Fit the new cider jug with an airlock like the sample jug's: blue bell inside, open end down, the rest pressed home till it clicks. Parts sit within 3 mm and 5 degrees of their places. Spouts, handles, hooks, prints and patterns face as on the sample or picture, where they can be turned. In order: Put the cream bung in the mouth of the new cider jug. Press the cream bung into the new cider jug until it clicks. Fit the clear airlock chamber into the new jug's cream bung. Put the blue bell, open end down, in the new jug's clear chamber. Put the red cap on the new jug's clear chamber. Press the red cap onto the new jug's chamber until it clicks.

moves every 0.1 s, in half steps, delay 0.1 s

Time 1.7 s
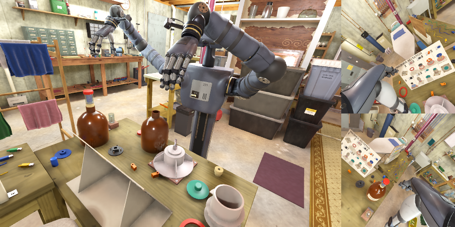C525 R418522472500600500451500413096t515488623i521606624m504606625r487607622l472604602e450512560 L506530375500600500549500587096t515512623i521394624m504394625r487393622l472396602e591517393

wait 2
Li501500500r500511501l500502501
Li502500500m501500500r500542494l502524507
Li502500500m502500500r502564467l506554496
Lr503551448l507561468
Ll504538454
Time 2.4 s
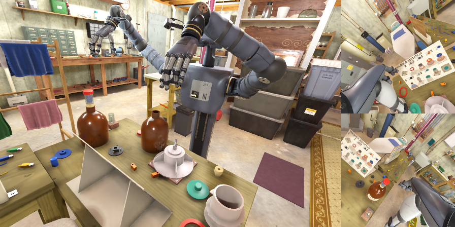C525 R418522472500600500451500413096t515488623i521606624m504606625r487607622l472604602e450512560 L506530375500600500549500587096t515512623i523395624m505394625r488450603l476437606e591517393

Ll502511463
Ll500500484
Lt500499500i501502501m500501500r500500495l501500494
L506500500t500491501i501512501m500509500l500500498
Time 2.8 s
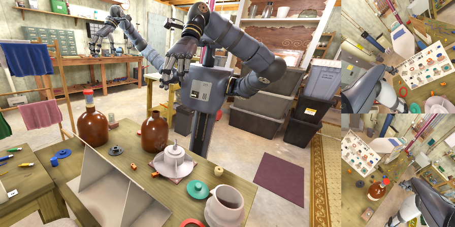C525 R418522472500600500451500413096t515488623i521606624m504606625r487607622l472604602e450512560 L506530375500600500549500587096t515512623i523394624m506394625r490460570l479461561e591517393

L516500503500502500500t500489501i500514501m500512500
L536516506500506500500t500485501i500512500m500512500
L556542509500510500500t500488500i500510499m500512500
L569566509500514500500t500487500i500511500m500512500
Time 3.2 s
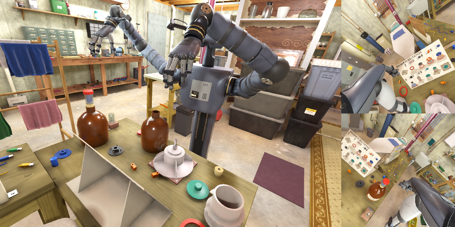C525 R418522472500600500451500413096t515488623i521606624m504606625r487607622l472604602e450512560 L511533376500600500552500585076t515498624i524410625m506407625r490460566l479461560e599521390

L573578510500518500500t500493500i500505500m500512500
L572584512502520501500t500494500i500505500m500505500
L570586512503520499500t500499500i500501500m501500500e594558492
L568588511501522498500t500491500i500506500m500503500r500499498l500500499e595556501
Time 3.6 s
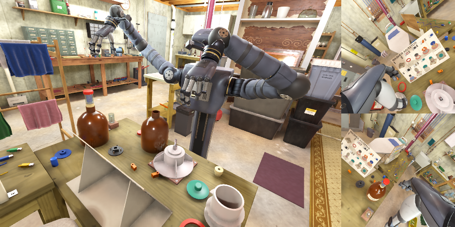C525 R418522472500600500451500413096t515488623i521606624m504606625r487607622l472604602e450512560 L527550378499600500563501578056t515488624i524418625m506418625r490460566l479461560e619534386

L566588512500524500500t500498500i500501500m500502500r500499500l501500500e592558509
L566590512502524501500t500492499i500505499m500505499r500500499l500500499e591560517
L564590510503524499500t500502500i500499500m500501500r500500501l500500501e591554525
L562592509501524498500m500499500
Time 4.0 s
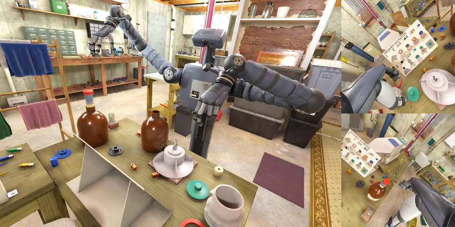C525 R418522472500600500451500413096t515488623i521606624m504606625r487607622l472604602e450512560 L541569381500600500575500566046t515482624i524423625m506421625r490460566l479461559e639546390

L560592510500522500500
L557594512500522500500m500499500
L556596509500522500500l500500499
L554598508500522500500
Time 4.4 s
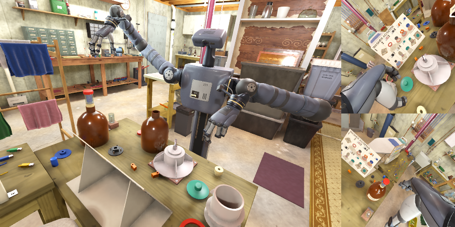C525 R418522472500600500451500413096t515488623i521606624m504606625r487607622l472604602e450512560 L554590383500600500586500552051t515486624i524421625m506420625r490460566l478461560e657555399

L550598509500520500500
L542596508502516501500
L532592505500514500500
R500500500 L522574503500510500500
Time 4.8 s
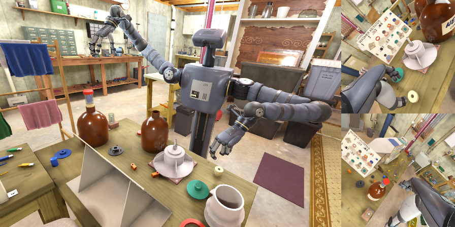C525 R418522472500600500451500413096t515488623i521606624m504606625r487607622l472604602e450512560 L564611385500600500592500539051t515486624i524421625m506420625r490460566l478461559e666560408

L512548502500506500500
L504526499500504500500
L500512500
hold
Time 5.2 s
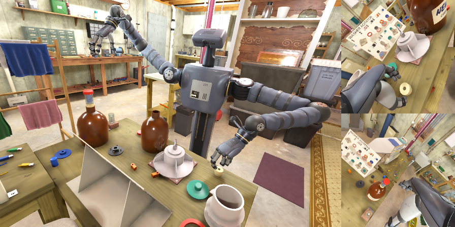C525 R418522472500600500451500413096t515488623i521606624m504606625r487607622l472604602e450512560 L566620385500600500594500535051t515486624i524421625m506420625r490460566l478461559e667561409

hold
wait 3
L500506500
L500514500
L500524500
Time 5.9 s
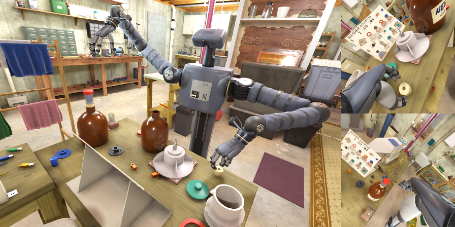C525 R418522472500600500451500413096t515488623i521606624m504606625r487607622l472604602e450512560 L566621385500600500594500535051t515486624i524421625m506420625r490460566l478461559e667561408

L500530500t500496500i500504500m500504500
L499526502t500495500i500505500m500505500
L500518500t500495500i500505500m500505500
L500508500t500496500i500505500m500505500
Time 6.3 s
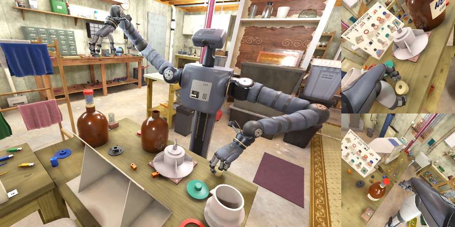C525 R418522472500600500451500413096t515488623i521606624m504606625r487607622l472604602e450512560 L566627385500600500594500535044t515482624i524424625m506424625r490460566l478461559e666563408

Lt500496500i500505500m500505500
L500500500t500496500i500505500m500505500
Lt500496500i500505500m500505500
Lt500499500i500505500m500505500
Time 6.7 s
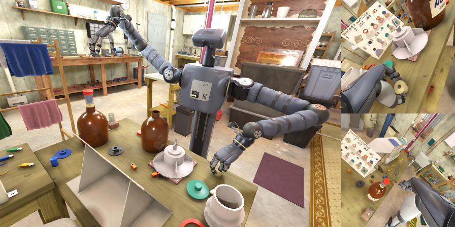C525 R418522472500600500451500413096t515488623i521606624m504606625r487607622l472604602e450512560 L566627385500600500594500535034t515478625i524430625m506430625r490460566l478461559e666563408

Lt500496499i500502499m500501499
Lt501487497i499504498m500504498r500500498l501500498
Lt502478494i499507498m500507497r500500497
Lt502478494i499510498m500509497l501499497
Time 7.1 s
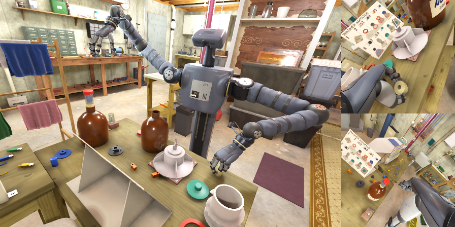C525 R418522472500600500451500413096t515488623i521606624m504606625r487607622l472604602e450512560 L566627385500600500594500535032t515477624i524431625m506431625r490460565l479461558e666563408

Li499511498m500510497r500500497
Lr500500497l501500498
Rr500499500 Lr500500497l500500498
Ri501500500m501500500r500480501l501492504 Lr500500497l500500498
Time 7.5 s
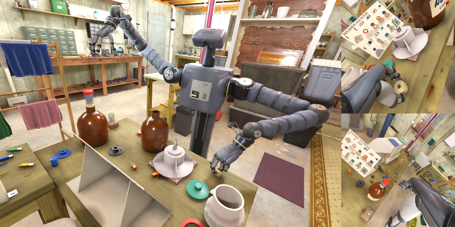C525 R418522472500600500451500413096t515488623i521606624m504606625r487607622l472604602e450512560 L566627385500600500594500535030t515476624i524432625m507431625r490460562l479460555e666563408

Ri502500500m502500500r501448487l503463506
Ri502500500r502437457l507439486 Lr500500497l500499498
Rr502458447l506446460
Rr502486460l505473456
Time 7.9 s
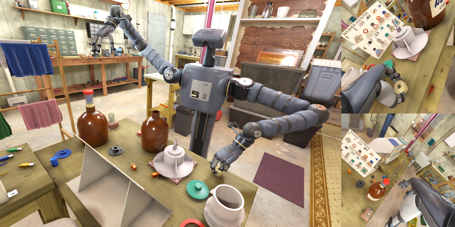C525 R418522472500600500451500413096t515488623i523605624m506606625r489545595l476552600e450512560 L566627385500600500594500535030t515476624i524432625m507431625r491460559l479460553e666563408

Rr501499487l501496474 Lr499499498l500499498
Rr500500498l500500491
R500502500t500504501i501493501m500496500r500500497l500501494 L500498500
R500512500t500512501i501485501m500488500 L500488500r500498499
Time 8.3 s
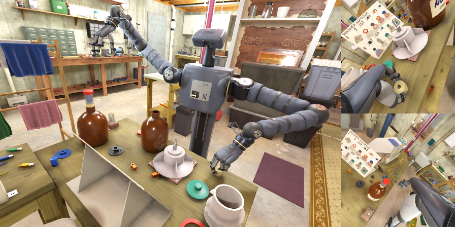C525 R418522472500600500451500413096t515488623i523605624m506606625r490540569l479538563e450512560 L566627385500600500594500535030t515476624i524432625m507431625r490459556l478459551e666563408

R499528502500498500500i500486501m500488500 L497474501
R499554504500496500500t500513500i500489500m500488500 L489452507e498482495
R498578506500494500500t500512500i500489500m500488500 L478432514e491480488
R495596507500492500500t500513500i500490500m501488500 L462422523e480488478
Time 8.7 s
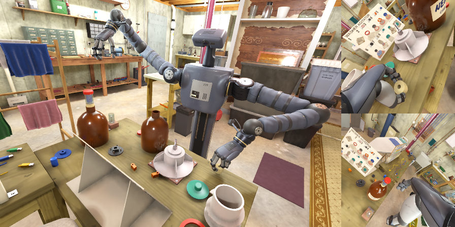C525 R418530472500600500452500412072t515502624i524588626m506592625r490540566l479539559e446521563 L565620386500600500594500535030t515476624i524432625m507431625r490457556l478458551e665560407

R495600507500492500500t500506500i500496500m501490500 L452426530
R497586503500492500500t500505500i500497500m500495500e466606501 L450440527
R500570500500492500500t500502500m500499500e484568503 L455454525
R503562499502492501500t500512499i499493499m500496499r500500498l500500499e510516520 L460462522
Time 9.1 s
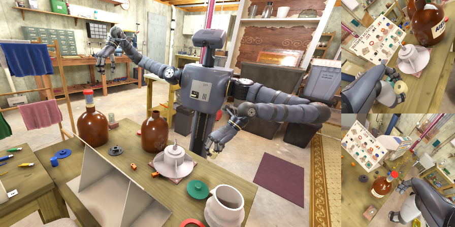C525 R417550473500600500458500409054t515512624i524581626m506581625r490540566l479539559e440542564 L555605392500600500594500535030t515476624i524432625m507431625r490457556l478458551e657558400

R503570503502492501500t500502500i500498500m500498500r499500500l500499500e529482538 L456458529
R502588507500490500500t500510499i500495499m500494499r500500499l500500499 L443448537
R497602509498490499500t500496500i500503500m500501500r500500501l500500501 L428446543
R493610508500490500500 L421446544
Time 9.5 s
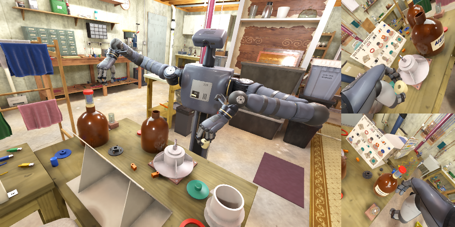C525 R418567474500600500464500407041t515520624i524576625m506576625r490540565l478539559e447537572 L544595398500600500594500535030t515476624i524432625m507431625r490457556l478458551e643556391

R496610505500490500500 L420448546500502500500
R499608504500490500500 L423452545500504500500
R500602506500492500500 L422454547500504500500
R500594506500492500500 L420456548500504500500
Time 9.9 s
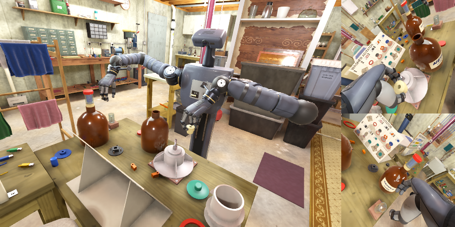C525 R417590475500600500471500404049t515515624i523579625m507579625r490540566l478539560e448537573 L527585408500600500594500533030t515476624i524432625m507431625r490457556l478458551e620550384

R499574504 L420458548500504500500e396460495
R497548501500498500500 L420460548500504500500
R499524502500498500500 L419462550500506500500
R502510501 L417466549
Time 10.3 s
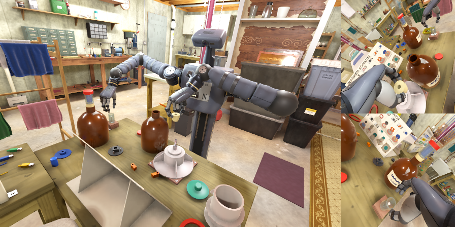C525 R416605476500600500474500403049t515515624i523579625m507579625r490540566l478539560e447538572 L509576419501600500595499530030t515476624i524432625m507431625r490457556l478458551e597542384

L420474548499504502500
L425484544499504502500
L444494533
L467504520
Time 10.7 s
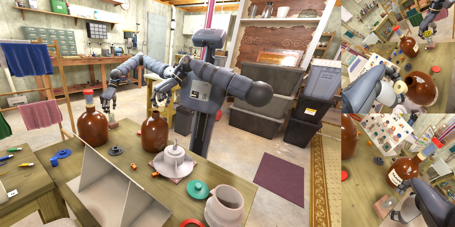C525 R416605476500600500475500403049t515515624i523579625m507579625r490540566l478539560e447538572 L492571429501600500596499527030t515476624i524432625m507431625r490457556l478458551e579538389

L486508510
L495506502
Lt503480495i498511497
hold
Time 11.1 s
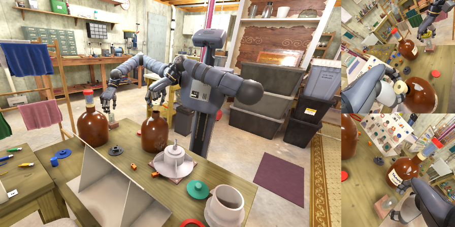C525 R417605476500600500475500403049t515515624i523579625m507579625r490540566l478539560e447538572 L489572431501600500596500527030t515476624i524432625m507431625r490457556l478458551e577539390

L502500501500502500500
R500500500
hold
hold
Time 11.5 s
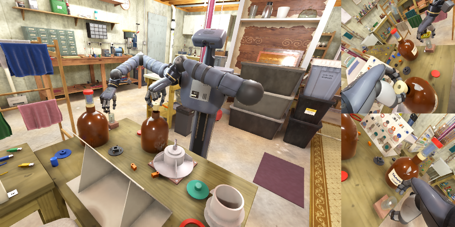C525 R417605476500600500475500403049t515515624i523579625m507579625r490540566l478539560e447538572 L489572431501600500596500526030t516476624i524432625m507431625r490457556l478458551e577539390

L500506500499500502500
L502512501501500503500
L504520501501500503500e508504496
L503526499e506508496
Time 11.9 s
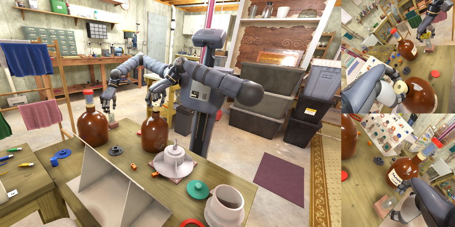C525 R417605476500600500475500403049t515515624i523579625m507579625r490540566l478539560e447538572 L489575431499600500596501526030t516476624i524432625m507431625r490457556l478458551e578540389

L500522500
L500518500t501484497i499508498m499507498
L500510500t500495499i500503499m500503499
L500506500t500501500i500499500m500499500
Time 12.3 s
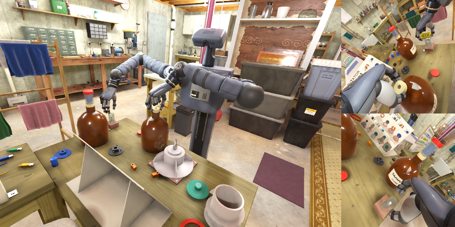C525 R416605476500600500475500403049t515515624i523579625m507579625r490540566l478539560e447538572 L489579431499600500596501526031t516477624i524432625m506431625r490457556l478458551e578542389

Lt500502500i500498500m501498500
Lt500503500i500497500m500497500
Lt500504500i500496500m500496500
Lt500504500i500494500m500495500r500500503l500500503
Lt499502500r500501504l500501503
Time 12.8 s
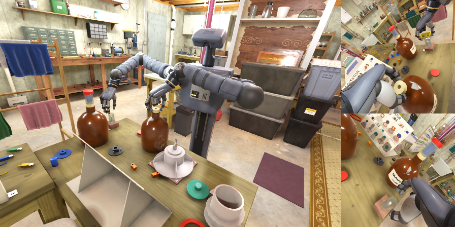C525 R417605476500600500475500403049t515515624i523579625m507579625r490540566l478539560e447538572 L489579431499600500596501526039t516481624i524427625m506427625r490457556l478458551e578542389

Lr500502507l501502506
Lr500501504l500501503
Lr500500504
L503498499t500504500i500497500m500496500r500500502l500500502
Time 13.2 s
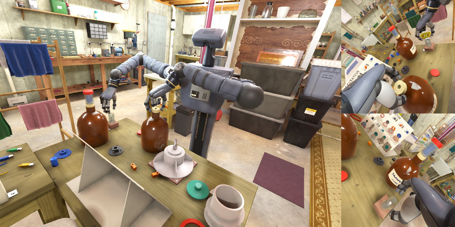C525 R417605476500600500475500403049t515515624i523579625m507579625r490540566l478539560e447538572 L489579431499600500596501526044t515482624i524424625m507424625r490459562l478460556e578542389

L503488499t500508500i500492500m500492500r500500502
L496478499m500492500r500500502
L477478494l500500502
L458484487r500501501
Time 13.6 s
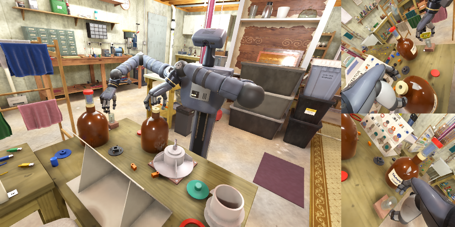C525 R417605476500600500475500403049t515515624i523579625m507579625r490540566l478539560e447538572 L489576431499600500596501526058t515489624i524416625m507417625r490459565l478460558e577541390

L458492487501500498500r500501501
L469500491l501501501
L485510495
L496518499
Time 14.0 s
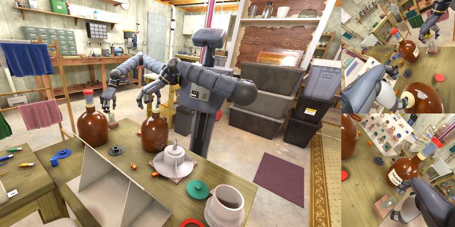C525 R416605476500600500475500403049t515515624i523579625m507579625r490540566l478539560e447538572 L481575429500600500596500526060t515490624i524416625m507416625r490460566l479461560e572541392

L500522500
L500530500
L501540498
L501548498
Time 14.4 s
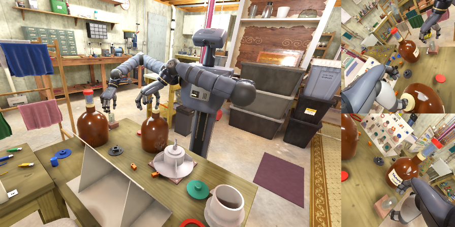C525 R417605476500600500475500403049t515515624i523579625m507579625r490540566l478539560e447537572 L480576429500600500596500526061t513491624i524416625m507416625r490460566l479461560e571542392

L503554497t503500501
L502556494t505500502
L503556492
Lt507501502
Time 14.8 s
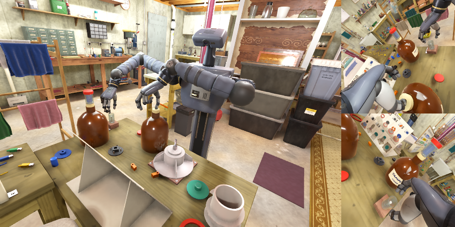C525 R417605477500600500475500403049t515515624i523579625m507579625r490540566l478539560e447537572 L480576430502600501596498526060t511490623i524416625m507416625r490460566l479461560e570542392

L503542491t508501502
L501528490t509501502
L501510492t510502502e513502494
L501492496t509502502
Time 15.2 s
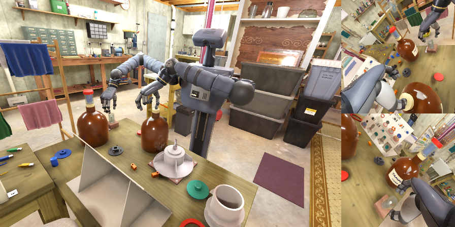C525 R417605476500600500475500403049t515515624i523579625m507579625r490540566l478539560e447538572 L480576429503600501596497526060t514490624i524416625m507416625r490460566l479461560e571541392

L502482501
L503478503t502501500
L502486501t496499499
L501494498t494499499
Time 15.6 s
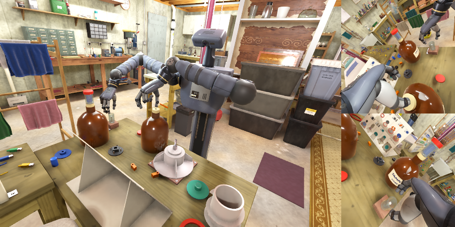C525 R417605476500600500475500403049t515515624i523579625m507579625r490540566l478539560e447538572 L481573429500600500596500526061t521492625i524416625m507416625r490460566l479461560e572539392

hold
L500500500
hold
hold
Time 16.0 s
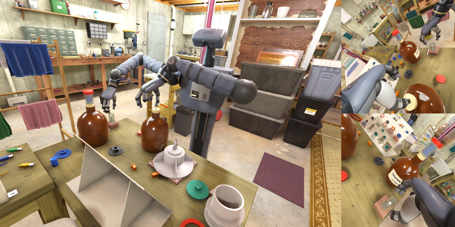C525 R417605476500600500475500403049t515515624i523579625m507579625r490540566l478539560e447538572 L480573428500600500596500526061t515491625i524416625m507416625r490460566l479461560e572539392

R500510500
R500520500
R500532500
R500540500t500505500i500496500m500496500
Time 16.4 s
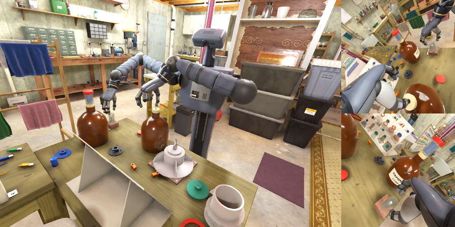C525 R416608476500600500475500403049t515515624i523579625m507579625r490540566l478539560e446538571 L480573429500600500596500526061t515491625i524416625m507416625r490460566l479461560e572539392

R500536500
R500524500i500495500m500496500
R500512500t500504500i500496500m500496500
Ri500496500m500496500
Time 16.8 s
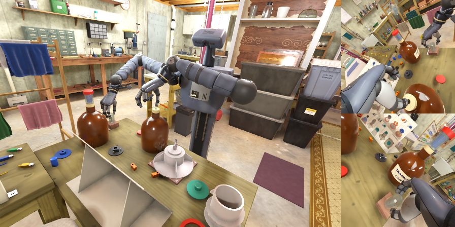C525 R416615476500600500475500403040t515519624i523575625m506575625r490540566l478539560e445539570 L480573429500600500596500526061t515491625i524416625m507416625r490460566l479461560e572539392

R500500500t500503500i500496500m500496500
Rt500503500i500496500m500496500
Rt500503500i500496500m500496500
Rt500498500i500501500m500496500
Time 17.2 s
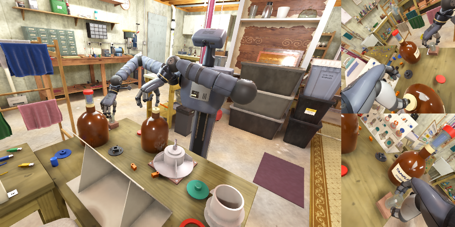C525 R416615476500600500475500403033t515522624i523570625m506570625r490540566l478539560e445539570 L480573429500600500596500526061t515491625i524416625m507416625r490460566l479461560e572539392

Rt500510498i500496499m500496499r500500499l501500499
Rt502522495i499491498m499492497r500500497l501500497
Rt503532490i499486496m499488495
Rt502529490i498486496m499487494r500500497l501500497
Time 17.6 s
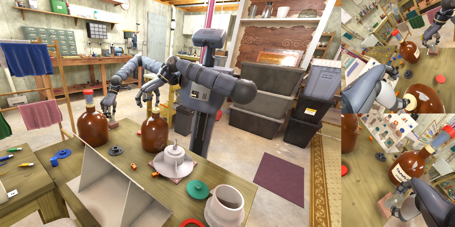C525 R416615476500600500475500403029t516525624i524569625m506569625r490540563l479539557e445539570 L480573429500600500596500526061t515491625i524416625m507416625r490460566l479461560e572539392

R500498500t502529490i498484495m500485494r500500497l501500497 L503498499
R500488500 L506490496
R500474500r500500497l500500498 L514478490
R502458501i498484496r500501497l500500498 L536468476
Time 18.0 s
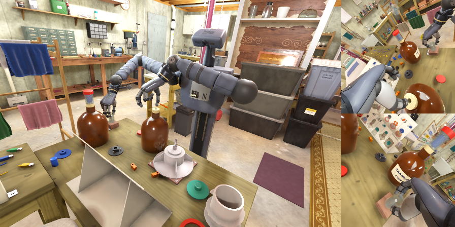C525 R416612476500600500475500403029t516525624i524569625m506569625r490540560l479539555e445539571 L482571428500600500596500526061t515491625i524416625m507416625r490460566l479461560e573538392

R504446499 L558460461
R516432491500496500500r500501498l500501498 L575458450500502500500
R530424481500492500500 L583462444500504500500
R547424470500488500500 L586466441e591498481
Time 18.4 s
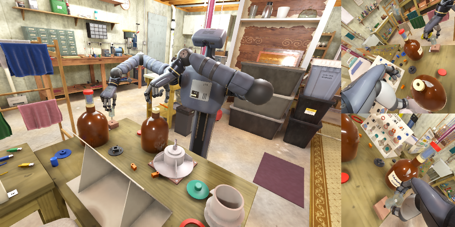C525 R419598474500600500478500403029t516525624i524569625m506569625r490541558l479540552e447537572 L496562418499600500597501525061t515491625i524416625m507416625r490460566l479461560e589537386

R562426462500486500500r499501499l500501499 L586468441501504498500e594498486
R570430459500486500500 L586470441
R572436457500484500500 L586472441501504498500
R575440454501482498500r500501499l500501499 L587474439
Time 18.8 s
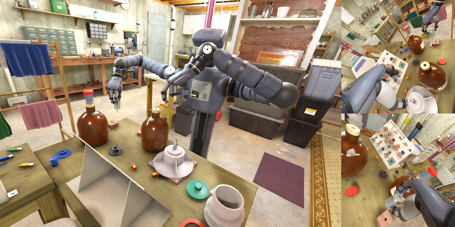C525 R434583465499600500488500401029t516525624i524569625m506569625r490541557l478541551e443542568 L515555405500600500597500523061t515491625i524416625m507416625r490460566l479461560e609538384

R577444450501482498500 L587476439498504499500
R578446451500482500500 L587480439
R578448451500482500500e448584376 L587482439501502498500e581510516
R581450450500482500500 L589484440501502498500
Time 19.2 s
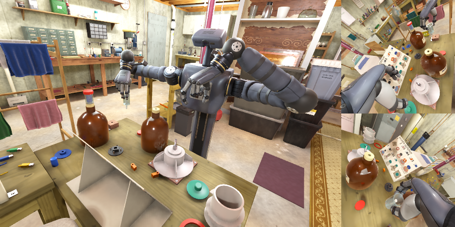C525 R450571455500600500502500400029t516525624i524569625m506569625r490542556l478542551e431559548 L534551392500600500598500521061t515491625i524416625m507416625r490460566l479461560e627541386

R584452449500482500500 L589486440500504500500
R584456449503482499500 L584494442
R584458449503482499500 L573502449
R585460449500482500500 L548508466
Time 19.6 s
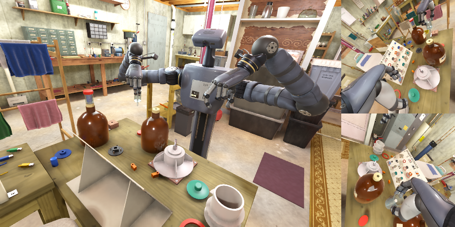C525 R468562444500600501515501401029t516525624i524569625m506569625r490542556l478542551e427563517 L552549379499600500598501519061t515491625i524416625m507416625r490460566l479461560e641545391

R585464449500484500500 L525514483
R580472452500488500500 L510510495
R570482457498490499500 L503504499
R548496472498494499500
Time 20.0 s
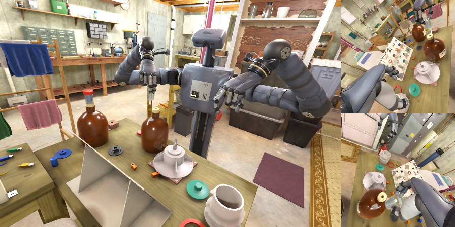C525 R486555433499600501525501403029t516525624i524569625m506569625r490542556l478542551e431559494 L556551377500600500598500519061t515491625i524416625m507416625r490460566l479461560e644547392

R526506486501496498500 L500500500
R508508494
R503506499
R500502500498500499500 L499500502500502500500
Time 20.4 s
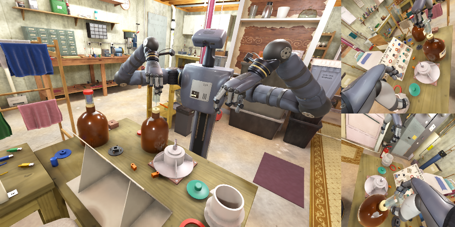C525 R489557431500600501527501404029t516525624i524569625m506569625r490542556l478542551e432559490 L556551377500600500598500519061t515491625i524416625m507416625r490460566l479461560e644547392

R500500500
hold
Rt501529489m500486495r500501500
hold
hold
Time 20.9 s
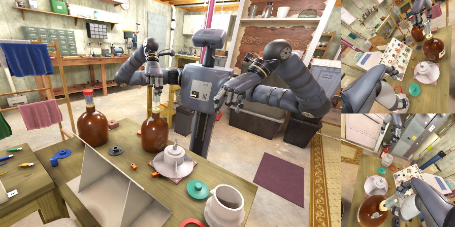C525 R489557431500600500526500404029t515525624i524569625m506569625r490543556l478542551e432559491 L556551377500600500598500518061t515491625i524416625m507416625r490460566l479461560e644547392

R499510502501500498500
R499520502502500494500
R499530502
R499536502
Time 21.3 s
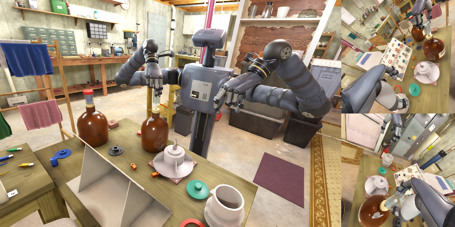C525 R489559431503600501527500404029t515525624i524569625m506569625r490543556l478542551e432562493 L556551377500600500598500518061t515491625i524416625m507416625r490460566l479461560e644547392

R499534502
R500530500
R500528500
R500528500
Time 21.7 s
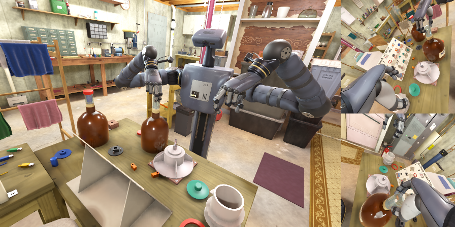C525 R489567431503600501527500404029t515525624i524569625m506569625r490543556l478542551e431566496 L556551377500600500598500518061t515491625i524416625m507416625r490460566l479461560e644547392

R500532500
R498540499t504530490i498485496
R498544499
R498542499
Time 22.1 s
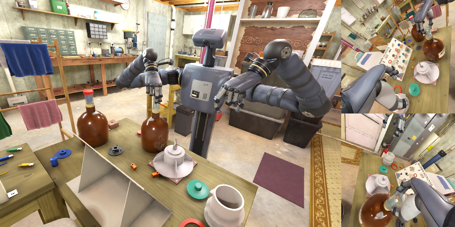C525 R489569431503600499526498404028t513525623i524567625m506568624r490543556l478542551e431568497 L556551377500600500598500518061t515491625i524416625m507416625r490460566l479461560e644547392

hold
R497534501
hold
hold
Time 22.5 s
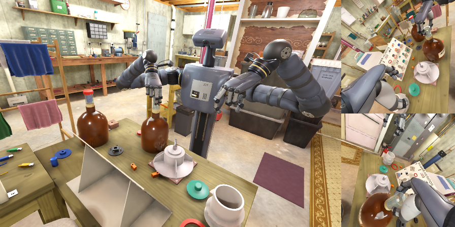C525 R489569431503600499526498404028t513525623i524567625m506568623r490543556l478542551e431568498 L556551378500600500598500518061t515491625i524416625m507416625r490460566l479461560e644547392

R498520499
R498508499t504523494i498490498m499490498
R498506499t501508498i499496499m500496499
R499504502t500499500i500501500m500501500
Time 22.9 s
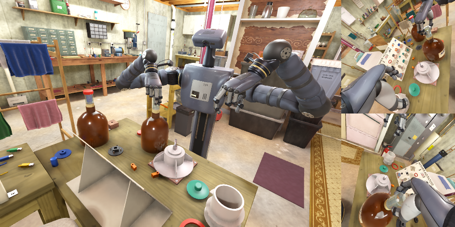C525 R489569431503600500527499404029t513524624i524568625m506568624r490543556l478542551e431568497 L556552377500600500598500518061t515491625i524416625m507416625r490460566l479461560e644547392

R499502502t500498500i500502500m500502500
Rt500497500i500503500m500503500
Rt500496500i500504500m500503500
Rt501496500i500505500m500506501r500498504l501498504
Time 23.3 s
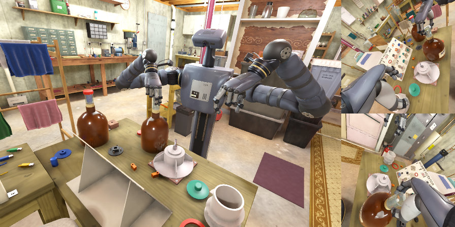C525 R489569431503600501527500404036t513521624i524571625m506572624r490543556l478542551e431568496 L556551377500600500598500518061t515491625i524416625m507416625r490460566l479461560e644547392

Ri500504500m500504501r500499503l500499503 L500500500
R500500500m500502501r500498507l501498506
Rt501500501l500499503
Rr500500504l500500503
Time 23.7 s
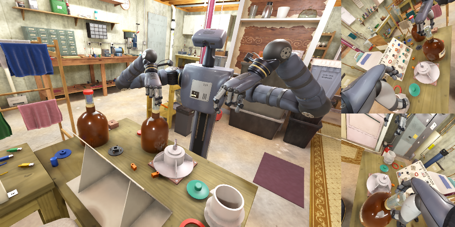C525 R489569431503600501527500404043t514518624i524575625m506576625r490541563l478540556e431567496 L556551377500600500598500518061t515491625i524416625m507416625r490460566l479461560e644547392

R500498500r500500502l500500502
R500488500r500500502
R500472500t501496500i500504500m500504500
R500448500t500493500i500507500m500507500r500500502l501500501
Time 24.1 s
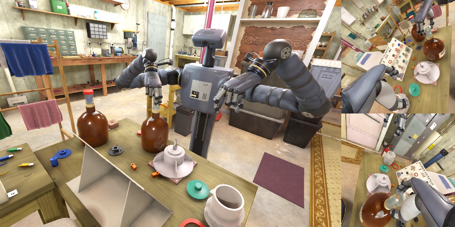C525 R489566431503600501527500404043t515518625i524576625m506576625r490541565l478540558e431566495 L555551377500600500598500518061t515491625i524416625m507416625r490460566l479461560e644547392

R500434500
R500442500t500496500
R500462500l500499501
R500482500
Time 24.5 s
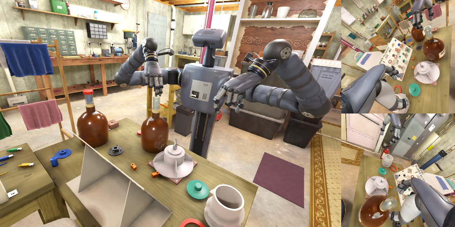C525 R489555431503600501526500404056t515512625i524582625m506582625r490541566l479539559e432559491 L556551377500600500598500518061t515491625i524416625m507416625r490460566l479461560e644547392

hold
R500500500
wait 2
B500500496
L500500500 B500500488
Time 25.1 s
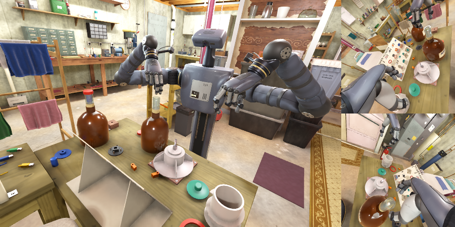C525 R489554431503600501526500404056t515511625i524582625m506582625r490541566l479539560e432558491 L555551377500600500598500518061t515491625i524416625m507416625r490460566l479461560e644547392

R499500502 B500500478
L497500501 B500500469
R497500503 B500500461
L497500501 B500500453
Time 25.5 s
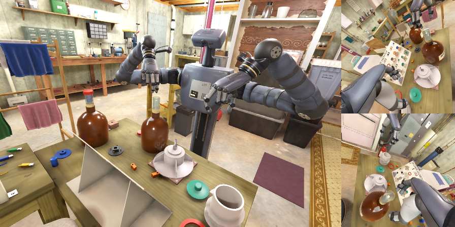C525 R482554439503600501518500402056t515511625i524582625m506582625r490541566l479539560e431558502 L544551378500600500600500509061t515491625i524416625m507416625r490460566l479461560e634547385

L497500501 B500500446
B500500440
R499500502 B500500435
B500500429
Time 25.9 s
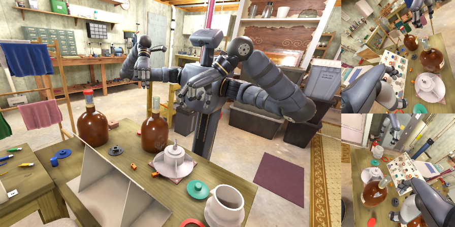C525 R471554455503600500500500400056t515511625i524582625m506582625r490541566l479539560e432558526 L521552385500600500600500491061t515491625i524416625m507416625r490460566l479461560e611547375

B500500425
R499500502 L499498502 B500500422
B500500419
B500500417
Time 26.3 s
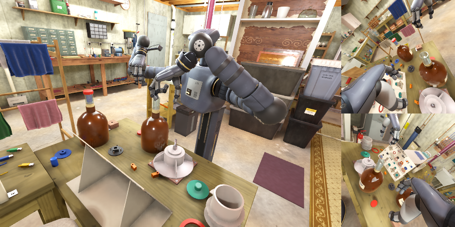C525 R461554478503600500477500403056t515511625i524582625m506582625r490541566l479539560e440558557 L493551399500600500595500469061t515491625i524416625m507416625r490460566l479461560e578547369

B500500417
B500500418
B500500420
B500500422
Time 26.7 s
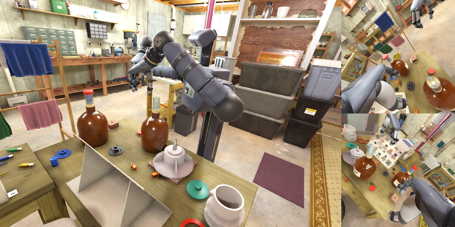C525 R457554505503600499454500411056t515511625i524582625m506582625r490541566l479539560e456558587 L469551420500600500584500446061t515491625i524416625m507416625r490460566l479461560e544547370

B500500425
B500500429
B500500435
B500500441
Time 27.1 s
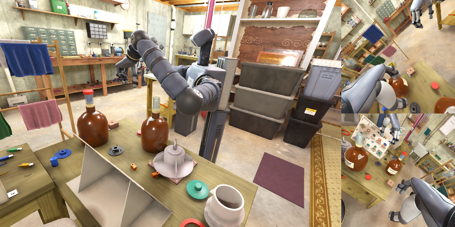C525 R459554529502600498436500423056t515511625i524582625m506582625r490541566l479539560e476558609 L452551443500600500571500429061t515491625i524416625m507416625r490460566l479461560e515547379

B500500448
L501500498 B500500455
R501500498 B500500463
B500500471
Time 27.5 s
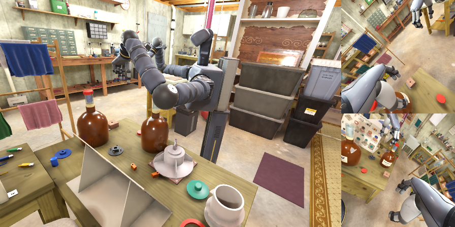C525 R463554544502600498426500433056t515511625i524582625m506582625r490541566l479539560e491558621 L444551460500600500560500420061t515491625i524416625m507416625r490460566l479461560e497547387

L501500496 B500500479
R499498497 B500500488
R499498496
hold
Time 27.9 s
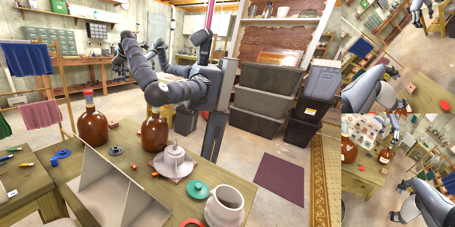C525 R465554548502600498423500436056t515511625i524582625m506582625r490541566l479539560e495558623 L442551465500600500557500418061t515491625i524416625m507416625r490460566l479461560e492547390

hold
hold
hold
L496490494500498500500t500494500i500507500m500507500
L489480483500496500500t500489500i500512500m500512500
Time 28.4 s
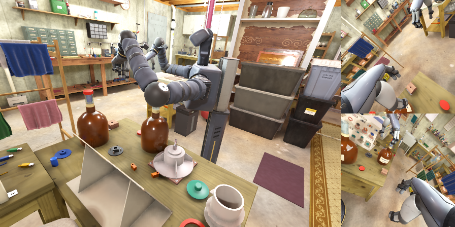C525 R465554547502600498423500436056t515511625i524582625m506582625r490541566l479539560e495558623 L442551464500600500557500418060t515491625i524416625m507416625r490460566l479461560e492547390

L473474463499492502500t500494500i500507500m500507500
L459474441497490501500t500495499r500500499l500500499
L446480424497486501500t500499500i500502500m500502500r499500500
L440488416497482501500t500497500i499503500r500500499
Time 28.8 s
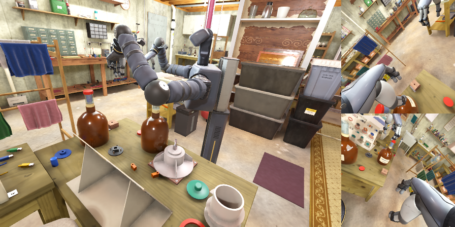C525 R465554547502600498423500436056t515511625i524582625m506582625r490541566l479539560e495558623 L435546455499600499562500422043t515482624i524424625m507424625r490460566l479461560e493545390

L437498412497480501500t500489498i499507499m499507498r500499498l500499498
L437504414497480501500t500498500i500501500m500501500r500500501l500500501
L437512414495478502500r500500501l500500501e503496499
L437518414495476502500e503496499
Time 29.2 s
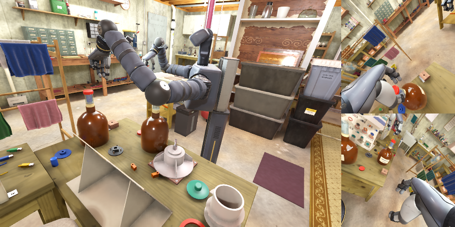C525 R465554547502600498423500436056t515511625i524582625m506582625r490541566l479539560e495558623 L422546436499600498573499432033t515476624i524429625m506429624r490460565l479461559e493545390

L439524415495476502500
L440532418495476502500
L441542420495476502500
L442548423497474503500
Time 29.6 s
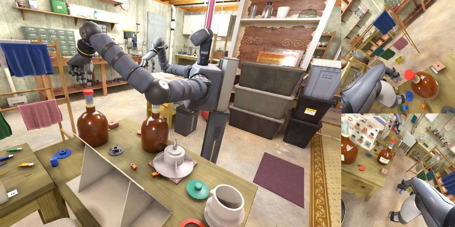C525 R465554547502600498423500436056t515511625i524582625m506582625r490541566l479539560e495558623 L408552417499600494584498446037t515479624i524427625m507427625r490460566l478461560e492546390

L445556428497474503500
L450562432495474502500
L452572437495476502500
L456580444496476505500
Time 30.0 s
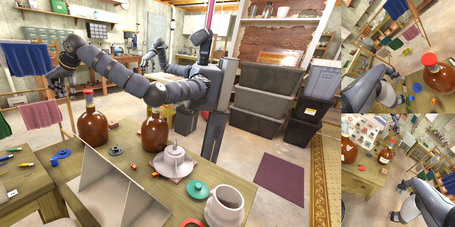C525 R465554547502600498423500436056t515511625i524582625m506582625r490541566l479539560e495558623 L397564401499600492593498463037t515479624i524427625m507427625r490460566l478461560e490549392

L460588450496476505500e498522499
L465592454495476502500
L473596463497478503500
L476600471497478503500
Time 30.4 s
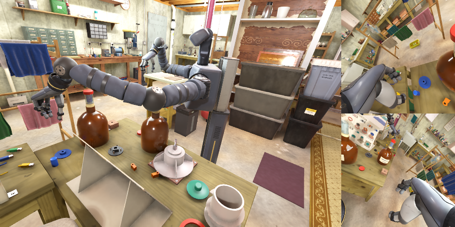C525 R465554547502600498423500436056t515511625i524582625m506582625r490541566l479539560e495558623 L389583391499599489598498480037t515479624i524427625m507427625r490460566l478461560e489555392

L481604476497480503500
L485604482497482501500
L491598488497484501500
L496586494497486501500
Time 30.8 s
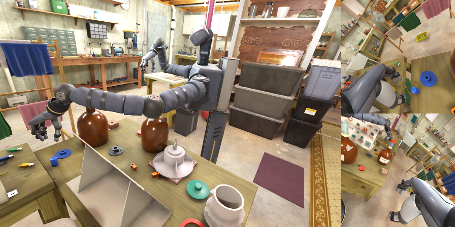C525 R465554547502600498423500436056t515511625i524582625m506582625r490541566l479539560e495558623 L385606385500599487600499495037t515479624i524427625m507427625r490460566l478461560e488564394

L499562497
L500536500499496502500
L500516500
L500508500
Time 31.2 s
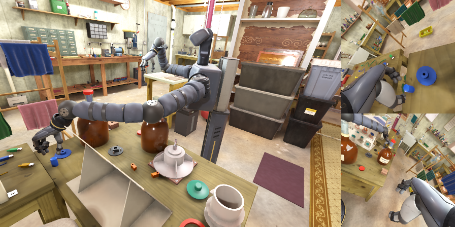C525 R465554547502600498423500436056t515511625i524582625m506582625r490541566l479539560e495558623 L385618385500599486600500500037t515479624i524427625m507427625r490460566l478461560e488568394

hold
hold
hold
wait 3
L502506501
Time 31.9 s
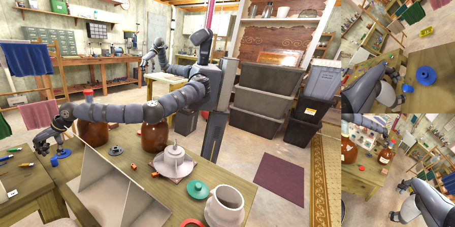C525 R465554547502600498423500436056t515511625i524582625m506582625r490541566l479539560e495558623 L385618385500599486600500500037t515479624i524427625m507427625r490460566l478461560e488568395

L502514501
L502524501
L499532502500498500500t500496500i500504500m500504500e497504503
L499528502t500495500i500505500m500505500
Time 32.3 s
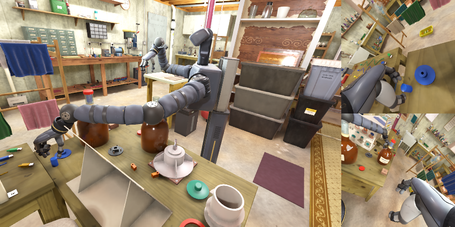C525 R465554547502600498423500436056t515511625i524582625m506582625r490541566l479539560e495558623 L385622385500599486600500500037t515479624i524428625m507427625r490460566l478461560e488569395

L500516500t500495500i500505500
Lt500495500i500505500m500505500
L502502501t500496500i500505500m500505500
L500500500t500496500i500505500m500505500
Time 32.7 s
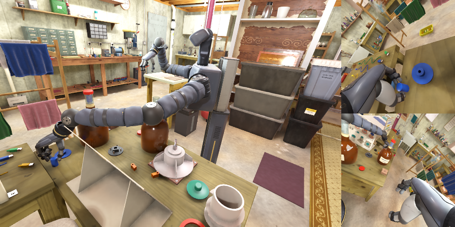C525 R465554547502600498423500436056t515511625i524582625m506582625r490541566l479539560e495558623 L385625385500599486600500501024t515473624i524434625m507434625r490460566l478461560e488569395

Lt500496500i500505500m500505500
Lt499500500i500505500m499500500
Lt500499500i500502500m500501500
Lt500493498i499502499m500503499r500500499l501500499
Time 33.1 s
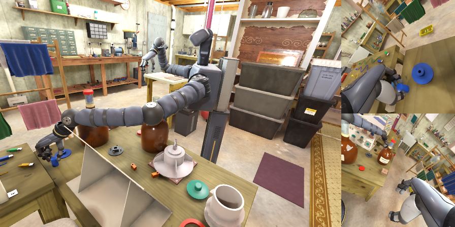C525 R465554547502600498423500436056t515511625i524582625m506582625r490541566l479539560e495558623 L385625385500599486600500501020t515472625i524439626m506437626r490460566l478461560e488569395

Lt501487496i499504498m500505498r500500497l501500497
Lt501492498i499502499m500503499
Lt501492498i499504499m500504498r500500497l501500497
L502498501t501491498i499505499m500506498r500500497l501500497
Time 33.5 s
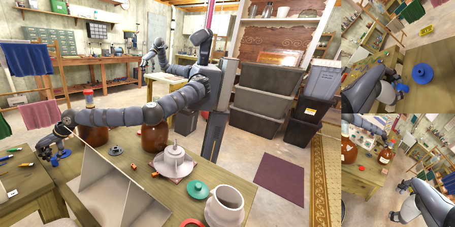C525 R465554547502600498423500436056t515511625i524582625m506582625r490541566l479539560e495558623 L385625385500599486600500501018t515470624i524438625m506437625r490460563l479461557e488569395

L502486501
L502472501500502500500t501490497i499506498r500500497l500500498
L509444505500510500500t501489497i499505498r500500497l500500498
L522424510501516498500l500500498
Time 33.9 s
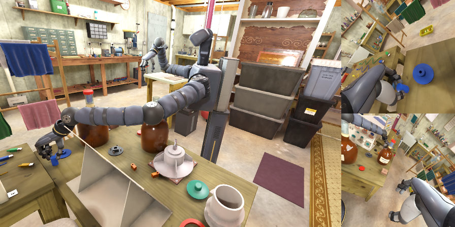C525 R465554547502600498423500436056t515511625i524582625m506582625r490541566l479539560e495558623 L385621385500599486600500500017t515470624i524439625m507438625r490460560l479461554e489567393

L539410516500520500500t502488497r500499498l500499498
L553412523500524500500t502487496i499506498
L564414529500528500500t502486496m499507497
L572422531501530498500i499507498r499499499l500499499
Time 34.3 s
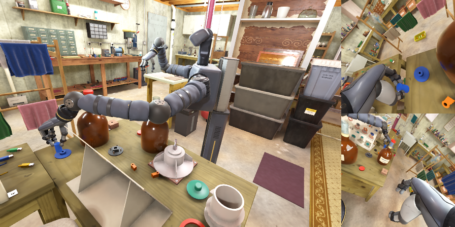C525 R465554547502600498423500436056t515511625i524582625m506582625r490541566l479539560e495558623 L394603389497599486599500484017t515470624i524439625m507437625r491460558l479460552e499561385

L577426533501532498500
L580432537501534498500r500499499l500499499
L582436537503536499500
L584438538503536499500r500498499
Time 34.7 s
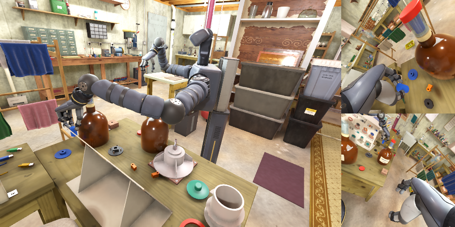C525 R465554547502600498423500436056t515511625i524582625m506582625r490541566l479539560e495558623 L411587397494599486592500460017t516470624i524439625m506438625r490459557l478459551e512557378

L586440539501536498500
L586442539501538498500
L588444539503538499500
L590448540503536499500
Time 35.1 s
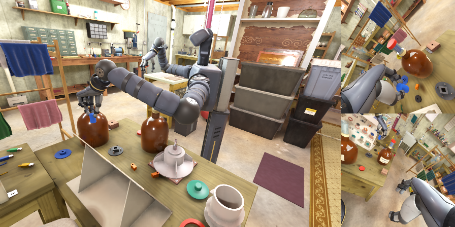C525 R465554547502600498423500436056t515511625i524582625m506582625r490541566l479539560e495558623 L429574405491599488578500437016t516470624i524439625m506438625r490457556l478459551e523554374

L590450540501536498500
L590450540501538498500
L591452542503536499500
L591456542503534499500
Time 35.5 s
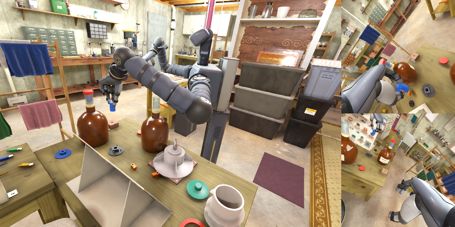C525 R465554547502600498423500436056t515511625i524582625m506582625r490541566l479539560e495558623 L448564413488599491558500418016t516470624i524439625m506438625r490457556l478459551e532552372

L594458541501534498500
L594458541501532498500
L593460543503530499500
L593466543503528499500e520502496
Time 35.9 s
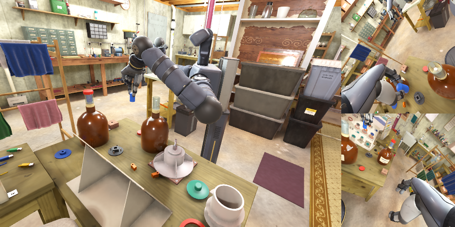C525 R465554547502600498423500436056t515511625i524582625m506582625r490541566l479539560e495558623 L469555422486599494537500407016t516470624i524439625m506438625r490457556l478459551e539551371

L590474540501524498500e518506498
L580482537501520498500
L557494526501514498500
L533504516503508497500
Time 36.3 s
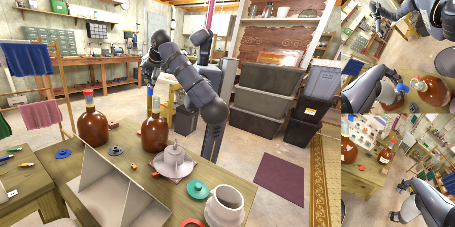C525 R465554547502600498423500436056t515511625i524582625m506582625r490541566l479539560e495558623 L487550431485599497521500402016t516469624i524439625m506438625r490457556l478459551e544552371

L514506507
L504504501501502498500
hold
hold
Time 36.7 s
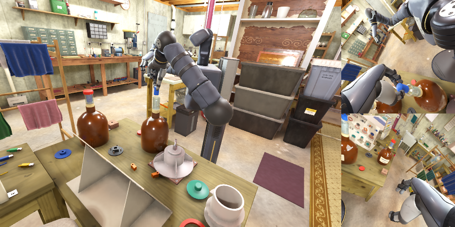C525 R465554547502600498423500436056t515511625i524582625m506582625r490541566l479539560e495558623 L490551432486599498518500402016t516470624i524439625m506438625r490457556l478459551e545552371

hold
hold
hold
L501508498503500497500
L501516498504500495500
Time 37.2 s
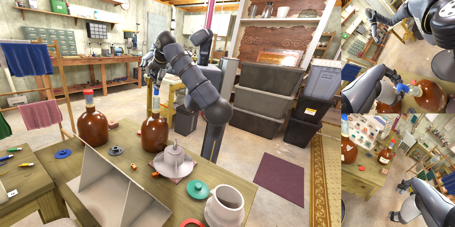C525 R465554547502600498423500436056t515511625i524582625m506582625r490541566l479539560e495558623 L490552432487599499518501402016t516470624i524439625m506438625r490457556l478459551e546552371

L501528498503500497500
L501536498t500487497
L501536498
L500528500
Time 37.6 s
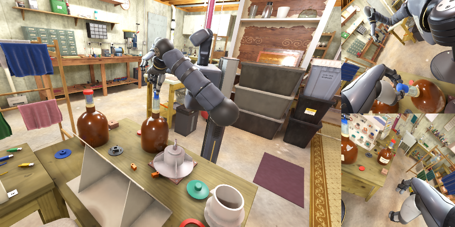C525 R465554547502600498423500436056t515511625i524582625m506582625r490541566l479539560e495558623 L490558431489599500518502402016t515470624i524439625m506438625r490457556l478459551e552552372

L500516500
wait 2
Lt502486496
Lt501490497i499505498m500505498
Lt500496499i500502499m500502499
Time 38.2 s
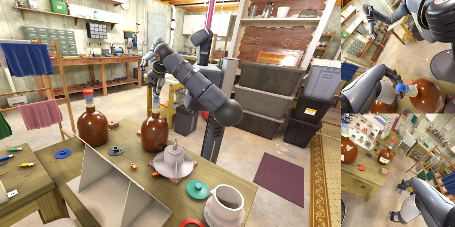C525 R465554547502600498423500436056t515511625i524582625m506582625r490541566l479539560e495558623 L490560431489599500518502402016t515470624i524439625m506438625r490457556l478459551e554552372

Lt500501500i500499500m500499500
Lt500502500i500498500m500498500
Lt500503500i500496500m500497500
Lt500504500i500496500m500496500
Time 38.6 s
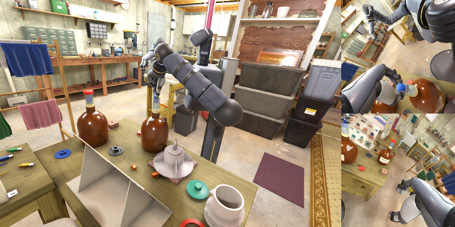C525 R465554547502600498423500436056t515511625i524582625m506582625r490541566l479539560e495558623 L490560431489599500518502402021t514472625i524437625m506436625r490457556l478459551e554552372

Lt500511500i500488500m500488500r500502504l500500503
Lt501517500i500483500m500481500r500501504l500501503
Lt501523500i500475500m500476500r500502507l501502506
Lt501525499i500473500m500480501l500501503
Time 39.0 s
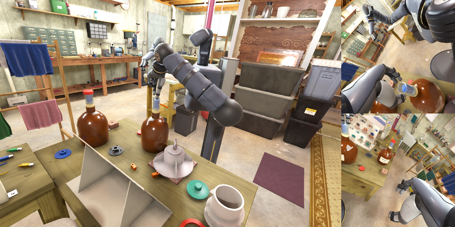C525 R465554547502600498423500436056t515511625i524582625m506582625r490541566l479539560e495558623 L490560431489599500518502402049t515485625i524422625m506421625r490458559l478459554e554552372

Lt500523498i500476499m500480500r500500503
Lt500502500i499498500m500499500r500500502l500500502
L500496500t500502500i499500500m500496499r500500502
L500492500t500500501i500501500m500497499
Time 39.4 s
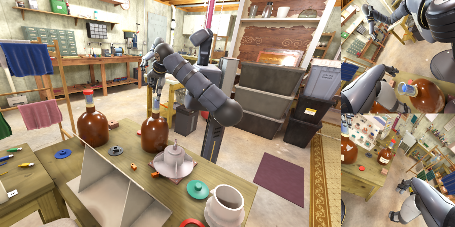C525 R465554547502600498423500436056t515511625i524582625m506582625r490541566l479539560e495558623 L490560431489599500518502402088t515505624i524402626m506404626r490459564l478460557e553552372

Lr500500502l500500502
Li500498500
Ll501500501
hold
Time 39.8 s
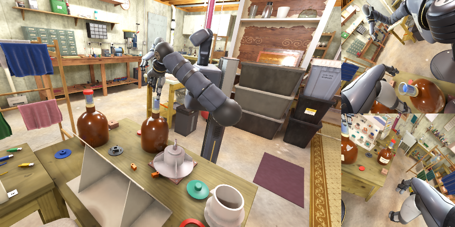C525 R465554547502600498423500436056t515511625i524582625m506582625r490541566l479539560e495558623 L490559431489599500518502402094t515507624i524398626m506399625r490459566l479460559e553552372

hold
L498498512499500496500
L495498526500500494500
L491500545500500489500
L488502559500500487500
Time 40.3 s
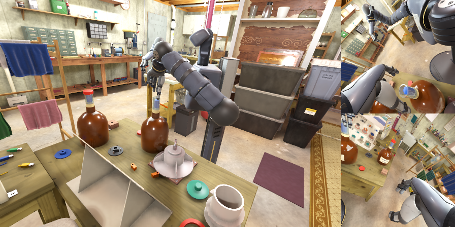C525 R465554547502600498423500436056t515511625i524582625m506582625r490541566l479539560e495558623 L489559435492600500518501402094t515507624i524399626m506399625r490459566l479460559e546552371

L488502553500500487500
L492504535501500492500
L497510516
L501518504
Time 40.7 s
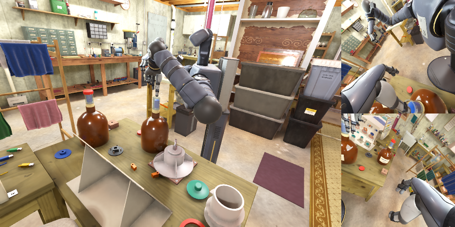C525 R464554547502600498423500436056t515511625i524582625m506582625r490541566l479539560e495558623 L487560445500600500518500402094t515507624i524399626m506399625r490459566l479460559e536552372

L502520501
L500516500
L500512500
L500510500
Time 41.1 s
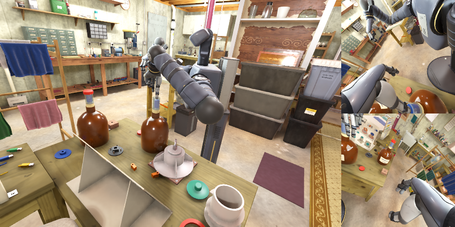C525 R465554547502600498423500436056t515511625i524582625m506582625r490541566l479539560e495558623 L487564445500600500518500402094t515507624i524399626m506399625r490459566l479460559e538552371

hold
L499502497
L497502497
L496502499
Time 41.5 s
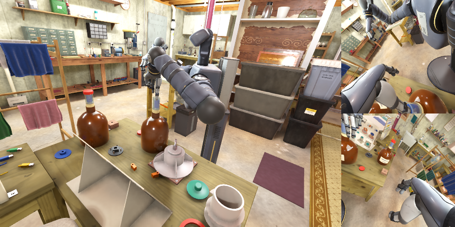C525 R465554547502600498423500436056t515511625i524582625m506582625r490541566l479539560e495558623 L487565445500600500518500402095t515508624i524399626m506399625r490459566l479460559e539552371

L496502499
L496500499
L498498499
L500494500
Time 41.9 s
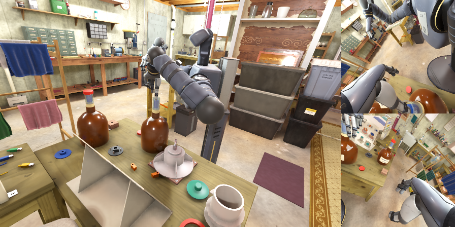C525 R465554547502600498423500436056t515511625i524582625m506582625r490541566l479539560e495558623 L486565445500600500518500402095t515508624i524399626m506399625r490459566l479460559e538552371

L500488500
L500482500
L500482500
L500484500
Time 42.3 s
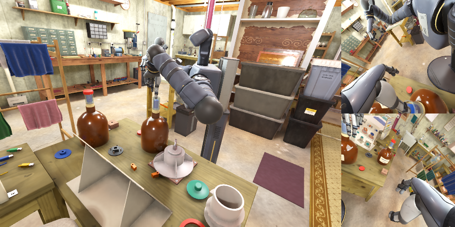C525 R465554547502600498423500436056t515511625i524582625m506582625r490541566l479539560e495558623 L486562444500600500518500402095t515508624i524399626m506399625r490459566l479460559e536552372

hold
L500496500
hold
hold
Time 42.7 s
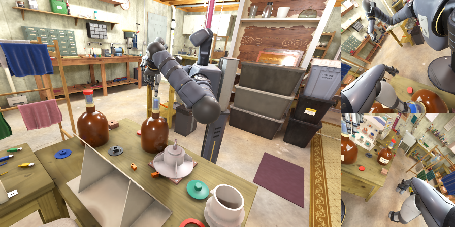C525 R465554547502600498423500436056t515511625i524582625m506582625r490541566l479539560e495558623 L486560444500600500518500402095t515508624i524399626m506399625r490459566l479460559e535552372

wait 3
L500488500t500492500i500508500m500509500
L495476502500502500500t500488500i500511500m500513500
L474478521500510500500i500510499m500513500
L453492539500520500500t500490499i500509499m500511500
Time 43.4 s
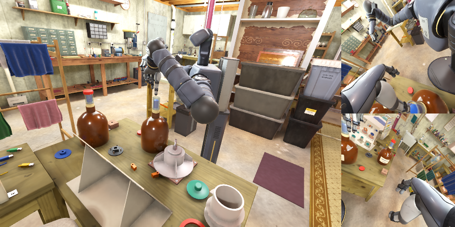C525 R465554547502600498423500436056t515511625i524582625m506582625r490541566l479539560e495558623 L485557445500600500517500401075t515498625i524408626m506409625r490459566l479460559e528551373

L442528545498528499500t500495500i500504500m500505501e416504522
L445562542500534500500t500494500i500506500m500504500e436510520
L457578534500536500500t500493500m500503500r500500499e452516517
L468582525500536500500t500498500i500503500m500501500
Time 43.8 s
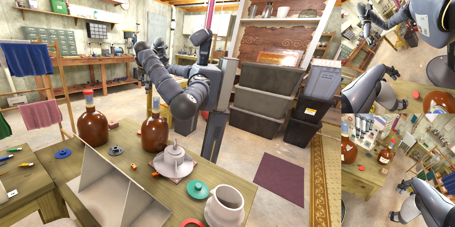C525 R464554547502600498423500436056t515511625i524582625m506582625r490541566l479539560e495558623 L474565454500600500494500400060t515491624i523416625m506416625r490459566l479460559e513553377

L477582517502536501500t500494500i500503500m500504500
L482584515502538501500t500502500i501500500m501499500
L483584513499538502500i500499500
L486584510499536502500t500503500i500499500m500498500
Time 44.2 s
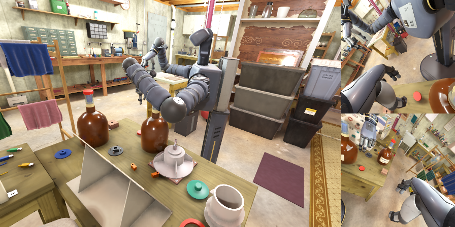C525 R465554547502600498423500436056t515511625i524582625m506582625r490541566l479539560e495558623 L469583458501600500467500406054t515487624i524418625m506418625r490459566l479460559e506559381

L488584509500536500500
L493586508500536500500e475524517
L494592506500536500500
L494596504500536500500
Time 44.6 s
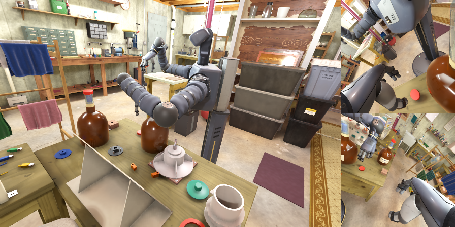C525 R465554547502600498423500436056t515511625i524582625m506582625r490541566l479539560e495558623 L466602460500600500443500418057t515489624i524417625m506417625r490459566l479460559e500566385

L497594503500532500500
L497586501499526502500
L500562500499518502500
L502536501500510500500
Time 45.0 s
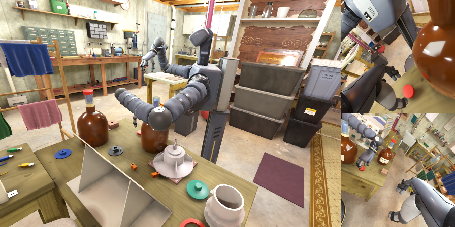C525 R465554547502600498423500436056t515511625i524582625m506582625r490541566l479539560e495558623 L466622460501600500426500433057t515489624i524417625m506417625r490459566l479460559e496573389

L500516500
hold
L500500500
hold
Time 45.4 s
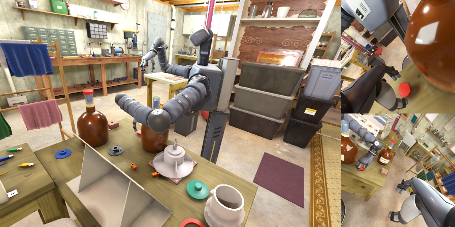C525 R465554547502600498423500436056t515511625i524582625m506582625r490541566l479539560e495558623 L466625460501600500424500435057t515489624i524417625m506417625r490459566l479460559e496574390

hold
hold
L500500500
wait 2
L500512500
L500524500t500495500i500504500m500504500
L500530500502502501500i500505500m500505500
L500528500t500495500i500505500m500505500
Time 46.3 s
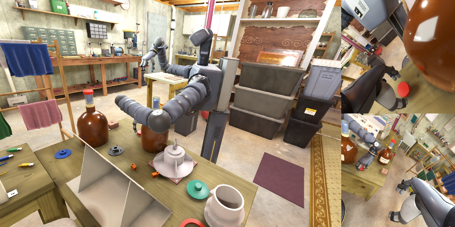C525 R465554547502600498423500436056t515511625i524582625m506582625r490541566l479539560e495558623 L465628460500600500424500435053t515487624i524419625m506419625r490459566l479460559e496576390

L500518500t500496500i500505500m500505500
Lt500496500i500505500m500505500
Lt500496500i500505500m500505500
Lt500496500i500505500m500505500
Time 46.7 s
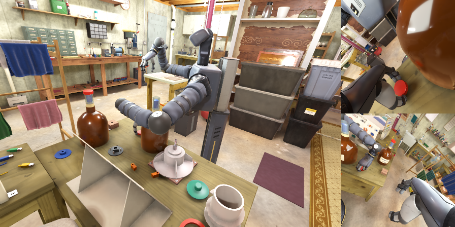C525 R465554547502600498423500436056t515511625i524582625m506582625r490541566l479539560e495558623 L465632460500600501424501435042t515482624i524426625m506425625r490459566l479460559e496577390

Lt500501500i500505500m500505500
Lt500496499i500502499m500501499
Lt501487498i499504499m500504499r500500498l500500498
Lt502477495i499507498m500507497r500500497
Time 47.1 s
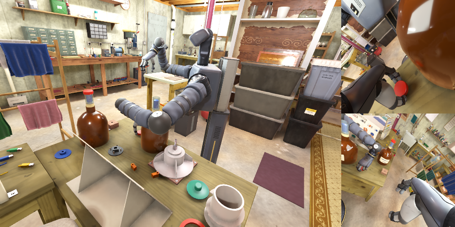C525 R465554547502600498423500436056t515511625i524582625m506582625r490541566l479539560e495558623 L465632461500600500424501435040t515482624i524428625m506428625r490459566l479460559e496577390

Lt502478495i499509498m500509497l500500497
Lt501478495i499511498m500511497r500500497
L500498500t501479495i499512498r500500497l501499498
L500488500l501499498
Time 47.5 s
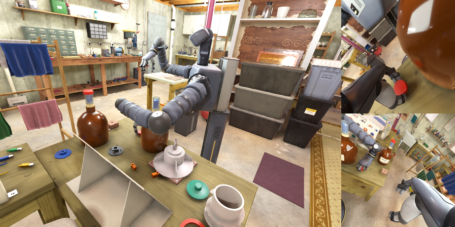C525 R465554547502600498423500436056t515511625i524582625m506582625r490541566l479539560e495558623 L465632460500600500424501435037t515479624i524428625m506428625r490459562l479460556e496576390

L500474500500498500500r500500497l500499498
L500450500500490500500e504474489
L503428499500482500500r500499497l500500498
L503410497500476500500
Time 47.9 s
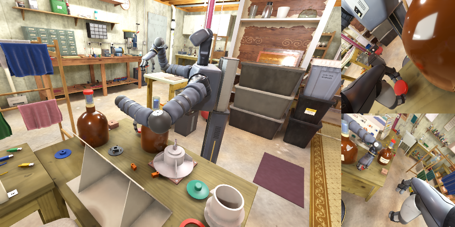C525 R465554547502600498423500436056t515511625i524582625m506582625r490541566l479539560e495558623 L465624460500600500427500431037t515480624i525428625m506428625r490459559l479459554e497572388

L503402497500470500500l500499498
L504400495500468500500t502479495r499499498
L506404494500466500500
L508408490498464499500
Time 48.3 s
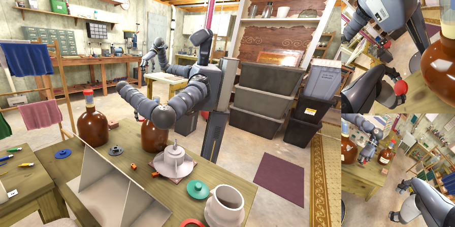C525 R465554547502600498423500436056t515511625i524582625m506582625r490541566l479539560e495558623 L466603460500600500444500417037t515480624i525428625m506428625r490458557l478458552e502565383

L510412489500464500500
L510416489500466500500
L511418487501466498500e527468484
L514420484501466498500e531468483
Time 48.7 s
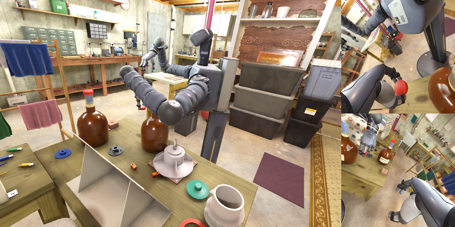C525 R465554547502600498423500436056t515511625i524582625m506582625r490541566l479539560e495558623 L468584457499600500468500405037t515480624i525428625m506428625r490458556l478458552e508558380

L517422481500466500500
L519422475500464500500
L523422470500464500500
L530426464500466500500
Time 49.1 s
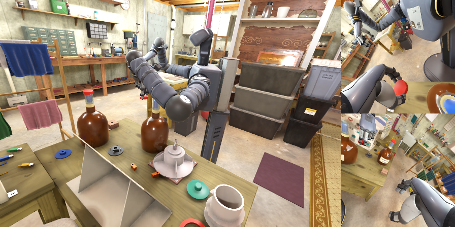C525 R465554547502600498423500436056t515511625i524582625m506582625r490541566l479539560e495558623 L472566452500600500494500400037t515480624i525428625m506428625r490458556l478458552e516553376

L537430456500466500500
L548444442500466500500
L555462434500468500500
L555492434500472500500
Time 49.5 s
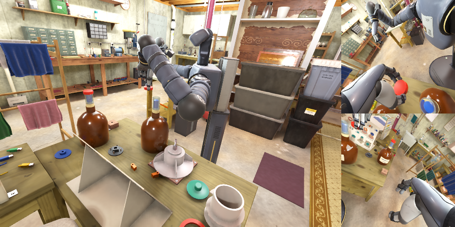C525 R465554547502600498423500436056t515511625i524582625m506582625r490541566l479539560e495558623 L481553441499600500520500402037t515480624i525428625m506428625r490458556l478458552e531551372

L547518444499478497500
L529526466499486497500
L511524487500492500500
L501514498
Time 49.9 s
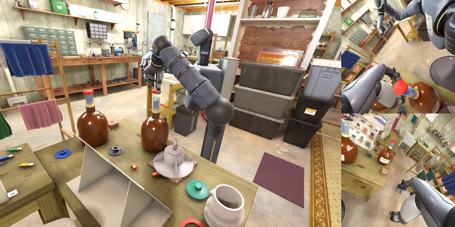C525 R465554547502600498423500436056t515511625i524582625m506582625r490541566l479539560e495558623 L489556431500600500534500406037t515480624i525428625m506428625r490458556l478458552e549552371

L500506500e498506499
hold
hold
L500500500
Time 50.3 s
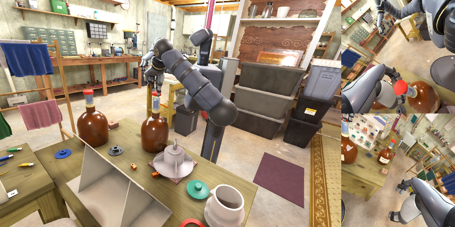C525 R465554547502600498423500436056t515511625i524582625m506582625r490541566l479539560e495558623 L489557431499600500535500406037t515480624i525428625m506428625r490458556l478458552e549553371

hold
Lt503479495i498511497r500499500l500500499
hold
hold
L501510498503500499500
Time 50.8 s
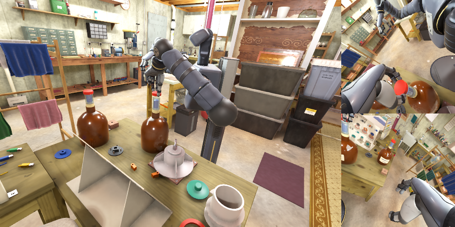C525 R465554547502600498423500436056t515511625i524582625m506582625r490541566l479539560e495558623 L489557431499600500535500406037t516480624i524428625m506428625r490457556l478458551e549553371

L501518498
L501522498
L500520500t501484497i498509499m500508498
L500514500t500494499i499503499m500503499
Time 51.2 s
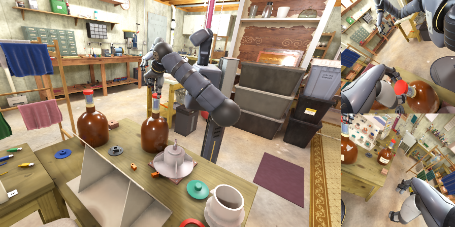C525 R465554547502600498423500436056t515511625i524582625m506582625r490541566l479539560e495558623 L489561431500600501535501406037t516480624i524428625m506428625r490457556l478458551e553553372

L500510500t500501500i500499500m500499500
Lt500502500i501498500m500498500
Lt500503500i500497500m500497500
Lt500504500i500496500m500496500
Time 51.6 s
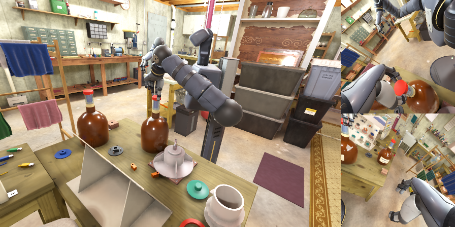C525 R465554547502600498423500436056t515511625i524582625m506582625r490541566l479539560e495558623 L489562431500600501535501406041t516482624i524426625m506426625r490457556l478458551e554553372

Lt500504500i500495500m500494500r500501502l501502504
Lt499503500m500496500r500502506l500501503
Lt499501500i500498500r500501504l501502506
hold
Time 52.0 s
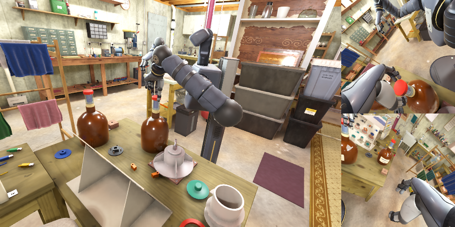C525 R465554547502600498423500436056t515511625i524582625m506582625r490541566l479539560e495558623 L489563431500600501535501406050t516486624i524421625m506421625r490459560l478460554e554553372

Lr500500502l500500503
L500498500t500503500i500496500m500496500l500500502
L500488500t500505500i500495500m500495500r500500502
L499478504r500500502l501500502
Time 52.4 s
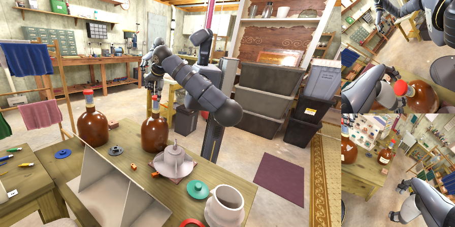C525 R465554547502600498423500436056t515511625i524582625m506582625r490541566l479539560e495558623 L489562431500600501535501406054t515487624i524419625m506419625r490459562l478461558e553553372

L491480525r500500502
L483486543r500500502l501500501
L483494543498500499500
L489502532r500501501
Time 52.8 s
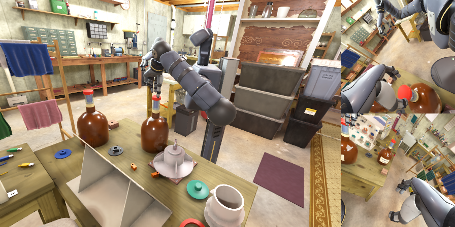C525 R465554547502600498423500436056t515511625i524582625m506582625r490541566l479539560e495558623 L487558437500600501535501406060t515491624i524416625m506416625r490459565l479461559e543552371

L495508515r500501501
L499512504
L500518500
L502526501
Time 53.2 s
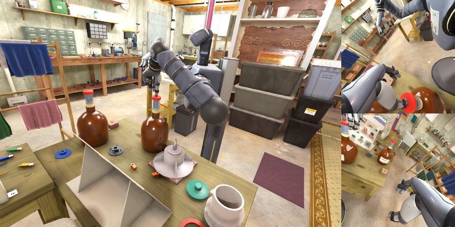C525 R465554547502600498423500436056t515511625i524582625m506582625r490541566l479539560e495558623 L486560440500600500535500406061t515491624i524416625m506416625r490460566l479461559e542552371

L501534498
L499542496t501498501
L498546493t502497501
L498550493t503496502
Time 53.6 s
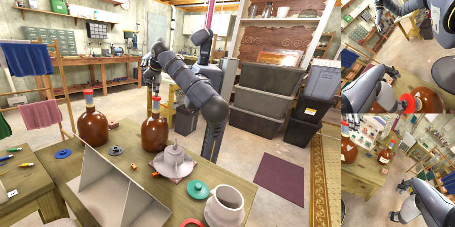C525 R465554548502600498423500436056t515511625i524582625m506582625r490541566l479539560e495558623 L486560441500600497536497407063t512493623i524416625m506416625r490460566l479461559e541551371

L493504491501500498500t504496502
L493504491503500499500t505495502
Lt504498501
R504498501 Lt500499500
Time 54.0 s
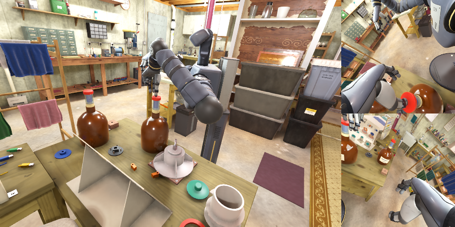C525 R464554547502600498423501436056t515511625i524582625m506582625r490541566l479539560e495558623 L485560439501600494536494407058t516489625i524416625m506416625r490460566l479461559e538552371

Lt500501500
L501506498
hold
L499502497
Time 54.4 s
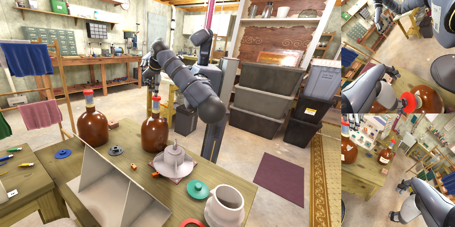C525 R465554547502600498423500436056t515511625i524582625m506582625r490541566l479539560e495558623 L485560440501600496536496407059t514490625i524416625m506416625r490460566l479461559e539551371

Lt502501500
L501498498t502505500i500496500m500496500
L503488499502498501500t502516499i500487500m500488500
L504476495502496501500t501520499i500483500m500484500
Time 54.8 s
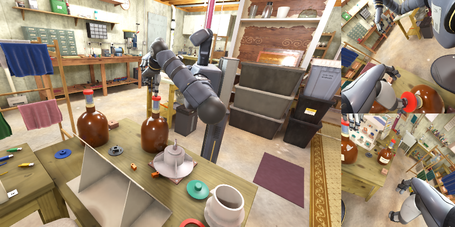C525 R465554547502600498423500436056t515511625i524582625m506582625r490541566l479539560e495558623 L485560440501600496536496407064t516492625i524414625m506414625r490460566l479461559e539551371

L510464478502492501500t499513500m500487500
L518460453502490501500
L528474431502488501500
L533492416502486501500
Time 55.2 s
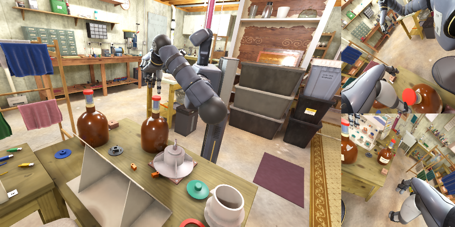C525 R465554547502600498423500436056t515511625i524582625m506582625r490541566l479539560e495558623 L488553433500600498542498409095t516508624i524398625m506399626r490460566l479461559e546552371

L537500411502486501500
L537500411500486500500
L535500411500486500500e566514512
L535502411500486500500
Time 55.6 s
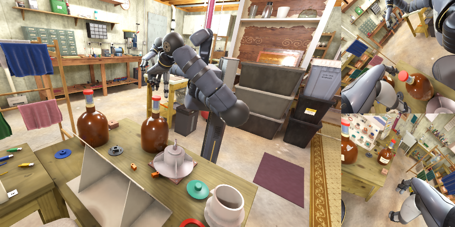C525 R465554547502600498423500436056t515511625i524582625m506582625r490541566l479539560e495558623 L496552414500600499551499414095t516508624i524398625m506399626r490460566l479461559e565554374

L535502411502486501500
L535500413500486500500
L533500416500488500500
L530500426500488500500e537488515
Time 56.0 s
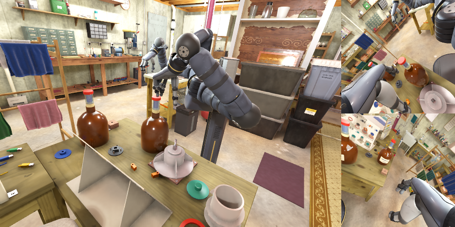C525 R465554547502600498423500436056t515511625i524582625m506582625r490541566l479539560e495558623 L503553394499600500560501420095t516508624i524398625m506399626r490460566l479461559e575556377

Re501500503 L521500446500492500500e533478514
L513500469500496500500e520480509
L505500485498498499500e513486506
L500500494498498499500e509482505
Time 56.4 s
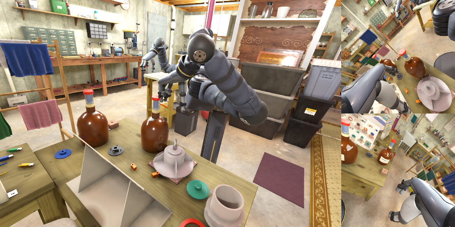C525 R465554547502600498423500436056t515511625i524582625m506582625r490541566l479539560e495558623 L508552384499600501564502423095t516508624i524398625m506398626r490460566l479461559e580552379

hold
hold
hold
hold
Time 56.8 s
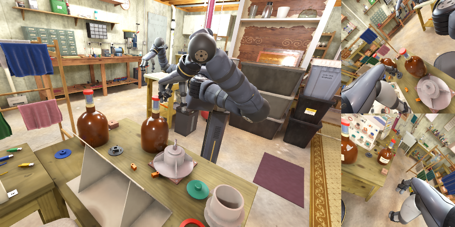C525 R465554547502600498423500436056t515511625i524582625m506582625r490541566l479539560e495558623 L508553383499600501565501424095t516508624i524398625m506398626r490460566l479461559e581551380

hold
hold
hold
hold
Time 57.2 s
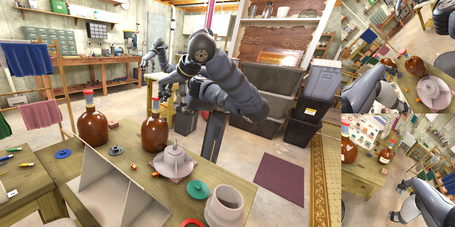C525 R465554547502600498423500436056t515511625i524582625m506582625r490541566l479539560e495558623 L507553383499600501565501424095t516508624i524398625m506398626r490460566l479461559e581551380

hold
hold
hold
hold
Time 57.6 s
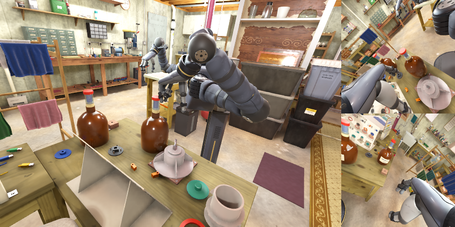C525 R465554547502600498423500436056t515511625i524582625m506582625r490541566l479539560e495558623 L507553383499600501565501424095t516508624i524398625m506398626r490460566l479461559e581551380

done
